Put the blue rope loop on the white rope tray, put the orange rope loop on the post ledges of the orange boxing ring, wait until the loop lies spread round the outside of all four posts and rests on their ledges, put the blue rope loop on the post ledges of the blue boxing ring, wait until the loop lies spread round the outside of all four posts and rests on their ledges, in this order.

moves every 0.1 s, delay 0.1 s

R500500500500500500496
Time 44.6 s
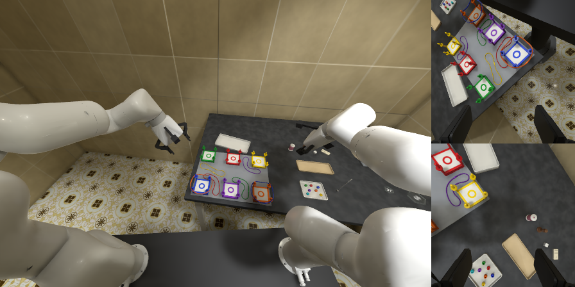C547 R601635369488593536569482570089e562556255 L454633367544589493427531440089e411553269

R496502498500502501500
R489504494501506502488
R478508488502511504500
R470511484503515506490
R465514481504517506500
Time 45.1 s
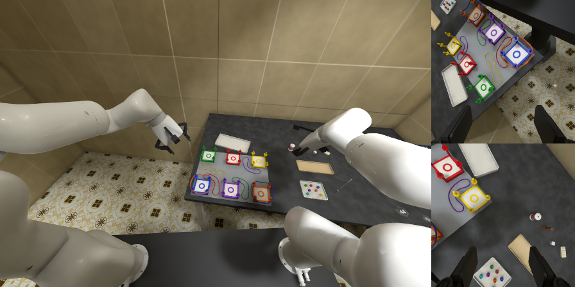C547 R595637366488591539577484562074e559558251 L454633367544589493427531440089e411553269

R464514480505518506490
R463514480505518506500
R464514480505518506491e482535457
R464514480506518506500e485541455
R464514479506518505500
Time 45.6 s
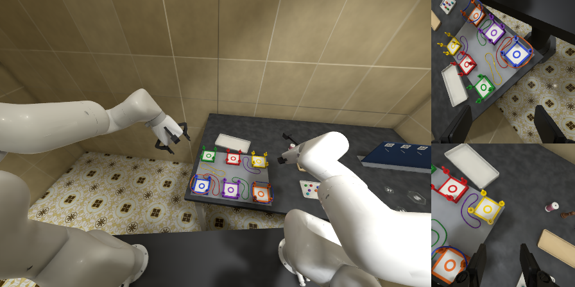C547 R577644356493587549594489533051e549571230 L454633367544589493427531440089e411553269

R475511484505514504500e511532462
R488504493e531505480
R498502498e541486495
Re542483500
Re539486501
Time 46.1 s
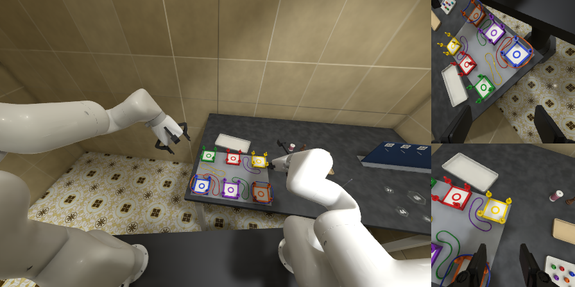C547 R569647351497584555598492518051e561580215 L454633367544589493427531440089e411553269

Re536490502
Re533493502
Re532495502
Re531496503
Re530498503
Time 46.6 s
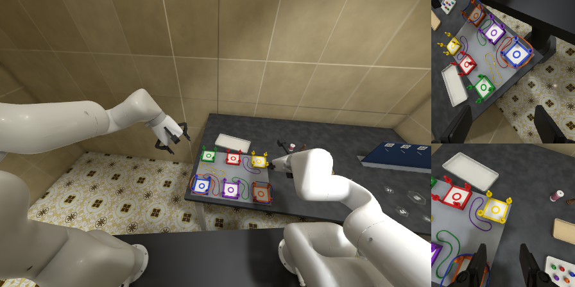C547 R568647351497584555598492518051e578577216 L454633367544589493427531440089e410553269

Re529499504
Re530500504
Re531501505
Re533503506
Re535505507
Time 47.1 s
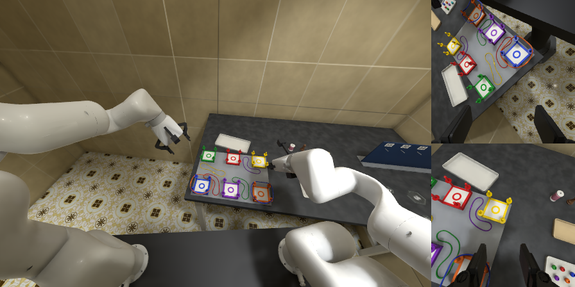C547 R568647351497583555598492518052e590577218 L454633367544589493427531440089e410553269

Re538508508
Re541512510
Re544516512
Re546520514
R499500499500501499492e545524516
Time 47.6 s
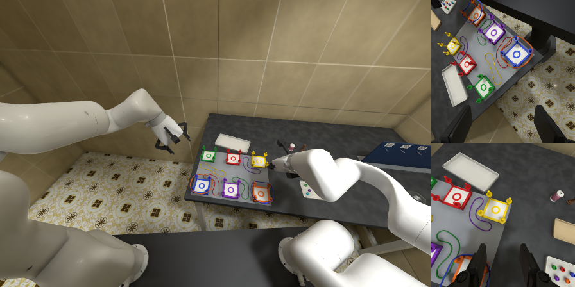C547 R568648351497583555598492518051e615584224 L454633367544589493427531440089e411553268

R487504493502507501500e527514512
R473510485505514502485e504497506
R463515479506518502500
R464515479507519503491
R463515479507519503500
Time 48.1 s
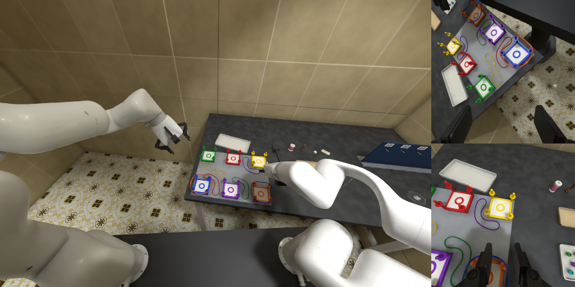C547 R558651345506579560600494498032e620585228 L454633367544589493427531440089e410553268

R464515479508519502491
R466513481507518501500
R470512482506515501500e465462535
R477508487504511501500
R485506492503507501500
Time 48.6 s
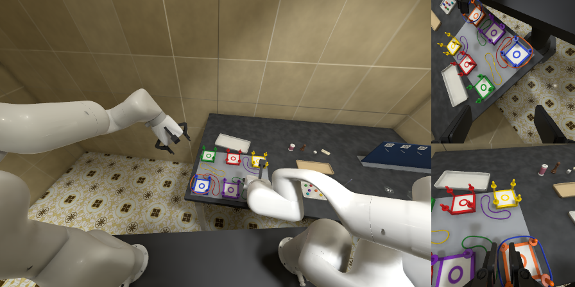C547 R541658335524571566594499467018e604563244 L454633367544589493427531440089e411553269

R493503497501504501500
R498501499
hold
hold
R500504500
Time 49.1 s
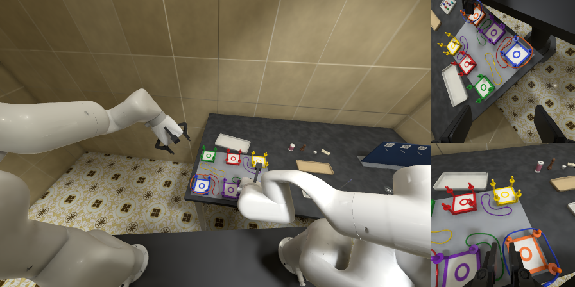C547 R539659334526571566593500463018e600562246 L454633367544589493427531440089e411553269

R501509500
R502516499
R501518499
R501519500
R500516501
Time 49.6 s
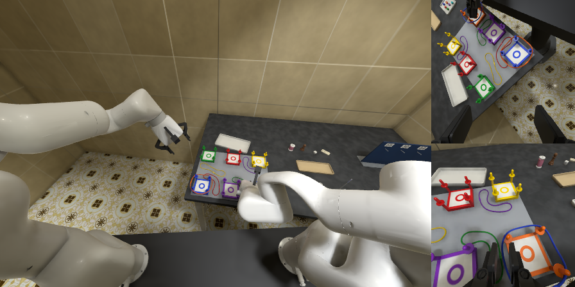C547 R539666334526571565593500463018e594558250 L454633367544589493427531440089e410553269

R500512500
R500507499
hold
hold
hold
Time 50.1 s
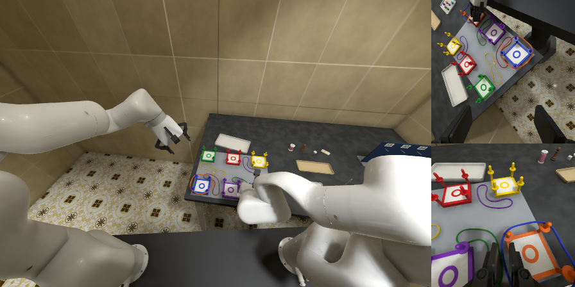C547 R539669334526571566593500463018e590557252 L454633367544589493427531440089e411553269

R500500500500500500482
hold
hold
hold
hold
hold
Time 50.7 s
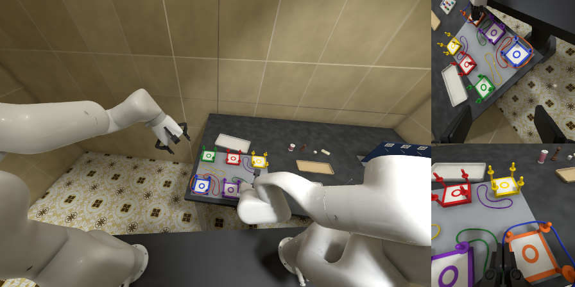C547 R539669333526571566593500463002e590557252 L454633367544589493427531440089e411553269

hold
hold
hold
R500494500
R501486500
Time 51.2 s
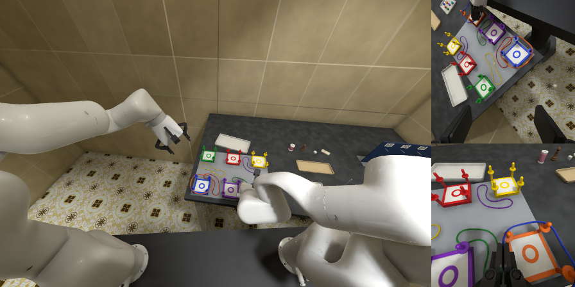C547 R539669333526571566593500463002e591557251 L454633367544589493427531440089e411553268

R503475500
R506469499
R511463498
R516462497e550534479
R520461495e550541482
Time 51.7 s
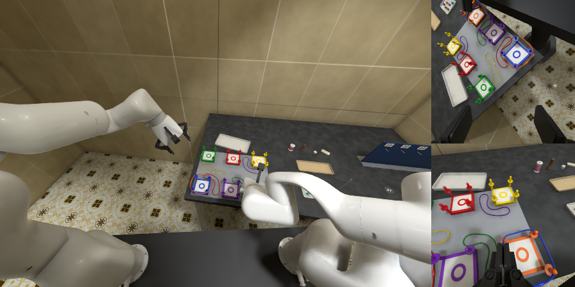C547 R542655333525571566593501464002e611569240 L454633367544589493427531440089e411553269

R523463495e544543484
R525464494e538546485
R526466494e531545487
R524467495e522538490
R522466496e514530493
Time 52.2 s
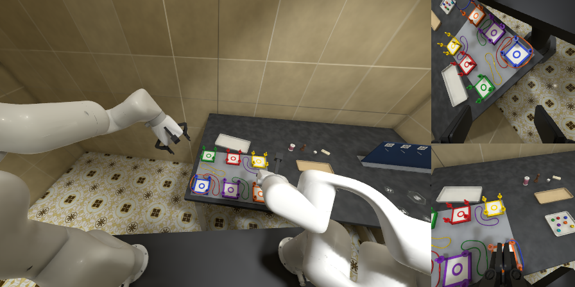C547 R553638330525571566593501464002e628589234 L454633367544589493427531440089e410553269

R516466500e505513495
R509467506e497497498
R502470514
R498474522
R495481530500500500500
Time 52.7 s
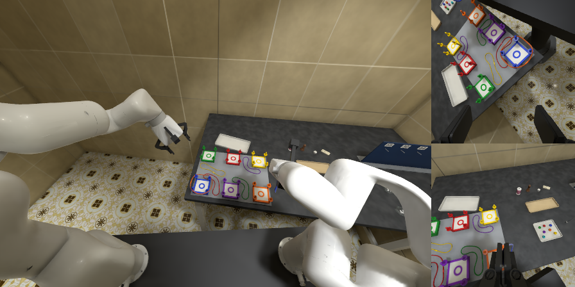C547 R559621333526571565593500463002e628591232 L454633367544589493427531440089e410553269

R493486538499500501500
R491492545e474459520
R488496551500500501500e471457528
R488500554500499500500e468459532
R487499556500499501500e464463534
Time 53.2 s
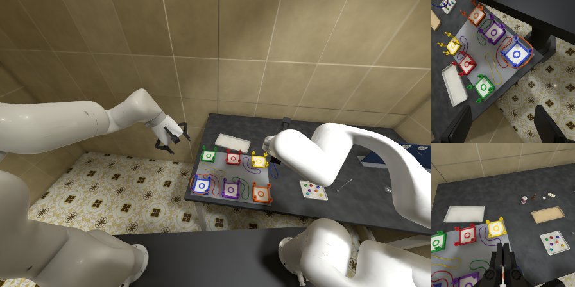C547 R555616352526573563593500463002e617573240 L454633367544590493427531440089e410553268

R487500556499499501500e464468537
R487500556
R487500556499499501500
R487499556
R487499556500500501500
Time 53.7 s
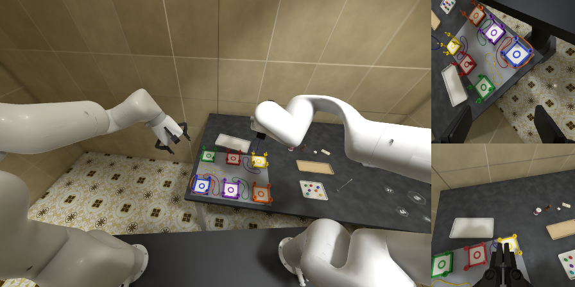C547 R548615383525575561593499463002e593556263 L454633367544590493427531440089e410553269

R487500553500500501500
R488500548500499501500
R490500542500499501500
R492499534500499501500
R494499527
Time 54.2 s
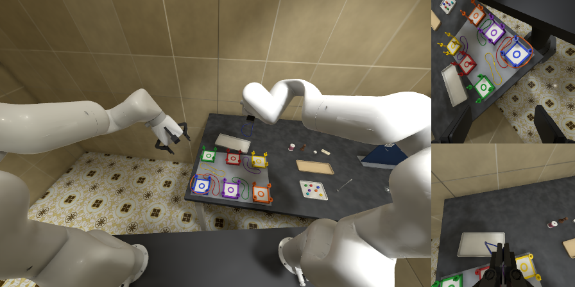C547 R543615407524576560593499463002e575554280 L454633367544590493427531440089e410553268

R496500517
R496500511
R498500505500500500500
hold
hold
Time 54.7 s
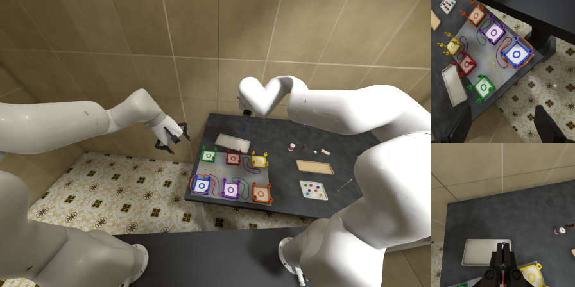C547 R541615414524577560593500463002e571555283 L454633367544589493427531440089e411553268

hold
hold
hold
hold
hold
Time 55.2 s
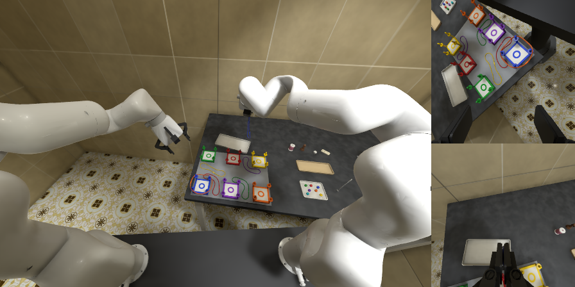C547 R541615414524577560593500463002e571555283 L454633367544589493427531440089e411553269

R500504500
R500508500499500499500
R501517500499500497500
R500524501499500496500
R500533501498500495500
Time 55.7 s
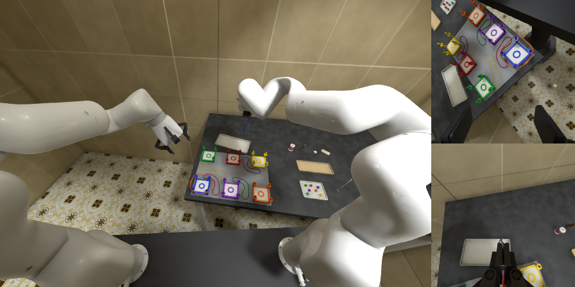C547 R541620414526577559593497463002e569555285 L454633367544589493427531440089e411553269

R500539501497500494500
R497542502497500493500
R492541504498500494500
R485538507499500495500e472512518
R481534508499500496500
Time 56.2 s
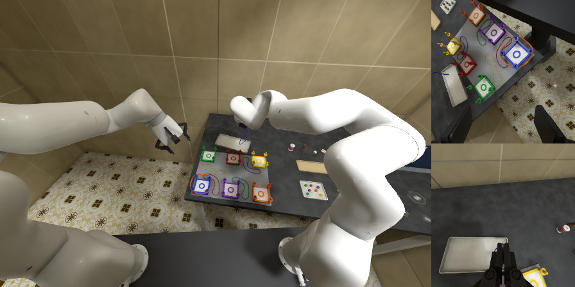C547 R540638415533576556592487463002e561558291 L454633367544590493427531440089e411553268

R474530511
R470528512500500499500
R467528513
R466529513
R468530513
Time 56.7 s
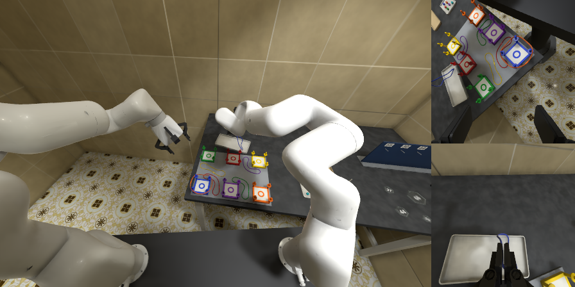C547 R527654421536576554591483463002e547567301 L454633367544590493427531440089e411553269

R469532512
R471533511
R473532510
R480528508
R486524506
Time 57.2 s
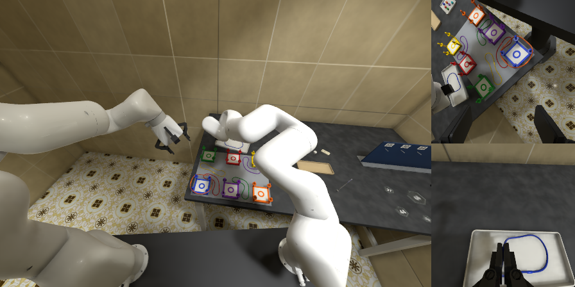C547 R510671427536575555591483463002e534582311 L454633367544590493427531440089e411553268

R491516504
R494510502
hold
R500502500
hold
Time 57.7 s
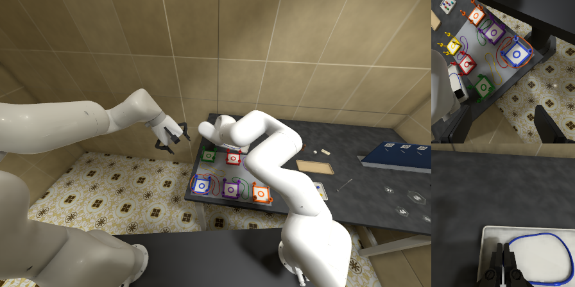C547 R507678428536575555591483463002e532586313 L454633367544589493427531440089e411553268

hold
hold
R500500500500500500512
hold
hold
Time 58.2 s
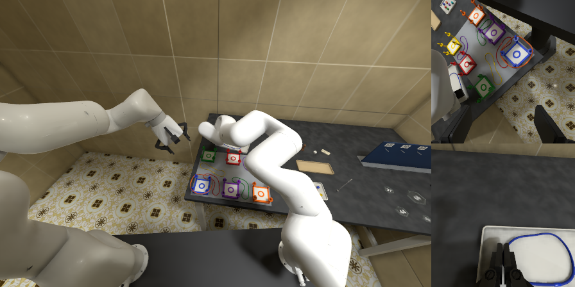C547 R507678429536575555591483463002e532586313 L454633367544589493427531440089e411553269

hold
hold
R500497500
R499492501
R497483501
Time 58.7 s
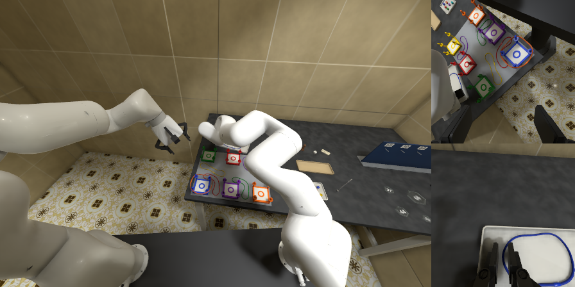C547 R507677429536575555591483463015e532586313 L454633367544589493427531440089e411553269

R496475501
R497465501
R497458501
R498462501
R498473500
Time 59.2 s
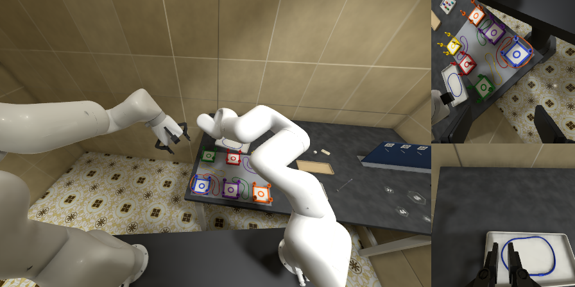C547 R505661429536575555592483464015e536580310 L454633367544589493427531440089e410553269

R500488500499500499500
R500494501
hold
hold
R499501493500499501500 L501502499499496501497
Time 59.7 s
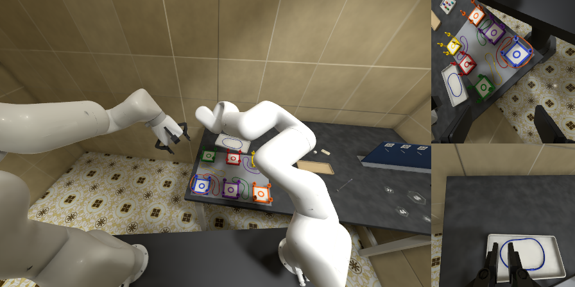C547 R505656429536575555592482464015e536579310 L454633367544589493427531440089e410553269

R498501486499498503500 L502504497497492502492
R497501477499496505500 L504507494496488502500
R497502472499495506500 L504508494495484503494
R497503468498494506500 L504509492494482503500
R495501468498494506500 L504510494493482503495
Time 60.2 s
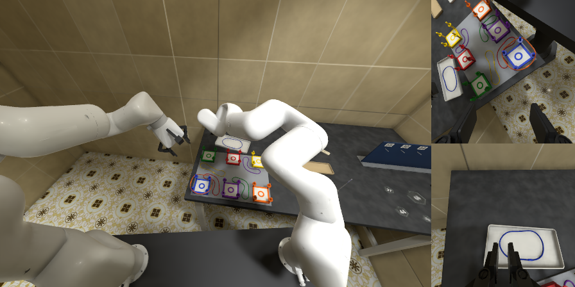C547 R504657419528578556594488469015e542570303 L456636365542591495439524425075e410553266

R497501469498495506500 L503510494493482502500
R496502468497494507500 L505510494493482502494
R496502468497494507500 L504509493493482501500
R497502469497494506500 L503510494493482501494
R497503468497494506500 L503510493493482500500
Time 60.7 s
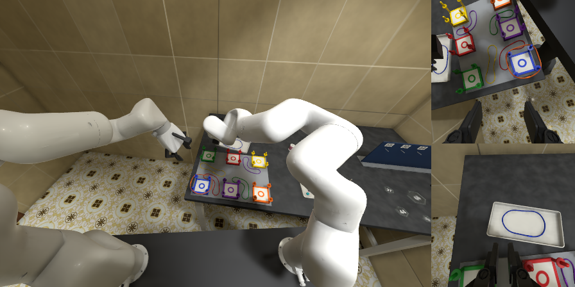C547 R502657403513583555598498480015e551562294 L458641362540591497466512407062e410553264

R496501469497494506500 L504510494493481500495
R497501469497494506500 L503510494493481500500
R496502469497493506500 L503509494493482499494
R497502469497494506500 L503510494494482498500
R497502470496494506500 L502510495494481498494
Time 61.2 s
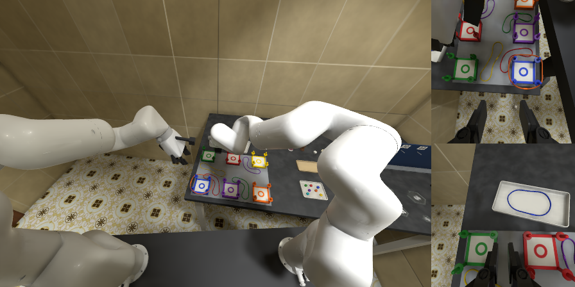C547 R500658387498586551599508491015e560557287 L459646358542591498497499400047e410553262

R496502468496493506500 L502510493493481498500
R497502469496493505500 L502509494493481497495
R496503469496494505500 L502510493494482496500
R495502468496494506500 L502510493495482496494
R496503468496493506500 L501510494495481496500
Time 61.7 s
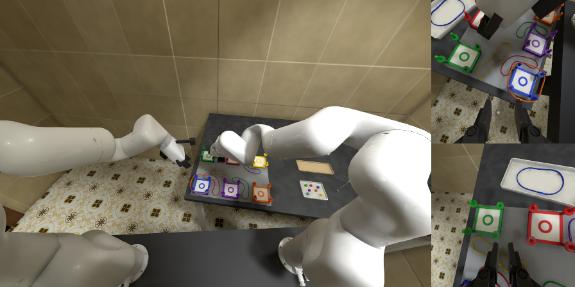C547 R498659371484588545599517501015e568554281 L460651355546589503530487405034e409553260

R496502469496493505500 L501510494494481495495
R496503469496493505500 L501510493495481495500
R495502468496493505500 L501510492495481495494
R497502469496493505500 L502510492496481495500
R496502470496493505500 L500511494496481494495
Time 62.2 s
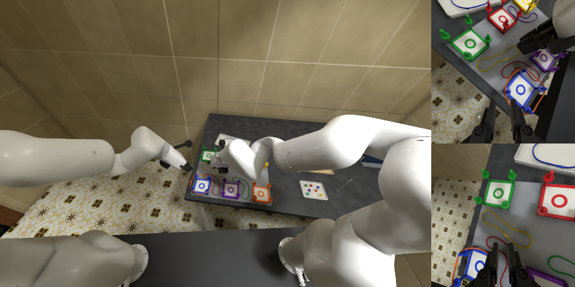C547 R496660357472589537596526511015e575554276 L461655352551586510555476420020e408554257

R496502472496493505500 L501509493497483494500
R496502476496494504500 L501508494498485495500
R497501483497496503500 L501506495498489497500
R499501489 L500503498499494498500
R499500495499499501500 L500501499500497499500
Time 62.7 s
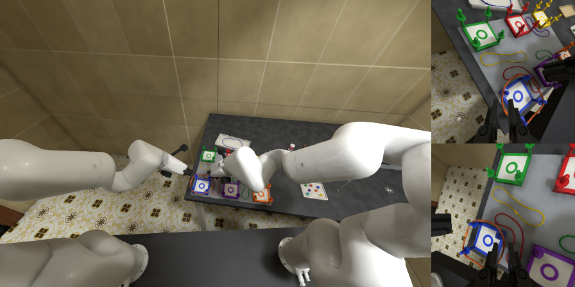C547 R494661343462588527592534519015e582554273 L461660349554582520573466441014e407554254

hold
hold
R500500500
L500501501
R499504501 L501504500
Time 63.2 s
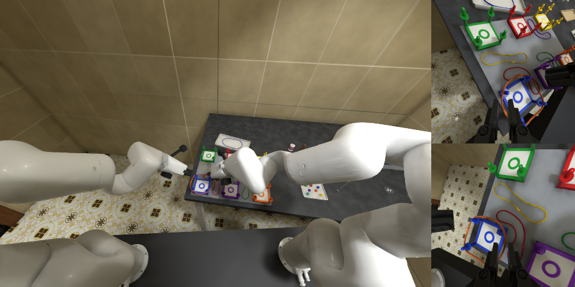C547 R494661342461588527592534519015e583554273 L461660349554581521574466442014e407554253

R498508501 L502508498
R497514501 L504513497
R495516501 L505517496
R494517500 L505517497
R494514499 L505514496
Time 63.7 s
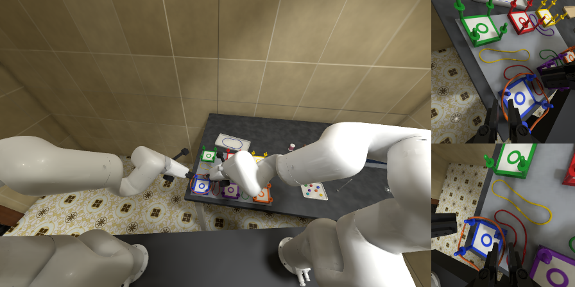C547 R492667343461588526592534519015e575554277 L463667347554581521574466442014e409553259

R497511499 L504510498
R499507500 L502507498
hold
hold
hold
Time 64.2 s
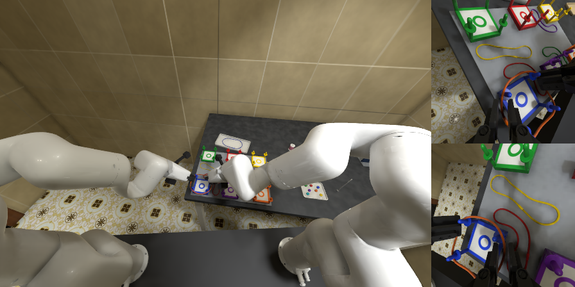C547 R491670342461588527592534519015e571554278 L464670347554581521574466442014e410553262

hold
R500500500500500500485 L500500500500500500486
hold
hold
hold
hold
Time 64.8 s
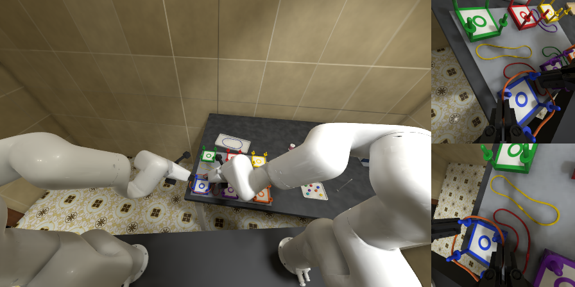C547 R491670342461588527592534519003e571554278 L464670347554581521574466442003e410553262

hold
hold
R500497500 L500497500
R500492499 L499492500
R501485498 L498485499
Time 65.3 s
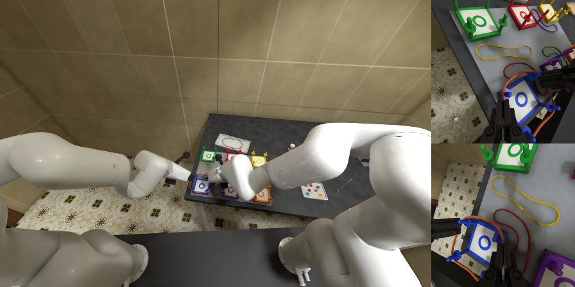C547 R491670342461588527592534519003e571554278 L464670347554581521574466442003e410553262

R502479495 L497479497
R500474492 L498475493
R498473489 L499474489
R496472488e527502487 L500474486
R497471488 L501472486
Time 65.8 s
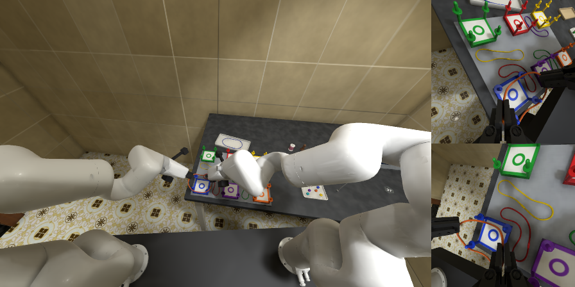C547 R491658339461588527592534519003e585554271 L463658344554581522574466442003e404556245

R501469489500499500500 L503470488
R507469490 L508469490
R518470491500497500500 L518471491501500499500
R528474490499496499500 L528473491502499498500
R541481490499495499500 L539480489503499497500
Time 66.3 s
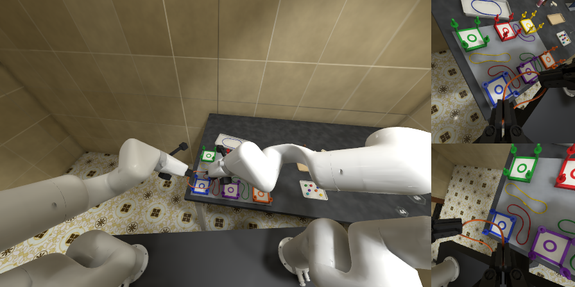C547 R495643333460588526591535522003e604559262 L468643338555581523574466442003e401562231

R548487490499494499500 L545486489504499497500
R554495488499493500500 L549495487504499497500
R555499488499493500500e550551466 L551498488504498496500
R556502487499492499500e542558463 L551501487504498496500
R555501488500492499500e531561460 L550501487504498497500
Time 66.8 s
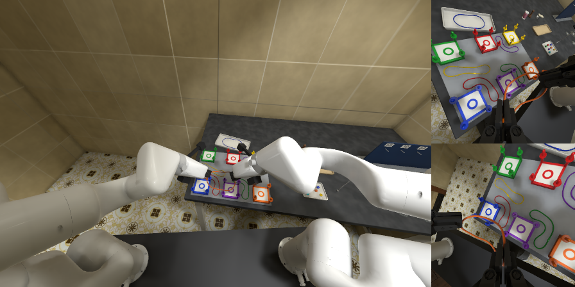C547 R520638328457588522588535532003e629582245 L492638332558576529574466442003e402559237

R555501487500492499500e519564457 L551500487505498497500
R555502487499493499500e508563458 L552501487505498496500
R555502487499493498500e498557462 L550501488504498496500
R554502488499493499500e490549467 L549501488504498497500
R548504489499493499500e487537474 L543503490504498497500
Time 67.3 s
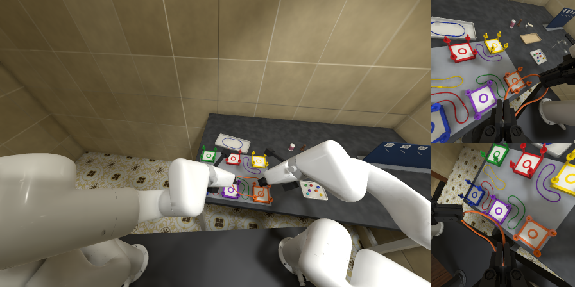C547 R545639322455588517584534542003e634609227 L515639326561571535574466442003e411555250

R540507491499494499500e487526481 L536506491504498497500e528500521
R529510493499496498500e489517486 L526509494e524502515
R520512496499498499500 L520511495e519502512
R511515497499498499500 L510514499502499499500
R508517498 L510515499
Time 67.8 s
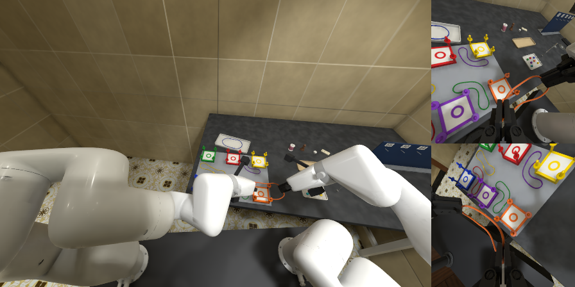C547 R564643318455588513580534549003e627625216 L532643322562568540575466442003e426555259

R505521499 L505521498
R502523500 L499525500
R500518500 L497522500499501500500
R500511499 L497515500
hold
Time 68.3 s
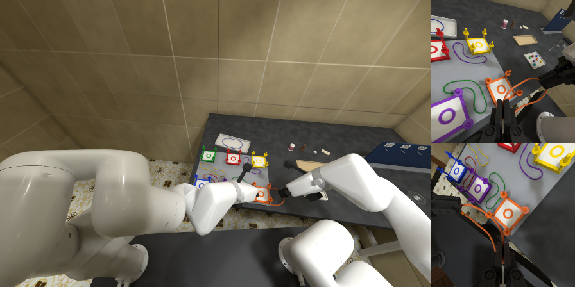C547 R566652318455588512580534550003e622626212 L534651322563566542574466442003e433556261

hold
hold
hold
hold
hold
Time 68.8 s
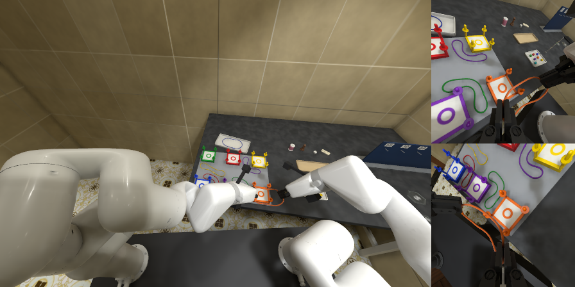C547 R566654318455589512580534550003e621627211 L534653322563566541574466442003e434557261

L499501501
hold
hold
hold
hold
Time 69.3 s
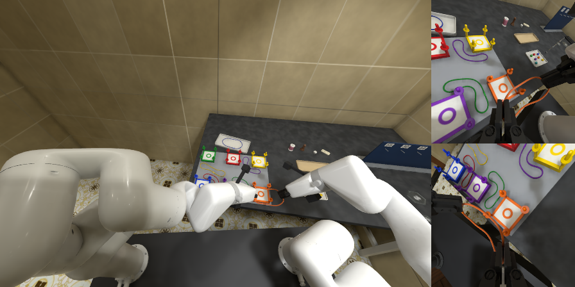C547 R566654318455588512580534550003e621627211 L534653322563566541574466442003e434557261

hold
hold
hold
R500503503e504499503 L500503503
R500506507 L500506506
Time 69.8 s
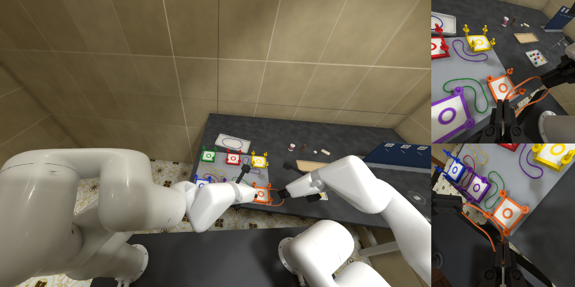C547 R566654318455589512580534550003e622627211 L534653322563566541574466442003e434557262

R500510511 L500510510
R500512513 L500511513
R501513517 L501512517
R502511519 L502511519
R501510520e516480519 L505510517
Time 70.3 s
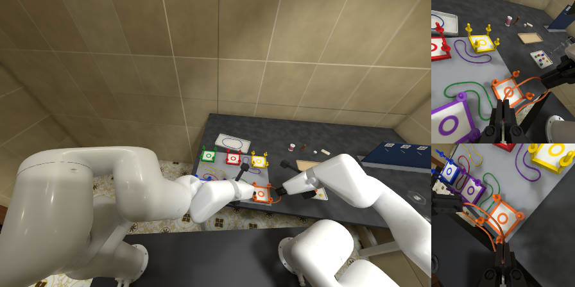C547 R566658323455589511580534550003e626619216 L534658328562566541574466442003e440559264

R499508518 L507509513
R497507518 L511507511
R496506517 L511506511
R497505513 L507505509
R499504506 L502504504
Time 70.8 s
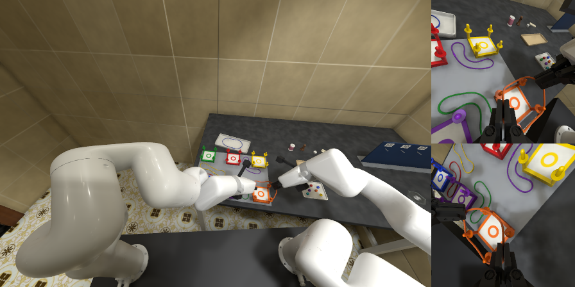C547 R565663333455589511580534550003e634607229 L538663335562567541574466442003e448563269

R501504502 L500503502
R502505500 L499505502
R500509495 L498510500
R499512490 L499513499
R498510490 L499510498
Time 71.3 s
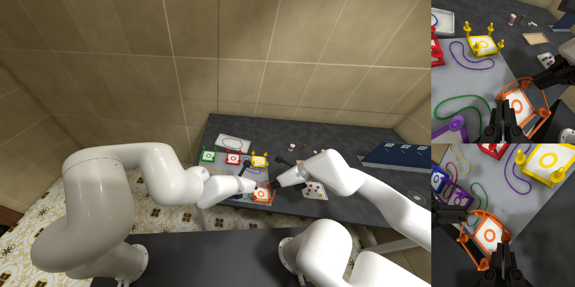C547 R565666333455588512580534550003e633607226 L538666336562567541574466442003e452565270

L500504499
hold
hold
hold
hold
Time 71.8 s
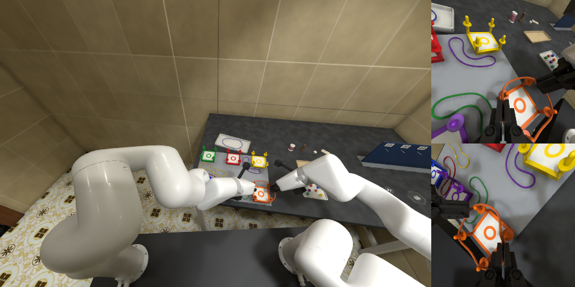C547 R565668331455588512580534550003e632607225 L538668336563566541574466442003e453566270

L501499499
hold
hold
L500500500
hold
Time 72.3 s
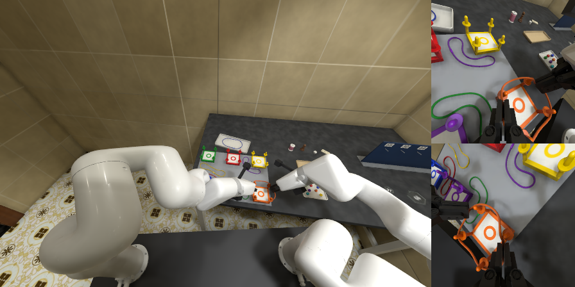C547 R565668331455588512580534550003e632607225 L538668335562566541574466442003e452566270

hold
hold
hold
hold
hold
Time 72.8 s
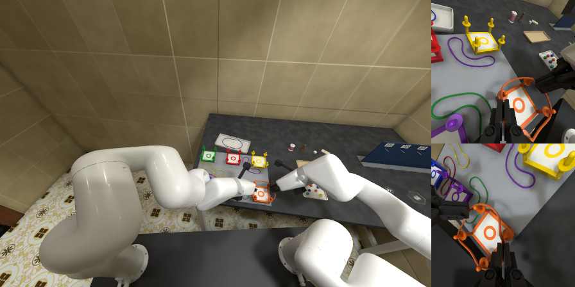C547 R565668331455588512580534550003e632607225 L538668335563566541574466442003e452566270

hold
hold
hold
hold
hold
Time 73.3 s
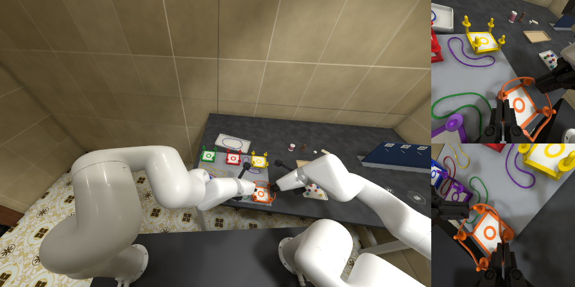C547 R565668331455588512580534550003e632607225 L538668335563566541574466442003e452566270

hold
hold
hold
hold
hold
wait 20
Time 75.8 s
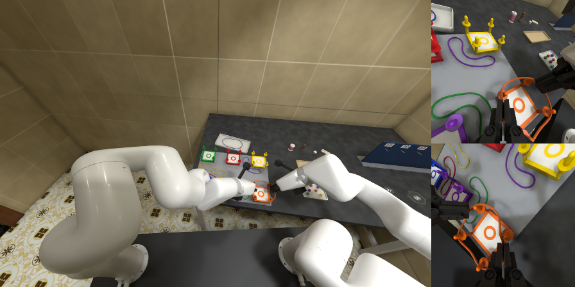C547 R565668331455588512580534550003e632607225 L538668335563566541574466442003e452566270

hold
hold
hold
hold
hold
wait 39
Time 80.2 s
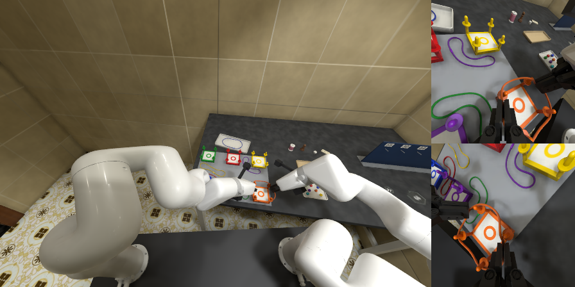C547 R565668331455588512580534550003e632607225 L538668335563566541574466442003e452566270

hold
hold
hold
hold
hold
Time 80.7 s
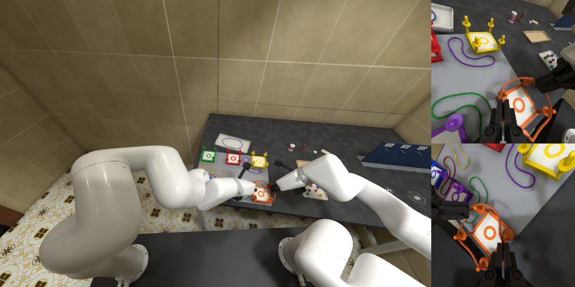C547 R565668331455588512580534550003e632607225 L538668335563566541574466442003e452566270

hold
hold
hold
hold
hold
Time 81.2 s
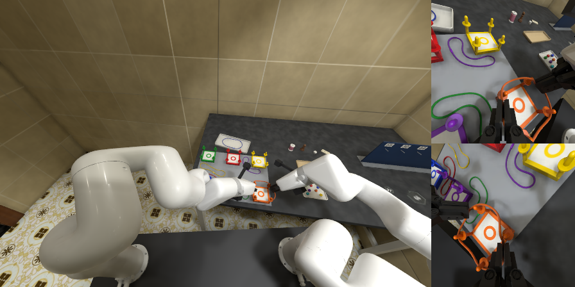C547 R565668331455588512580534550003e632607225 L538668335563566541574466442003e452566270

hold
hold
hold
hold
hold
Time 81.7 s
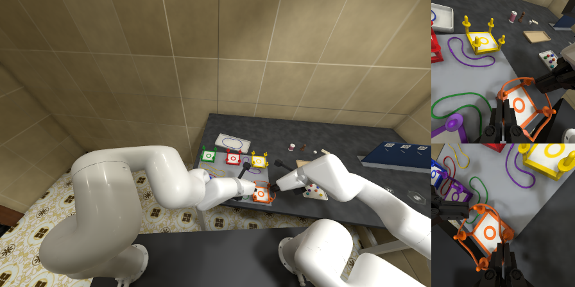C547 R565668331455588512580534550003e632607225 L538668335563566541574466442003e452566270

hold
hold
R501497500500501500500
R501493501500503500500e499506496
R502492502500507500500
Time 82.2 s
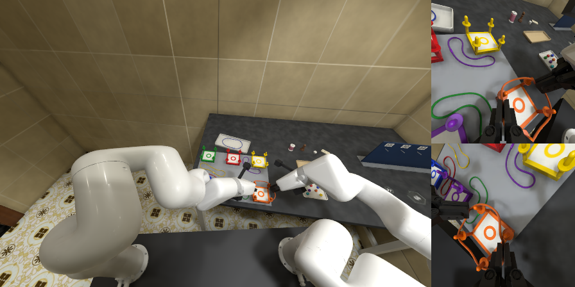C547 R565668331455588512580534549003e631607225 L538668335563566541574466442003e452566269

R502493502500511500500
R502495502499515500500
R501497503498516500500
R501502503496513499500
R501505502495510499500
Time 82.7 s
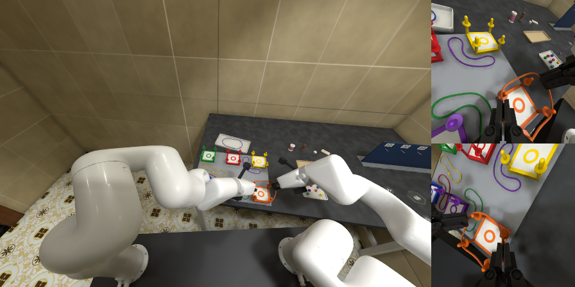C547 R566665332459589520589534529003e627606220 L538668335562566541574466442003e452566270

R500507501494505498500e506485513
R499507500494501498500
R499506499495499498500
R499504498497499499500
R499503498
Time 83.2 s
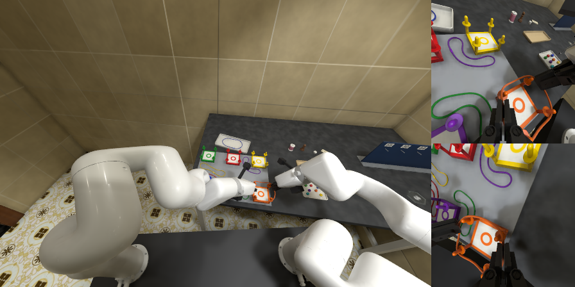C547 R566668333463592514592534521003e629600226 L538668335563566541574466442003e452566269

hold
hold
hold
hold
hold
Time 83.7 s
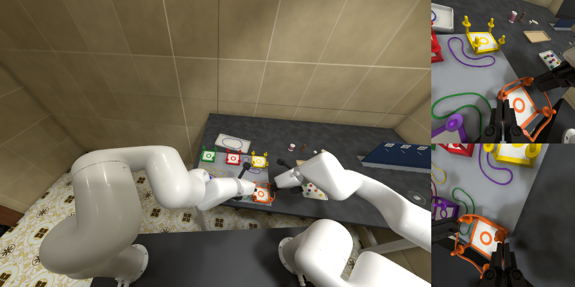C547 R566668332463592513592534521003e629599227 L538668335563566541574466442003e452566270

hold
hold
hold
hold
hold
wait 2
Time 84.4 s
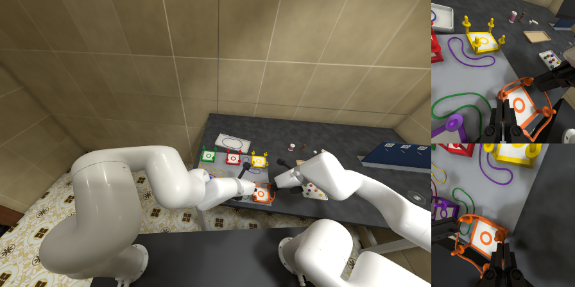C547 R566668332463592513592534521003e629599227 L538668335563566541574466442003e452566270

hold
R500500500499500500510 L500500500500500500510
hold
hold
hold
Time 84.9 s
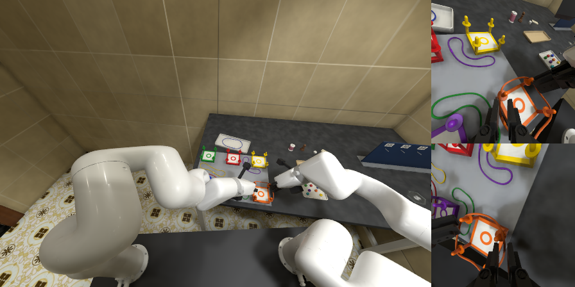C547 R566668332463592512592534521013e630598228 L538668335562566541574466442013e452566270

hold
R501497500 L499497500
R502492500 L498493501
R504484499 L496484500
R504479496 L495479499
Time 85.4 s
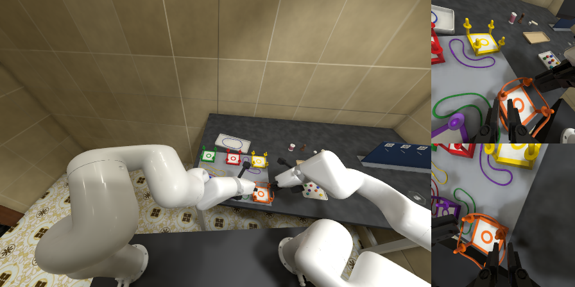C547 R566665332463592513592534521013e629600226 L537665335562567541574466442013e450564269

R503479495 L496478497
R501485496 L497485497
R500491498 L499491498
Re502505500
hold
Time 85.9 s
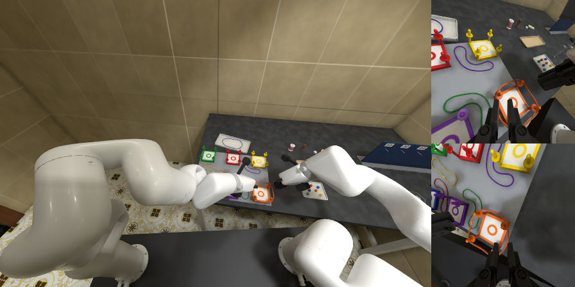C547 R567658330463592513592534521013e629604223 L536658335563566541574466442013e443560268

hold
hold
hold
hold
R497497507502502499500 L495495507500499503500
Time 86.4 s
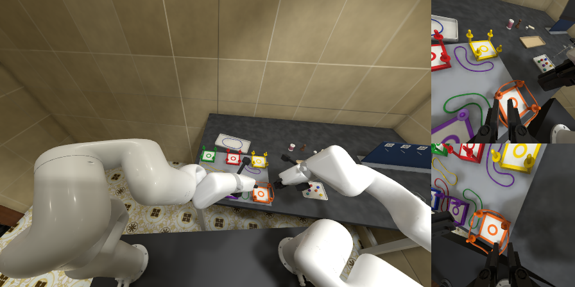C547 R567658330463592512592534521013e629605223 L536658335563566541574466442013e443560268

R495494516505504498500 L489489516501499506500
R491490527507507496500e506480518 L482479529502497510500
R490487533509509495500e504472525 L477476535503496514500
R487485537510510495500e499464529 L477472539502496515500
R487485539511510495500e492459530 L475475541502496516500
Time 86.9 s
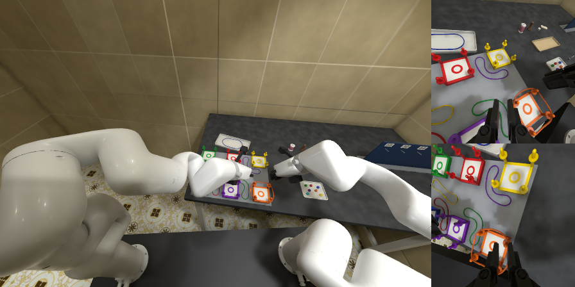C547 R564654342471592525595527514013e631597231 L529650346550574546581480444013e434557268

R487488541510508494500e486455534 L478479543502496514500
R486491542510507494500e480453537 L481485544503497511500
R486495544510506495500 L485492547503500508500
R485498545510504496500 L487498548503502505500
R486501548509502496500 L491504551504503501500
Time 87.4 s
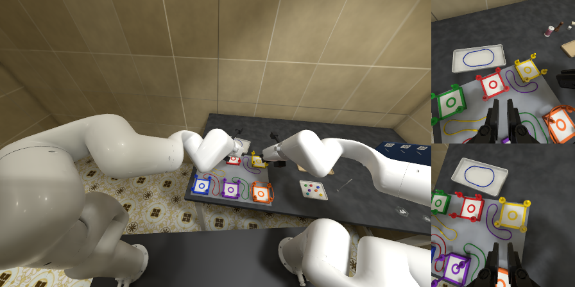C547 R556649365484588545599515505013e619569254 L518642371533580550584499446013e434557272

R485503549509501496500 L492509553504504499500
R486504550509501497500e445470547 L493512554504505498500
R485505550509501497500e439477545 L493512554505506497500
R487505550509501497500 L494512554505506496500e506517542
R485506550508500497500 L494512553505506496500e505520541
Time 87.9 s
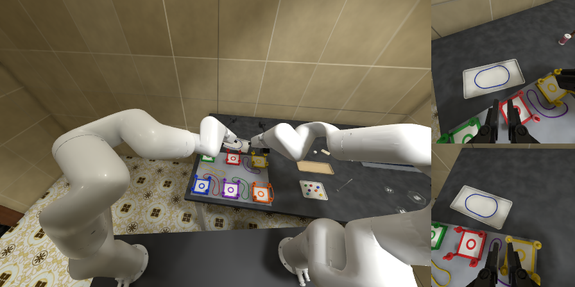C547 R549651387490583556600509505013e597556273 L515647395539576552580500440013e441563285

R486504550509500497500 L494511554505505496500e505523540
R487503552510500496500 L494513553504506496500e507526537
R488506550509501496500 L494513551504505496500e508528534
R491513546508501497500 L496515547504505497500e507529531
R491519536507500498500 L497522536503504498500e507529527
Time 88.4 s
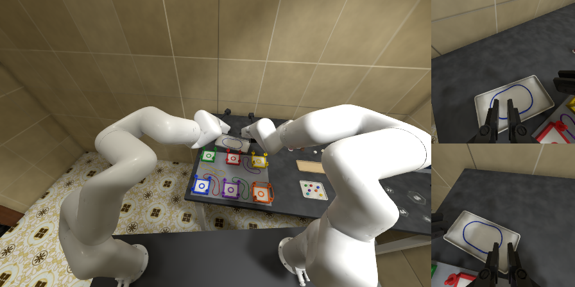C547 R540654414495574567600502505013e559559294 L512654424550569552573500431013e445578308

R494526526505500498500 L497527527503503498500e507527522
R499532515 L499533514e507524516
R500534506 L500535506e507520512
R502528501 L501528501e506515507
R501518501 L500518500e505510504
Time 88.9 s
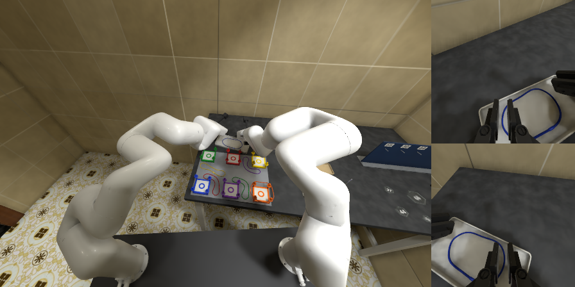C547 R538669421496571570600500505013e546569305 L511669432553567552571500429013e448589316

R502509501 L499508500
hold
hold
hold
R501503500 L500504500
R501507500500500500503 L500507500500500500503
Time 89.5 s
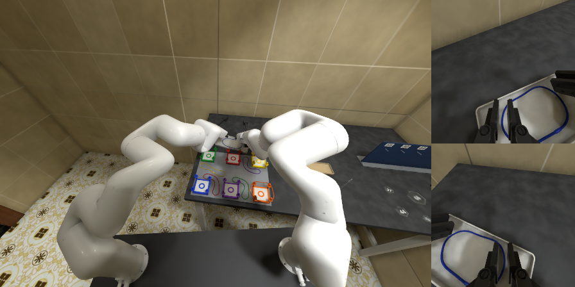C547 R539671421496571570600500505013e545571307 L511671432552567553571500429013e449590316

R501513500500500500503 L500513500e507507500
R499515500 L500515500e509509499
R500514499 L501514500e509509499
R500510500 L500509500e506506500
R501506500 L500505500e505504499
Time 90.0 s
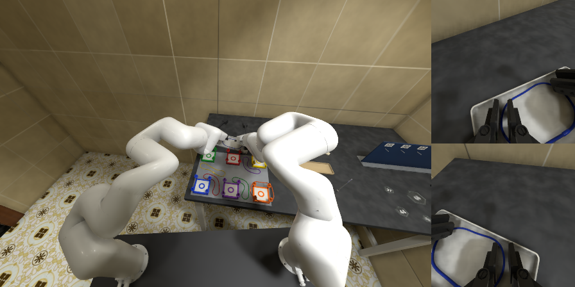C547 R539677421496571570600500505016e542575310 L511677432552567553571500429014e452594316

R500504500 L501503500e504503498
L500502500
hold
hold
hold
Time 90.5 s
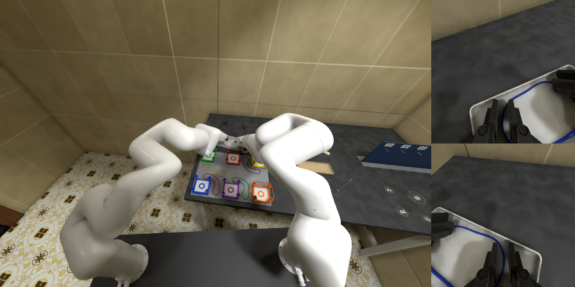C547 R539679421496571570600500505016e541576311 L511678432552567553571500429016e453595316

hold
hold
L500502499
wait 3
R500500500500500500484 L500501499500500500492
L500501499500500500492e504501497
L500501500500500500492
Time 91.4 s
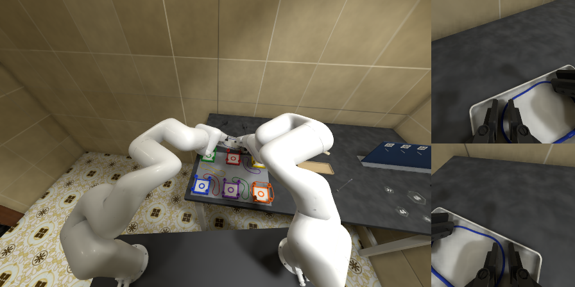C547 R539679421496571570600500505005e541576311 L511678432553567553571500429011e453595315

L500501500500500500494
hold
hold
hold
hold
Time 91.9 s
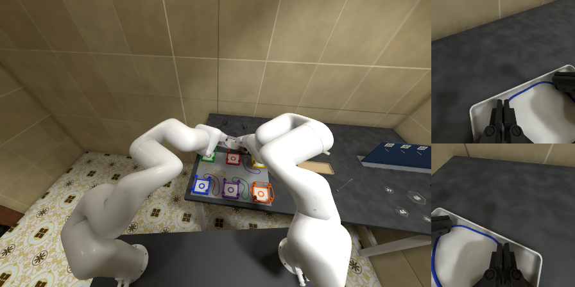C547 R539679421496571570600500505003e541576311 L511678432553566553571500429002e454595315

hold
hold
hold
hold
hold
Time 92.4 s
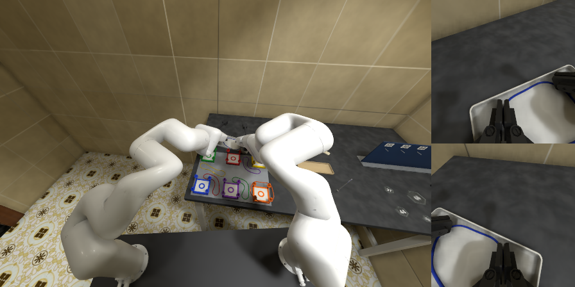C547 R539679421496571570600500505002e541576311 L511678432553566553571500429003e454595315

hold
hold
hold
hold
hold
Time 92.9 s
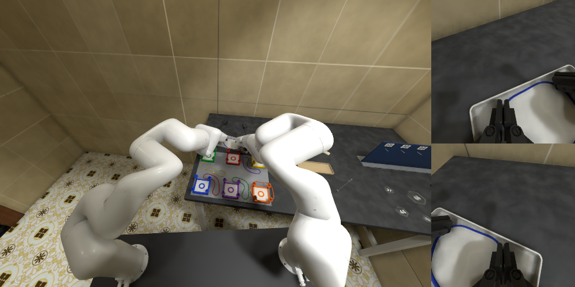C547 R539679421496571570600500505002e541576311 L511678432553566553571500429003e454595315

hold
hold
hold
hold
hold
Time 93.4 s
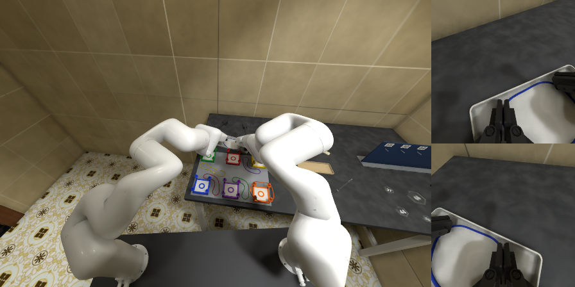C547 R539679421496571570600500505002e541576311 L511678432553566553571500429003e454595315

hold
hold
hold
hold
hold
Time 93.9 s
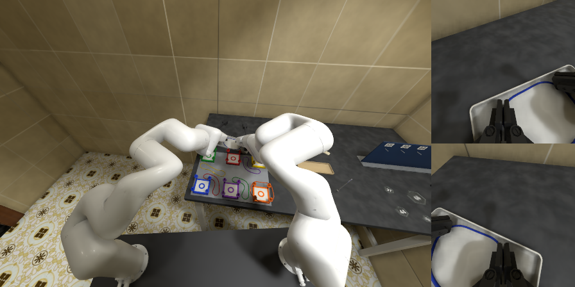C547 R539679421496571570600500505002e541576311 L511678432553566553571500429003e454595315

hold
hold
hold
hold
hold
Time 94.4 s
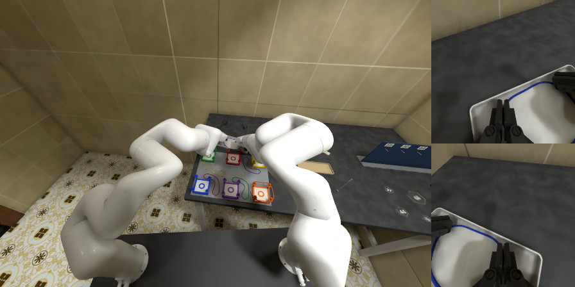C547 R539679421496571570600500505002e541576311 L511678432553566553571500429003e454595315

hold
hold
hold
hold
hold
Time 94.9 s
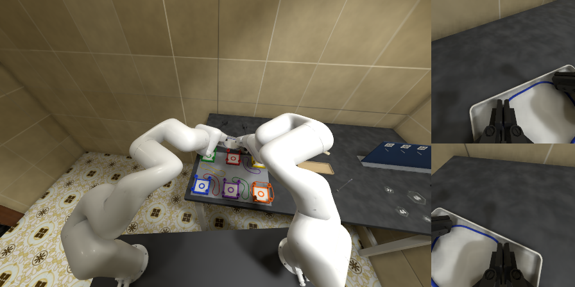C547 R539679421496571570600500505002e541576311 L511678432553566553571500429003e454595315

hold
hold
hold
hold
hold
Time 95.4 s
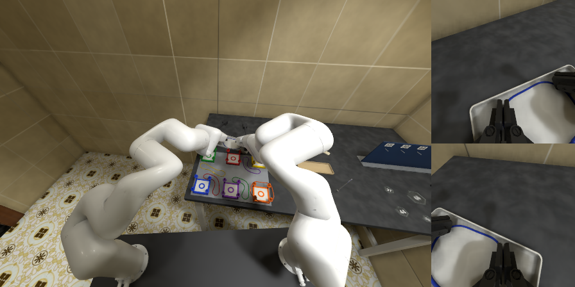C547 R539679421496571570600500505002e541576311 L511678432553566553571500429003e454595315

hold
hold
hold
hold
hold
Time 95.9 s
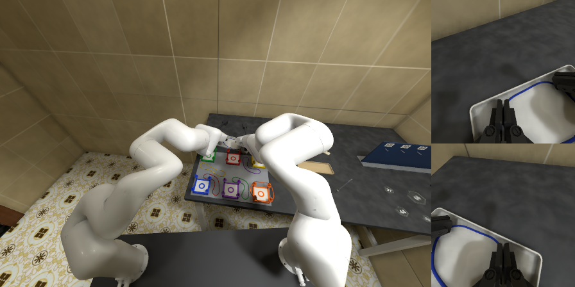C547 R539679421496571570600500505002e541576311 L511678432553566553571500429003e454595315

hold
hold
hold
hold
hold
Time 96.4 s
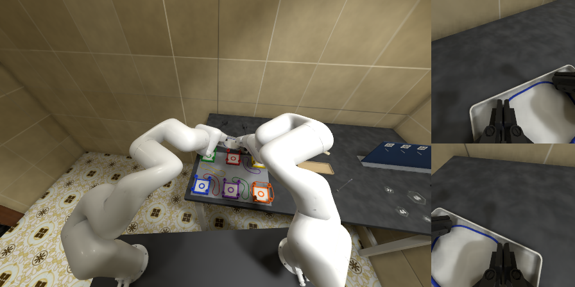C547 R539679421496571570600500505002e541576311 L511678432553566553571500429003e454595315

hold
hold
hold
hold
hold
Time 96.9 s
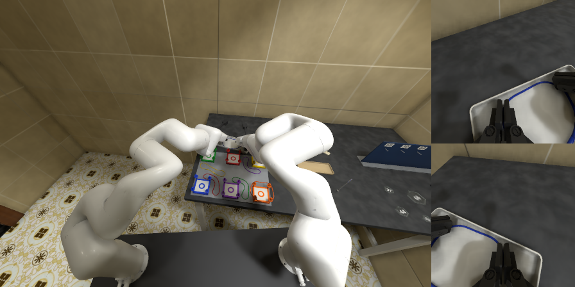C547 R539679421496571570600500505002e541576311 L511678432553566553571500429003e454595315

hold
hold
hold
hold
hold
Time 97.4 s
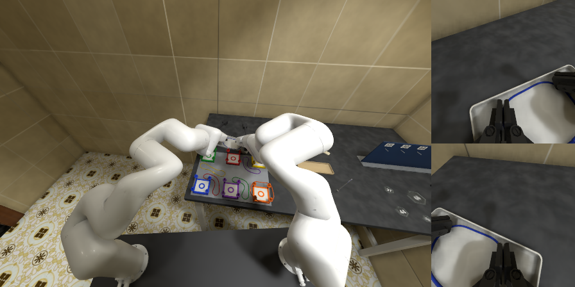C547 R539679421496571570600500505002e541576311 L511678432553566553571500429003e454595315

hold
hold
hold
hold
hold
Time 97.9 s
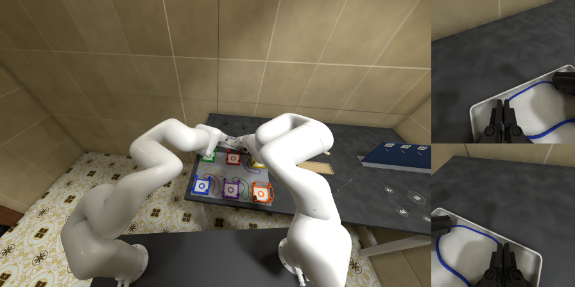C547 R539679421496571570600500505002e541576311 L511678432553566553571500429003e454595315

hold
hold
hold
hold
hold
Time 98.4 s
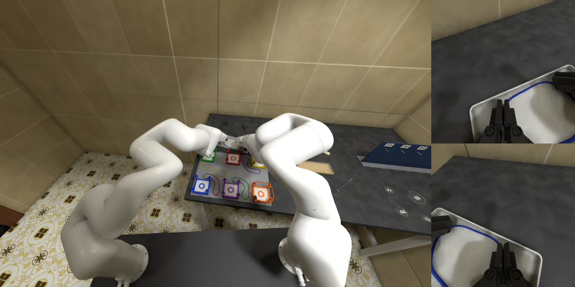C547 R539679421496571570600500505002e541576311 L511678432553566553571500429003e454595315

hold
hold
hold
hold
hold
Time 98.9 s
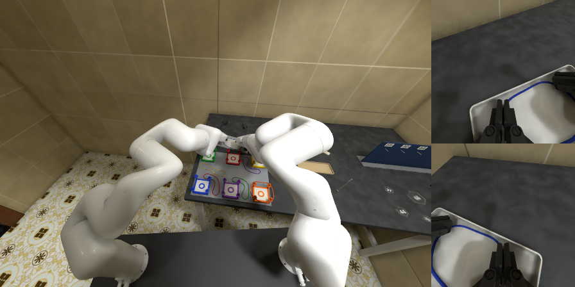C547 R539679421496571570600500505002e541576311 L511678432553566553571500429003e454595315

hold
hold
R499494500 L500495500
R499487500 L501488500
R498474501 L503474500e507490487
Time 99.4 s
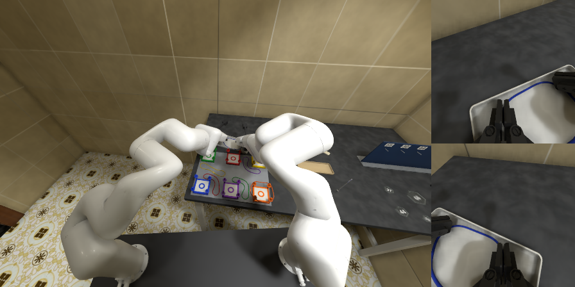C547 R539677421496571571600500505002e542574309 L511678431552567553571500430002e454594314

R498466501 L504462500500500500500e511487481
R497457500 L502455498e511484478
R496455498 L499454497e504481480
R496453494 L498453493499500500500
R493452490499500500500 L497452490498500500500
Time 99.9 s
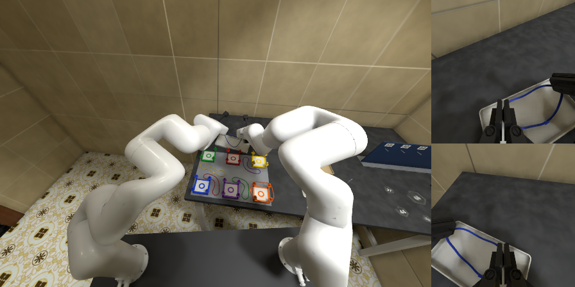C547 R538660421496571571600500505002e550565301 L512661431552567553571500430002e457588306

R491454484499499501500 L492454484
R488460479498499501500e532482469 L488461478497500500500
R486471471498499501500 L484471470496499499500
R483480465497499501500 L481480465495499499500
R481492458496498502500 L478491458494499499500
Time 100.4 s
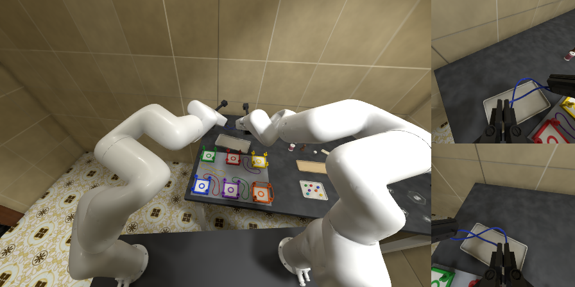C547 R532639412494571570600502507002e564556285 L507639421552568551572497430002e452573294

R480497457496498502500 L476497455494499499500e467470472
R477500454497498502500 L474501452494499499500e461472474
R474499454497498502500 L474501451494499499500e456475475
R476499453497498502500 L474502451493499499500
R477500454497497502500 L474501452493499499500
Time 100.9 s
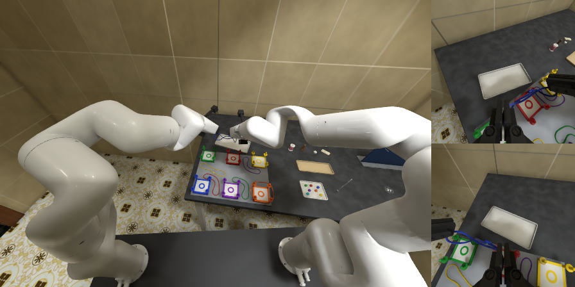C547 R522637390489575566599506510002e591555280 L495637398553571546573489433002e434559280

R476501454497497502500 L474502452493499499500
R477501455497498502500 L474501452494499499500e434494481
R477500455497498502500 L475502451494499498500e439500477
R476501453497497502500 L475499451495500498500e446504468
R476501454497497502500 L475500452494500498500
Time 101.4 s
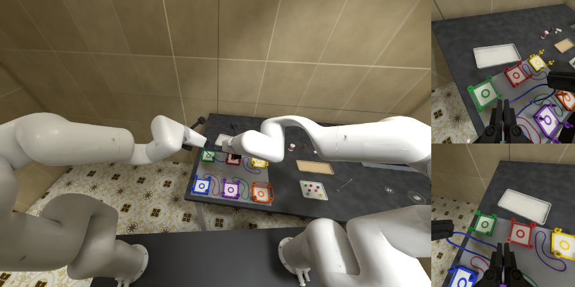C547 R509637364482577561598511515002e604559275 L480637371554575539574479437002e398555266

R477501454496498501500 L474500452494500499500
R477500455497498501500e507503503 L474501452494499499500
R477501455497497502500 L474501452494499499500
R478503457497497502500 L475502455494500498500
R480506461497498502500 L477506459495500498500e479528450
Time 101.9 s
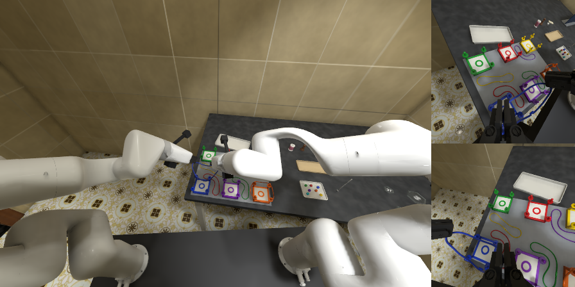C547 R499637343478579557597514518002e607560275 L469638349556576533575471440002e383561247

R485513469498498501500 L482512468496500499500
R490519479 L488518477497500500500
R493522489499499500500 L493522488
R497523494 L496523494499500500500
R500518499 L499518499499500500500
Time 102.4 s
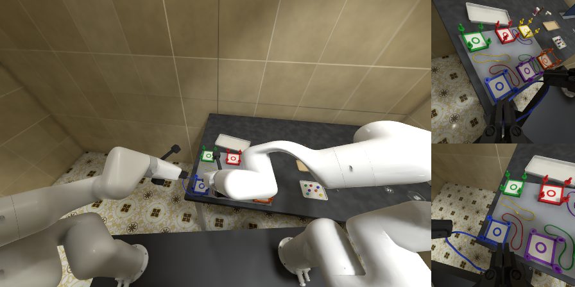C547 R491644329475581554596517520002e602558276 L461645334557577528574466442002e376571231

R500511500 L499511500
R500505501 L500505500
hold
hold
hold
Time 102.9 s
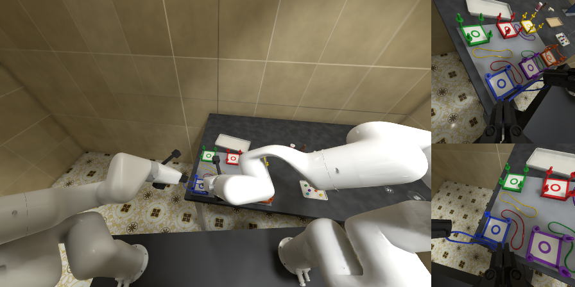C547 R491650329475581553596517520002e598557275 L460650334557577528574466442002e375570234

L500500501
hold
hold
hold
hold
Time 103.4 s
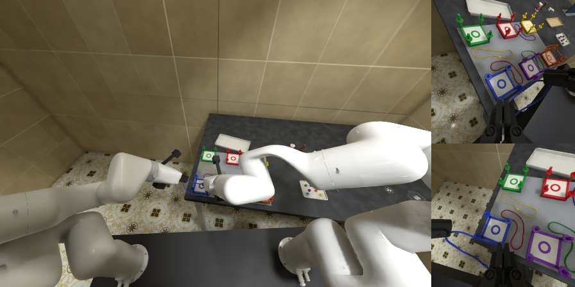C547 R491650329475581553596517520002e598557275 L460650334557577528574466442002e375569235

hold
hold
hold
hold
hold
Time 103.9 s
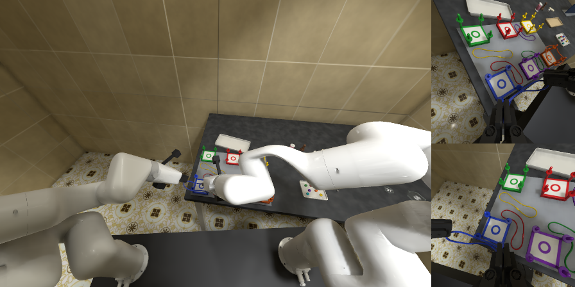C547 R491650329475581553596517520002e598557275 L460650334557577528574466442002e375569235

hold
hold
hold
hold
hold
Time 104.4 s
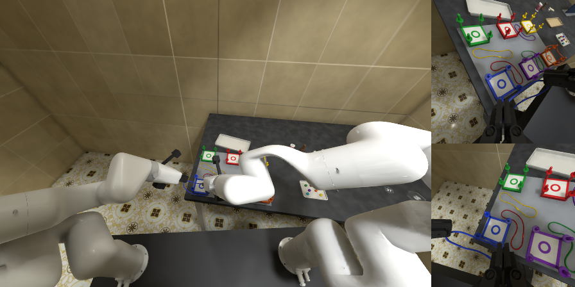C547 R491650329475581553596517520002e598557275 L460650334557577528574466442002e375569235

hold
hold
hold
hold
hold
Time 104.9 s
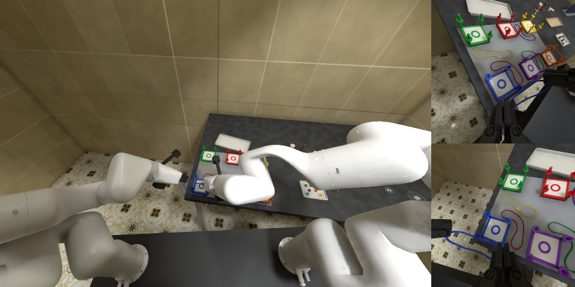C547 R491650329475581553596517520002e598557275 L460650334557577528574466442002e375569235

hold
hold
hold
hold
hold
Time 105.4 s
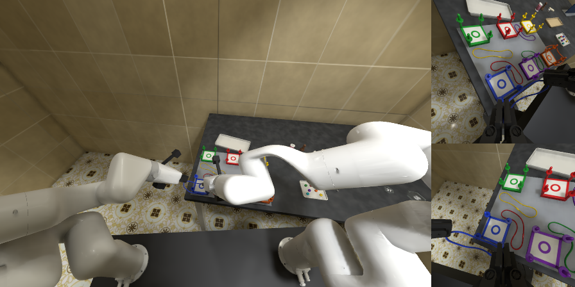C547 R491650329475581553596517520002e598557275 L460650334557577528574466442002e375569235

hold
hold
hold
hold
hold
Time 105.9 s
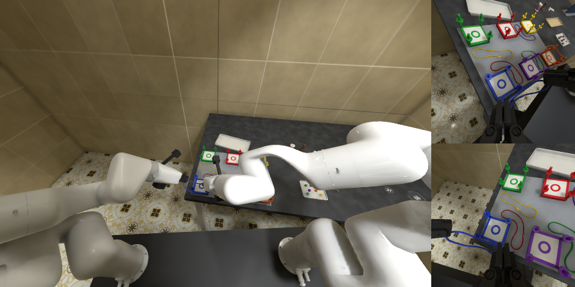C547 R491650329475581553596517520002e598557275 L460650334557577528574466442002e375569235

hold
hold
hold
hold
hold
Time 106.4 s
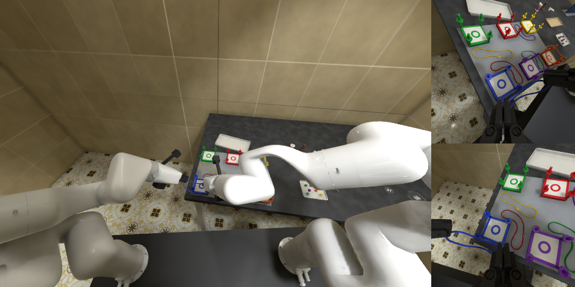C547 R491650329475581553596517520002e598557275 L460650334557577528574466442002e375569235

hold
hold
hold
hold
hold
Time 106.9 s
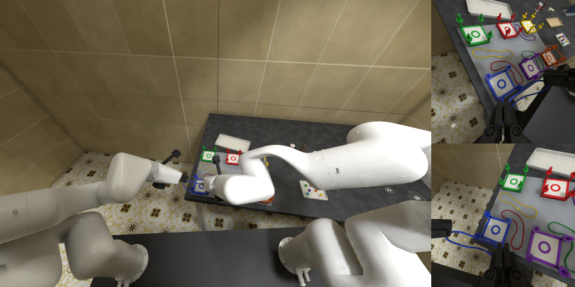C547 R491650329475581553596517520002e598557275 L460650334557577528574466442002e375569235

hold
hold
hold
hold
hold
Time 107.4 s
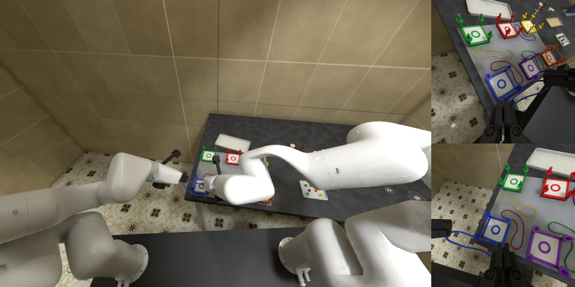C547 R491650329475581553596517520002e598557275 L460650334557577528574466442002e375569235

hold
hold
hold
hold
hold
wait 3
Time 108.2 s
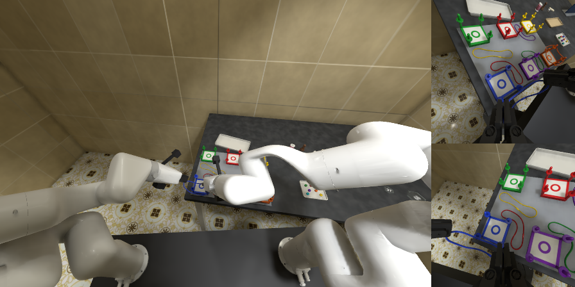C547 R491650329475581553596517520002e598557275 L460650334557577528574466442002e375569235

hold
hold
hold
hold
hold
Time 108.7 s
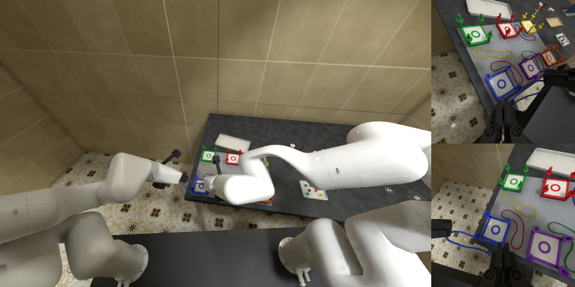C547 R491650329475581553596517520002e598557275 L460650334557577528574466442002e375569235

hold
hold
hold
hold
hold
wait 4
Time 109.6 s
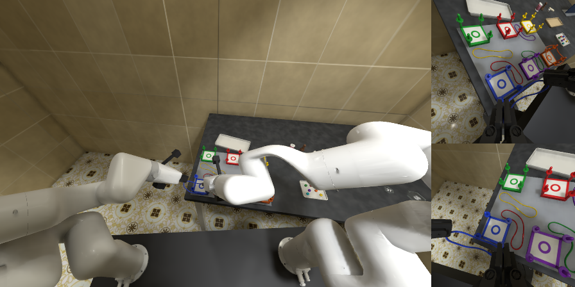C547 R491650329475581553596517520002e598557275 L460650334557577528574466442002e375569235

hold
hold
hold
hold
hold
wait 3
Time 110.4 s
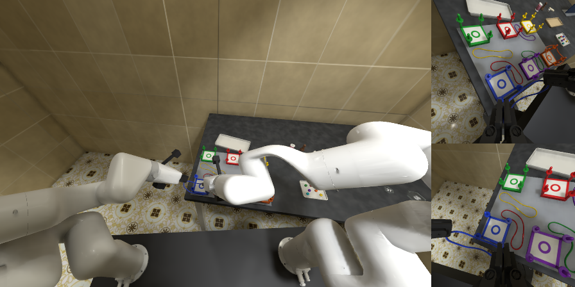C547 R491650329475581553596517520002e598557275 L460650334557577528574466442002e375569235

hold
hold
hold
hold
hold
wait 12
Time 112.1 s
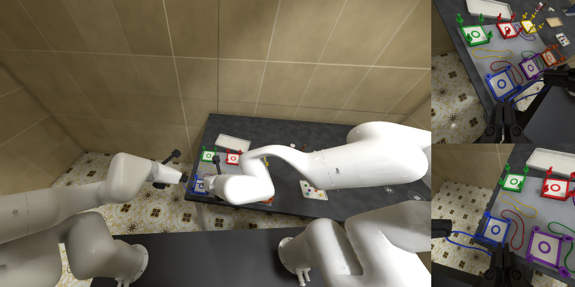C547 R491650329475581553596517520002e598557275 L460650334557577528574466442002e375569235

hold
hold
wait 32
Le505498497
Le511496494
Le515495493
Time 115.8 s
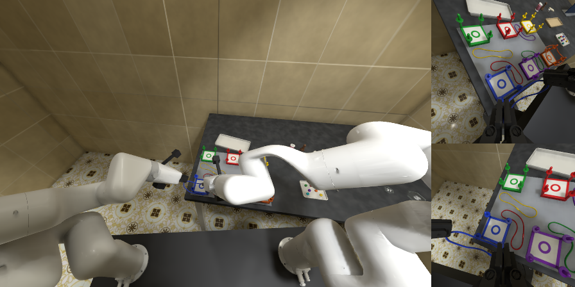C547 R491650329475581553596517520002e598557275 L460650334557577528574466442002e376569234

Le516495493
R500502501 L500502501e513494498
R500504503500500501500 L500504504e510492505
R501508507501500501500 L501508507e506490516
R502511510 L501511510e504488524
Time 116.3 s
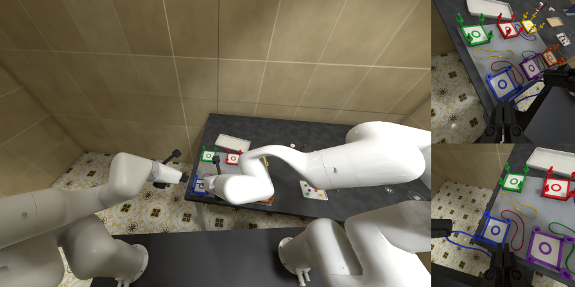C547 R491651331474580554596518520002e596556275 L460652335557577528574466442002e383565235

R503513514504501501500 L501512514500499498500
R503511518509502503500 L502512518500498496500
R502511519512502504500 L504511523500497494500
R500510520514503504500 L507510526499496492500
R498509520515503504500 L508509525499495492500e489501553
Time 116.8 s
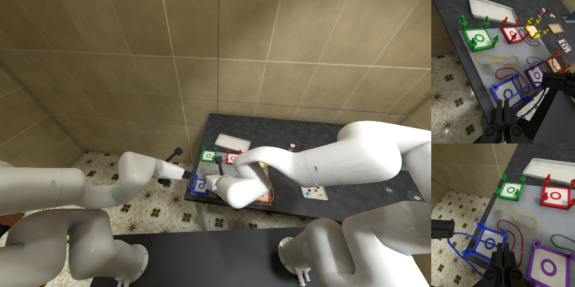C547 R493657339472570566596519520002e586554274 L462657345563572529573459445002e380560257

R495507517515503505500 L508508519499494492500e484508549
R495507512512502504500 L507509512
R496506507 L504509507500498498500
R500508504 L502508503
R501509503 L499509503
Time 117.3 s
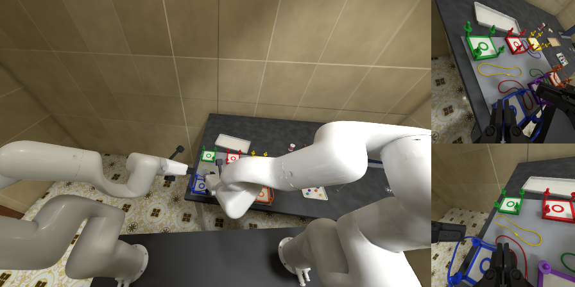C547 R491661345471557577596521520002e577553276 L465661351566568532572453449002e375564274

R501512500499500500500 L499511499
R500514497497500499500 L499514494500500501500
R499512496497499499500 L499512490500501502500
L500506495
L501501499
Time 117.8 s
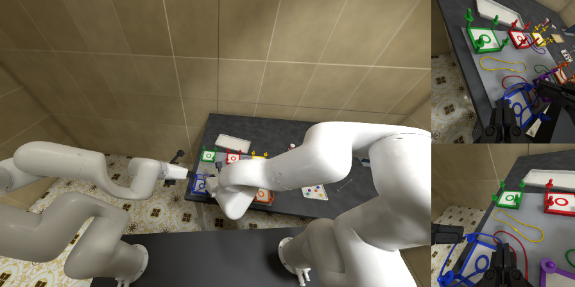C547 R491666344471560575596521521002e571554277 L465667349566569532572455448002e366573284

hold
hold
hold
hold
hold
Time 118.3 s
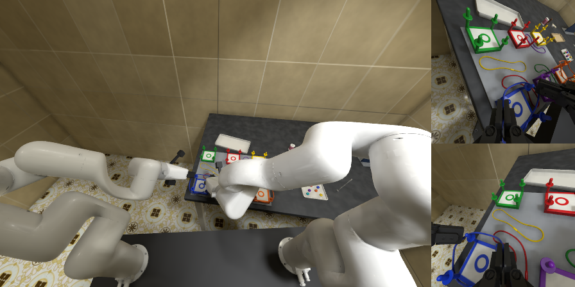C547 R491666344471560575596521521002e571554277 L465667349566569531572455448002e366573284

L500499500
hold
hold
R500499500 L500499501
R500495500 L500495501
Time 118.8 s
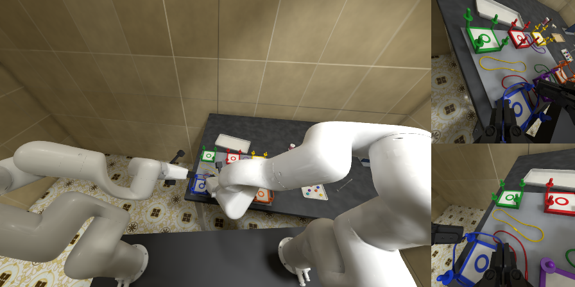C547 R491666344471560575596521521002e571554277 L465667349566569531572455448002e366572284

R500490500 L500489501
R500482499499500500500 L500483500e534469460
R500477498498500500500 L499481498e535472453
R499474495497500499500e531501498 L498484494499503502500e528481455
R499477490496499498500 L495491489498505504500e520490460
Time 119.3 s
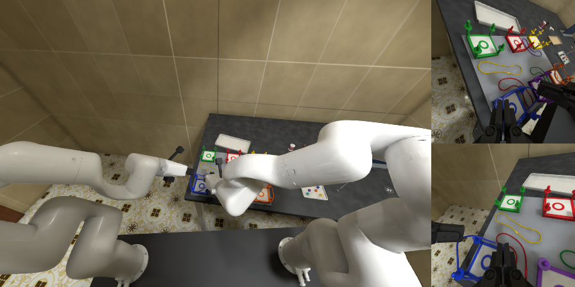C547 R491659344471561574596521520002e578553275 L464660349565569532573455448002e378562270

R499479486495499498500 L494497485498505505500
R499482483495499498500 L494499482499505505500
R497485480495499498500 L494498481499506505500
R497490477496499497500 L494497479499506505500
R499496477497500497500 L494495478499504504500
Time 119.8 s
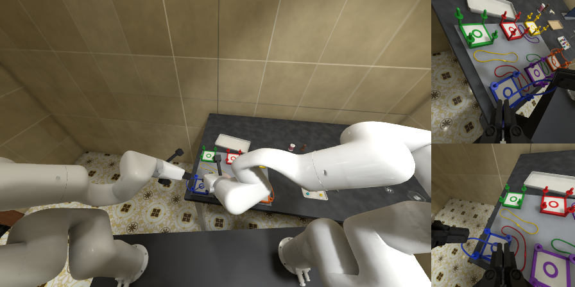C547 R490649334473569567596518520002e594555274 L461658340561576523571461442002e384560249

R501500479497499498500 L495491480500502503500
R503504486 L497488487501500502500
R503505495 L499487494501498501500
R502506499 L500489499501497500500
R502504501 L501491501501498500500e496505493
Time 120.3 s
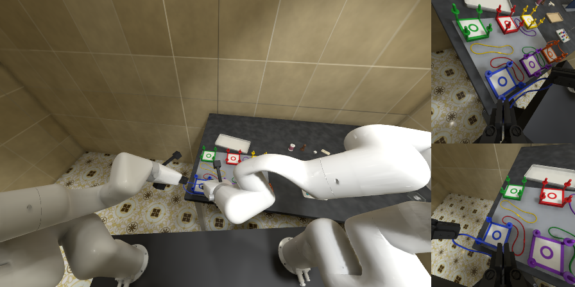C547 R491650328473571565596517521002e596556273 L460653334558578524573464442002e382565236

R502503502 L501495501501499500500
hold
hold
hold
hold
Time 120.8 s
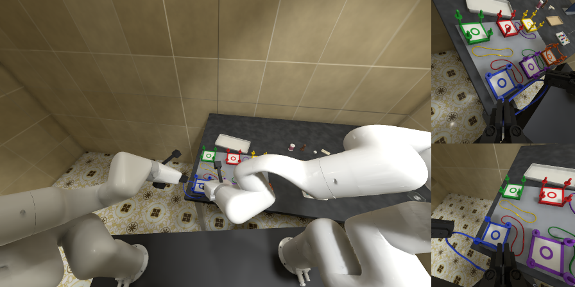C547 R492651328473571565596517521002e596556273 L460651334558578526574464442002e381567234

hold
hold
hold
hold
hold
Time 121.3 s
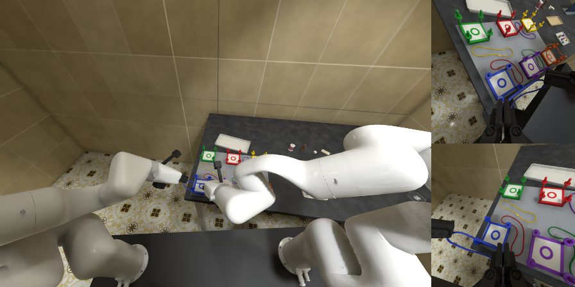C547 R492651328473571565596517521002e596556273 L460651334558578526574464442002e381567234

hold
hold
hold
hold
hold
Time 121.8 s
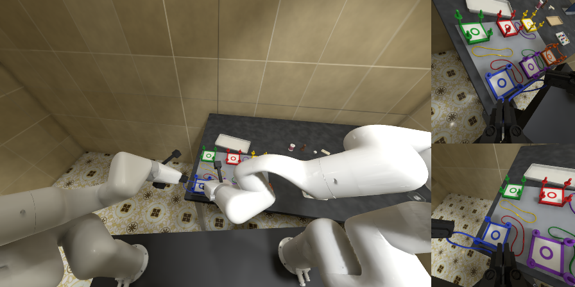C547 R492651328473571565596517521002e596556273 L460651334558578526574464442002e381567234

hold
hold
hold
hold
hold
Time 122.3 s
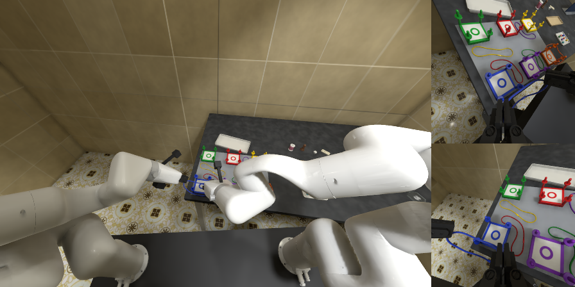C547 R492651328473571565596517521002e596556273 L460651334558578526574464442002e381567234

hold
hold
hold
hold
hold
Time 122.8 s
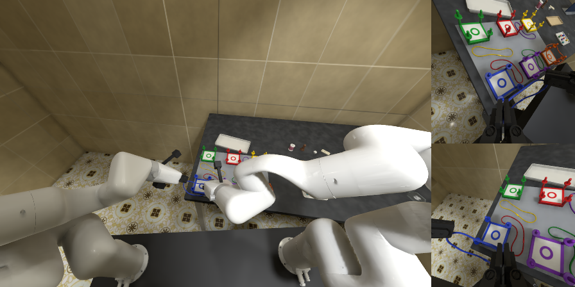C547 R492651328473571565596517521002e596556273 L460651334558578526574464442002e381567234

hold
hold
hold
hold
hold
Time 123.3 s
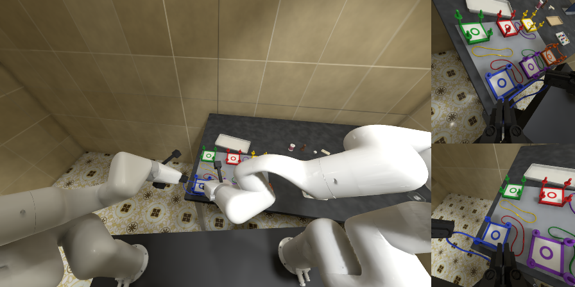C547 R492651328473571565596517521002e596556273 L460651334558578526574464442002e381567234

hold
hold
hold
hold
hold
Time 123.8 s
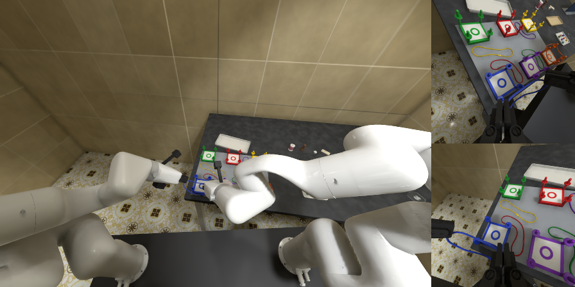C547 R492651328473571565596517521002e596556273 L460651334558578526574464442002e381567234

hold
hold
hold
hold
hold
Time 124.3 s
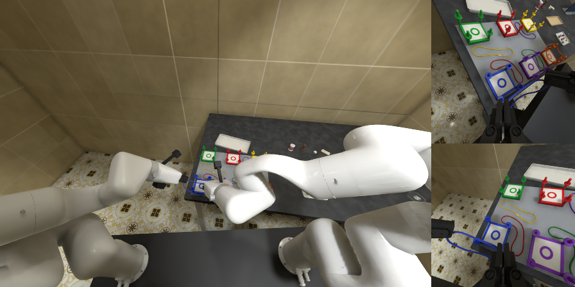C547 R492651328473571565596517521002e596556273 L460651334558578526574464442002e381567234

hold
hold
hold
hold
hold
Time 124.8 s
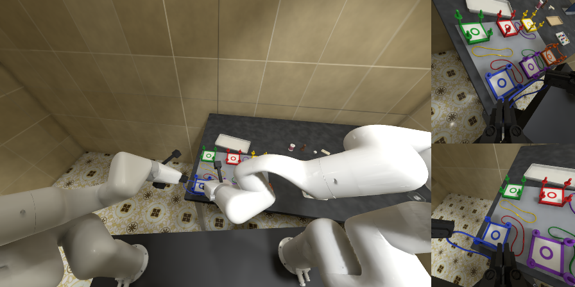C547 R492651328473571565596517521002e596556273 L460651334558578526574464442002e381567234

hold
hold
hold
hold
hold
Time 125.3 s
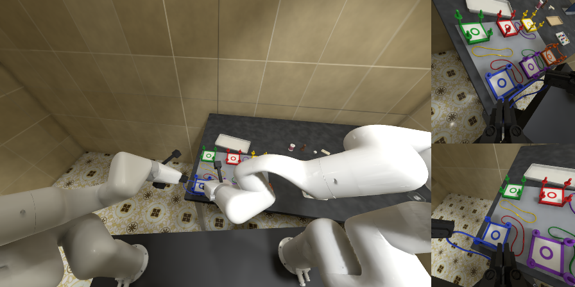C547 R492651328473571565596517521002e596556273 L460651334558578526574464442002e381567234

hold
hold
hold
hold
hold
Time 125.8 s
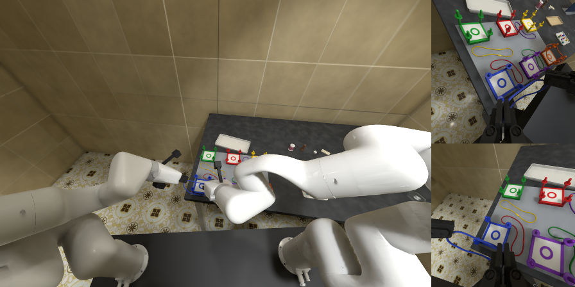C547 R492651328473571565596517521002e596556273 L460651334558578526574464442002e381567234

hold
hold
hold
hold
hold
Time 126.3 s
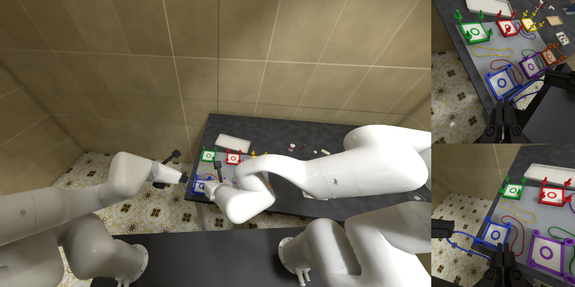C547 R492651328473571565596517521002e596556273 L460651334558578526574464442002e381567234

hold
hold
hold
hold
hold
hold
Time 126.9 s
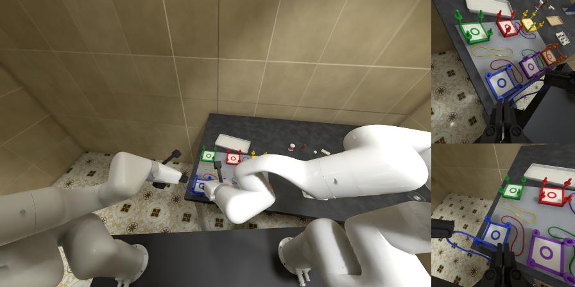C547 R492651328473571565596517521002e596556273 L460651334558578526574464442002e381567234

hold
hold
hold
hold
hold
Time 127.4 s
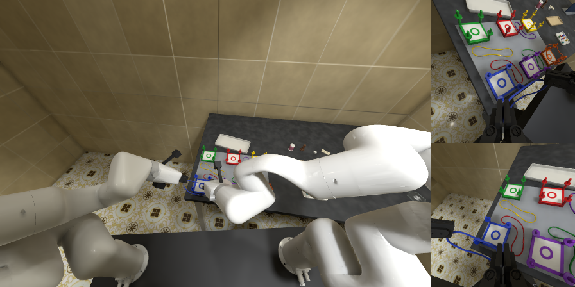C547 R492651328473571565596517521002e596556273 L460651334558578526573464442002e381567234

Le508498498
Le513496496
R500502501 L501502502e511495500
R500504504 L500504505e507493508
R502507508500501500500 L501507508e505491517
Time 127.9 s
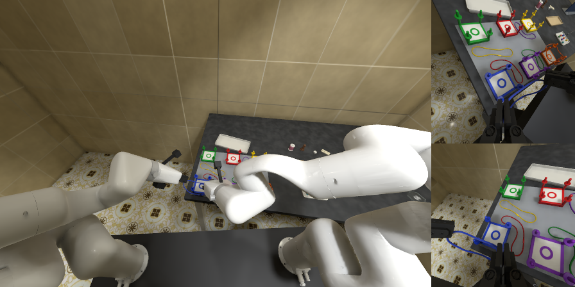C547 R492651329473571565596517521002e595556273 L460652334558578526573464442002e385565234

R502509511501501501500 L501509511
R502510514503502501500 L503511514500499498500
R503511517505504502500 L503510518500498496500
R501509520507505503500 L504511521500496494500
R499509520508506503500 L507511522501495492500e496494548
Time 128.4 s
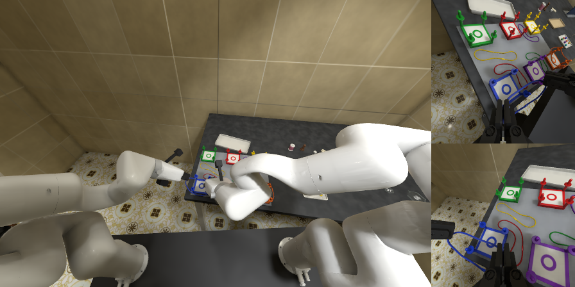C547 R493656336475567570597518517002e587554274 L461656342560575526573461444002e385559251

R495507519509507503500 L508512520501494492500
R494507517509507502500 L508511517500494493500
R495507511507504502500 L506509511500496495500
R499508507503502501500 L503508506
R501509503500500500500 L500508502
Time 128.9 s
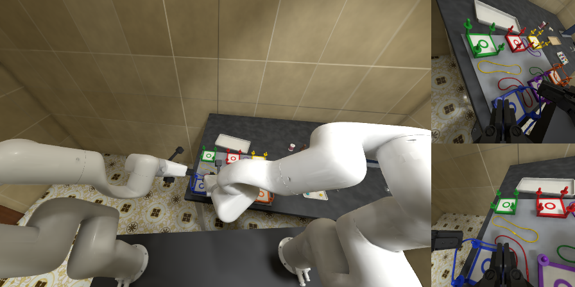C547 R491660344479557580597521510002e575553275 L465661350566568532572453449002e384559268

R502509502498499499500 L499508501
R502512500496497499500 L499509499500500501500
R501513498494495498500 L499511496500501502500
R500511498495496498500 L500508497
L500504498
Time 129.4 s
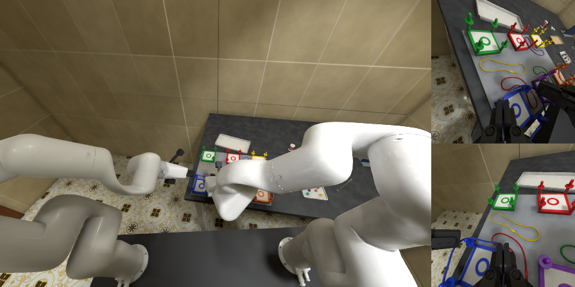C547 R492665344478560577597520513002e571554276 L464666350566568532573454449002e388557271

R500501499499499500500
hold
R500500500
hold
hold
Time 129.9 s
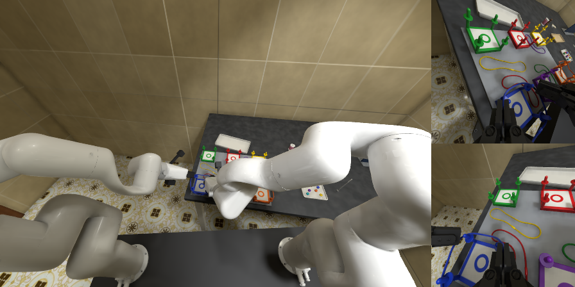C547 R491666344476562575597519515002e571554276 L464667349566569532572454448002e389557271

hold
hold
hold
hold
hold
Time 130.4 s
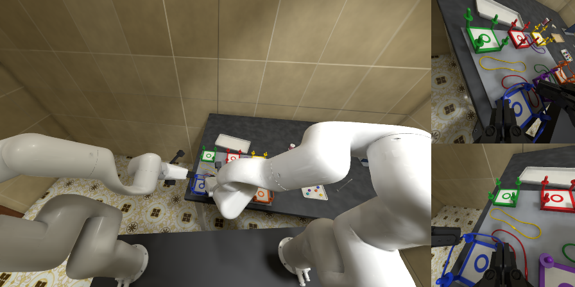C547 R491666344476562575597519515002e570554276 L464667349566569532572454448002e389557271

hold
hold
hold
hold
hold
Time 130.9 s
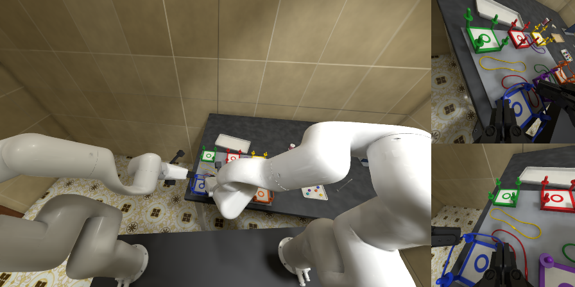C547 R491666344476562575597519515002e570554276 L464667349566569532572454448002e389557271

hold
hold
hold
R501500501
R502500502500500500510 L500500501500500500510
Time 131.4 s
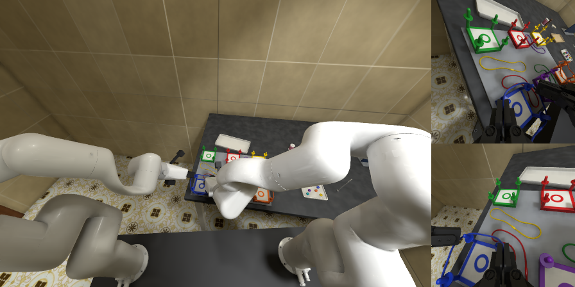C547 R491666344476562575597519515002e570554276 L464667349566569532572454448002e389557271

hold
R501500501
hold
R500499500 L499500500
R500496500 L498497501
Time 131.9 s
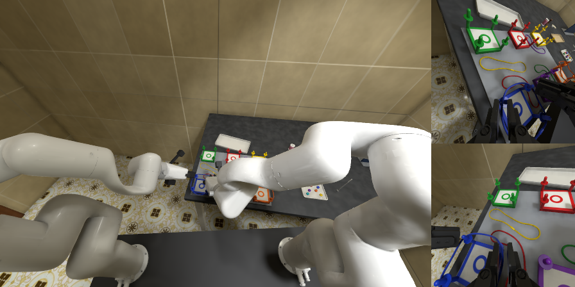C547 R492666344476562575597519515012e571554276 L464667350566568532572454448012e389557272

R501491500500500500509 L497491502499500500509
R504479500 L496479503499501501500e485504479
R505468500500500500522 L495468503498502501522e492502463
R506459500 L495459503497502502500e501500452
R506459499500501500510 L494459502496502503510e506501454
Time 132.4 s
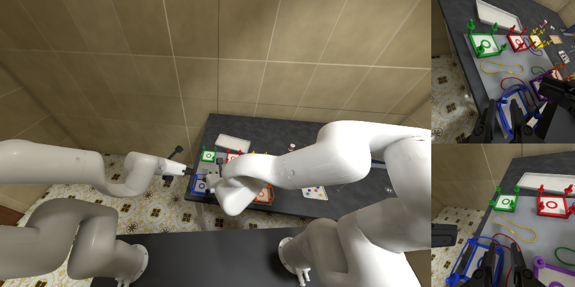C547 R493657344476562575597519515035e584554274 L463657351565570529572454448036e385558258

R505466499e536506495 L495467500497502503500
R503478499 L496479500497502502500
R501489501 L498490501
R500496500500500500500 L500496500
hold
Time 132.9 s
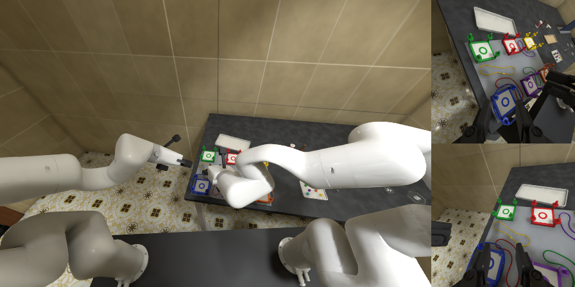C547 R495644344477562575597519514040e595556272 L461645351563574524573454449040e387559249

hold
hold
hold
hold
hold
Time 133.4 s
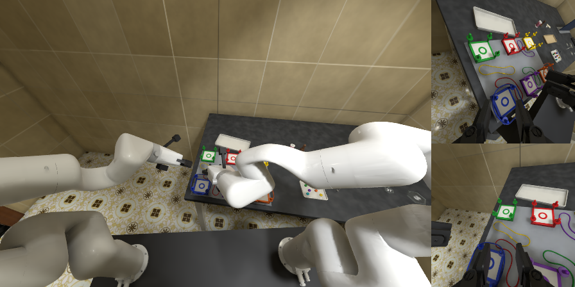C547 R495644344477562575597519514040e595556272 L461645351564573524572454449040e387559249

hold
hold
hold
hold
hold
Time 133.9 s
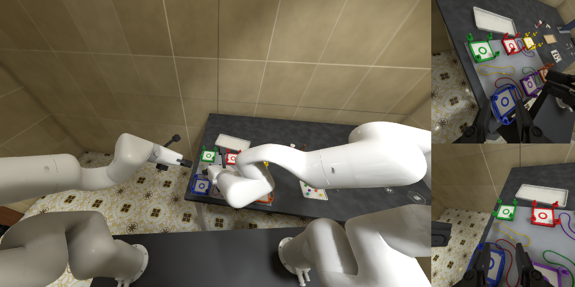C547 R495644344477562575597519514040e595556272 L461645351564573524572454449040e387559249

hold
hold
hold
hold
hold
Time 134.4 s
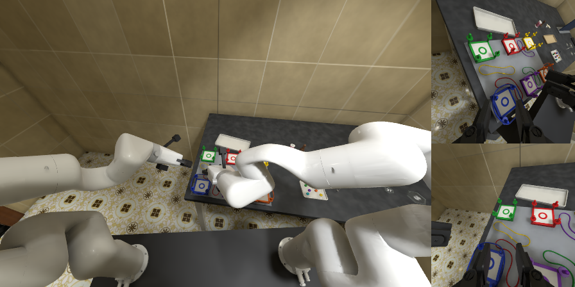C547 R495644344477562575597519514040e595556272 L461645351564573524572454449040e387559249

done
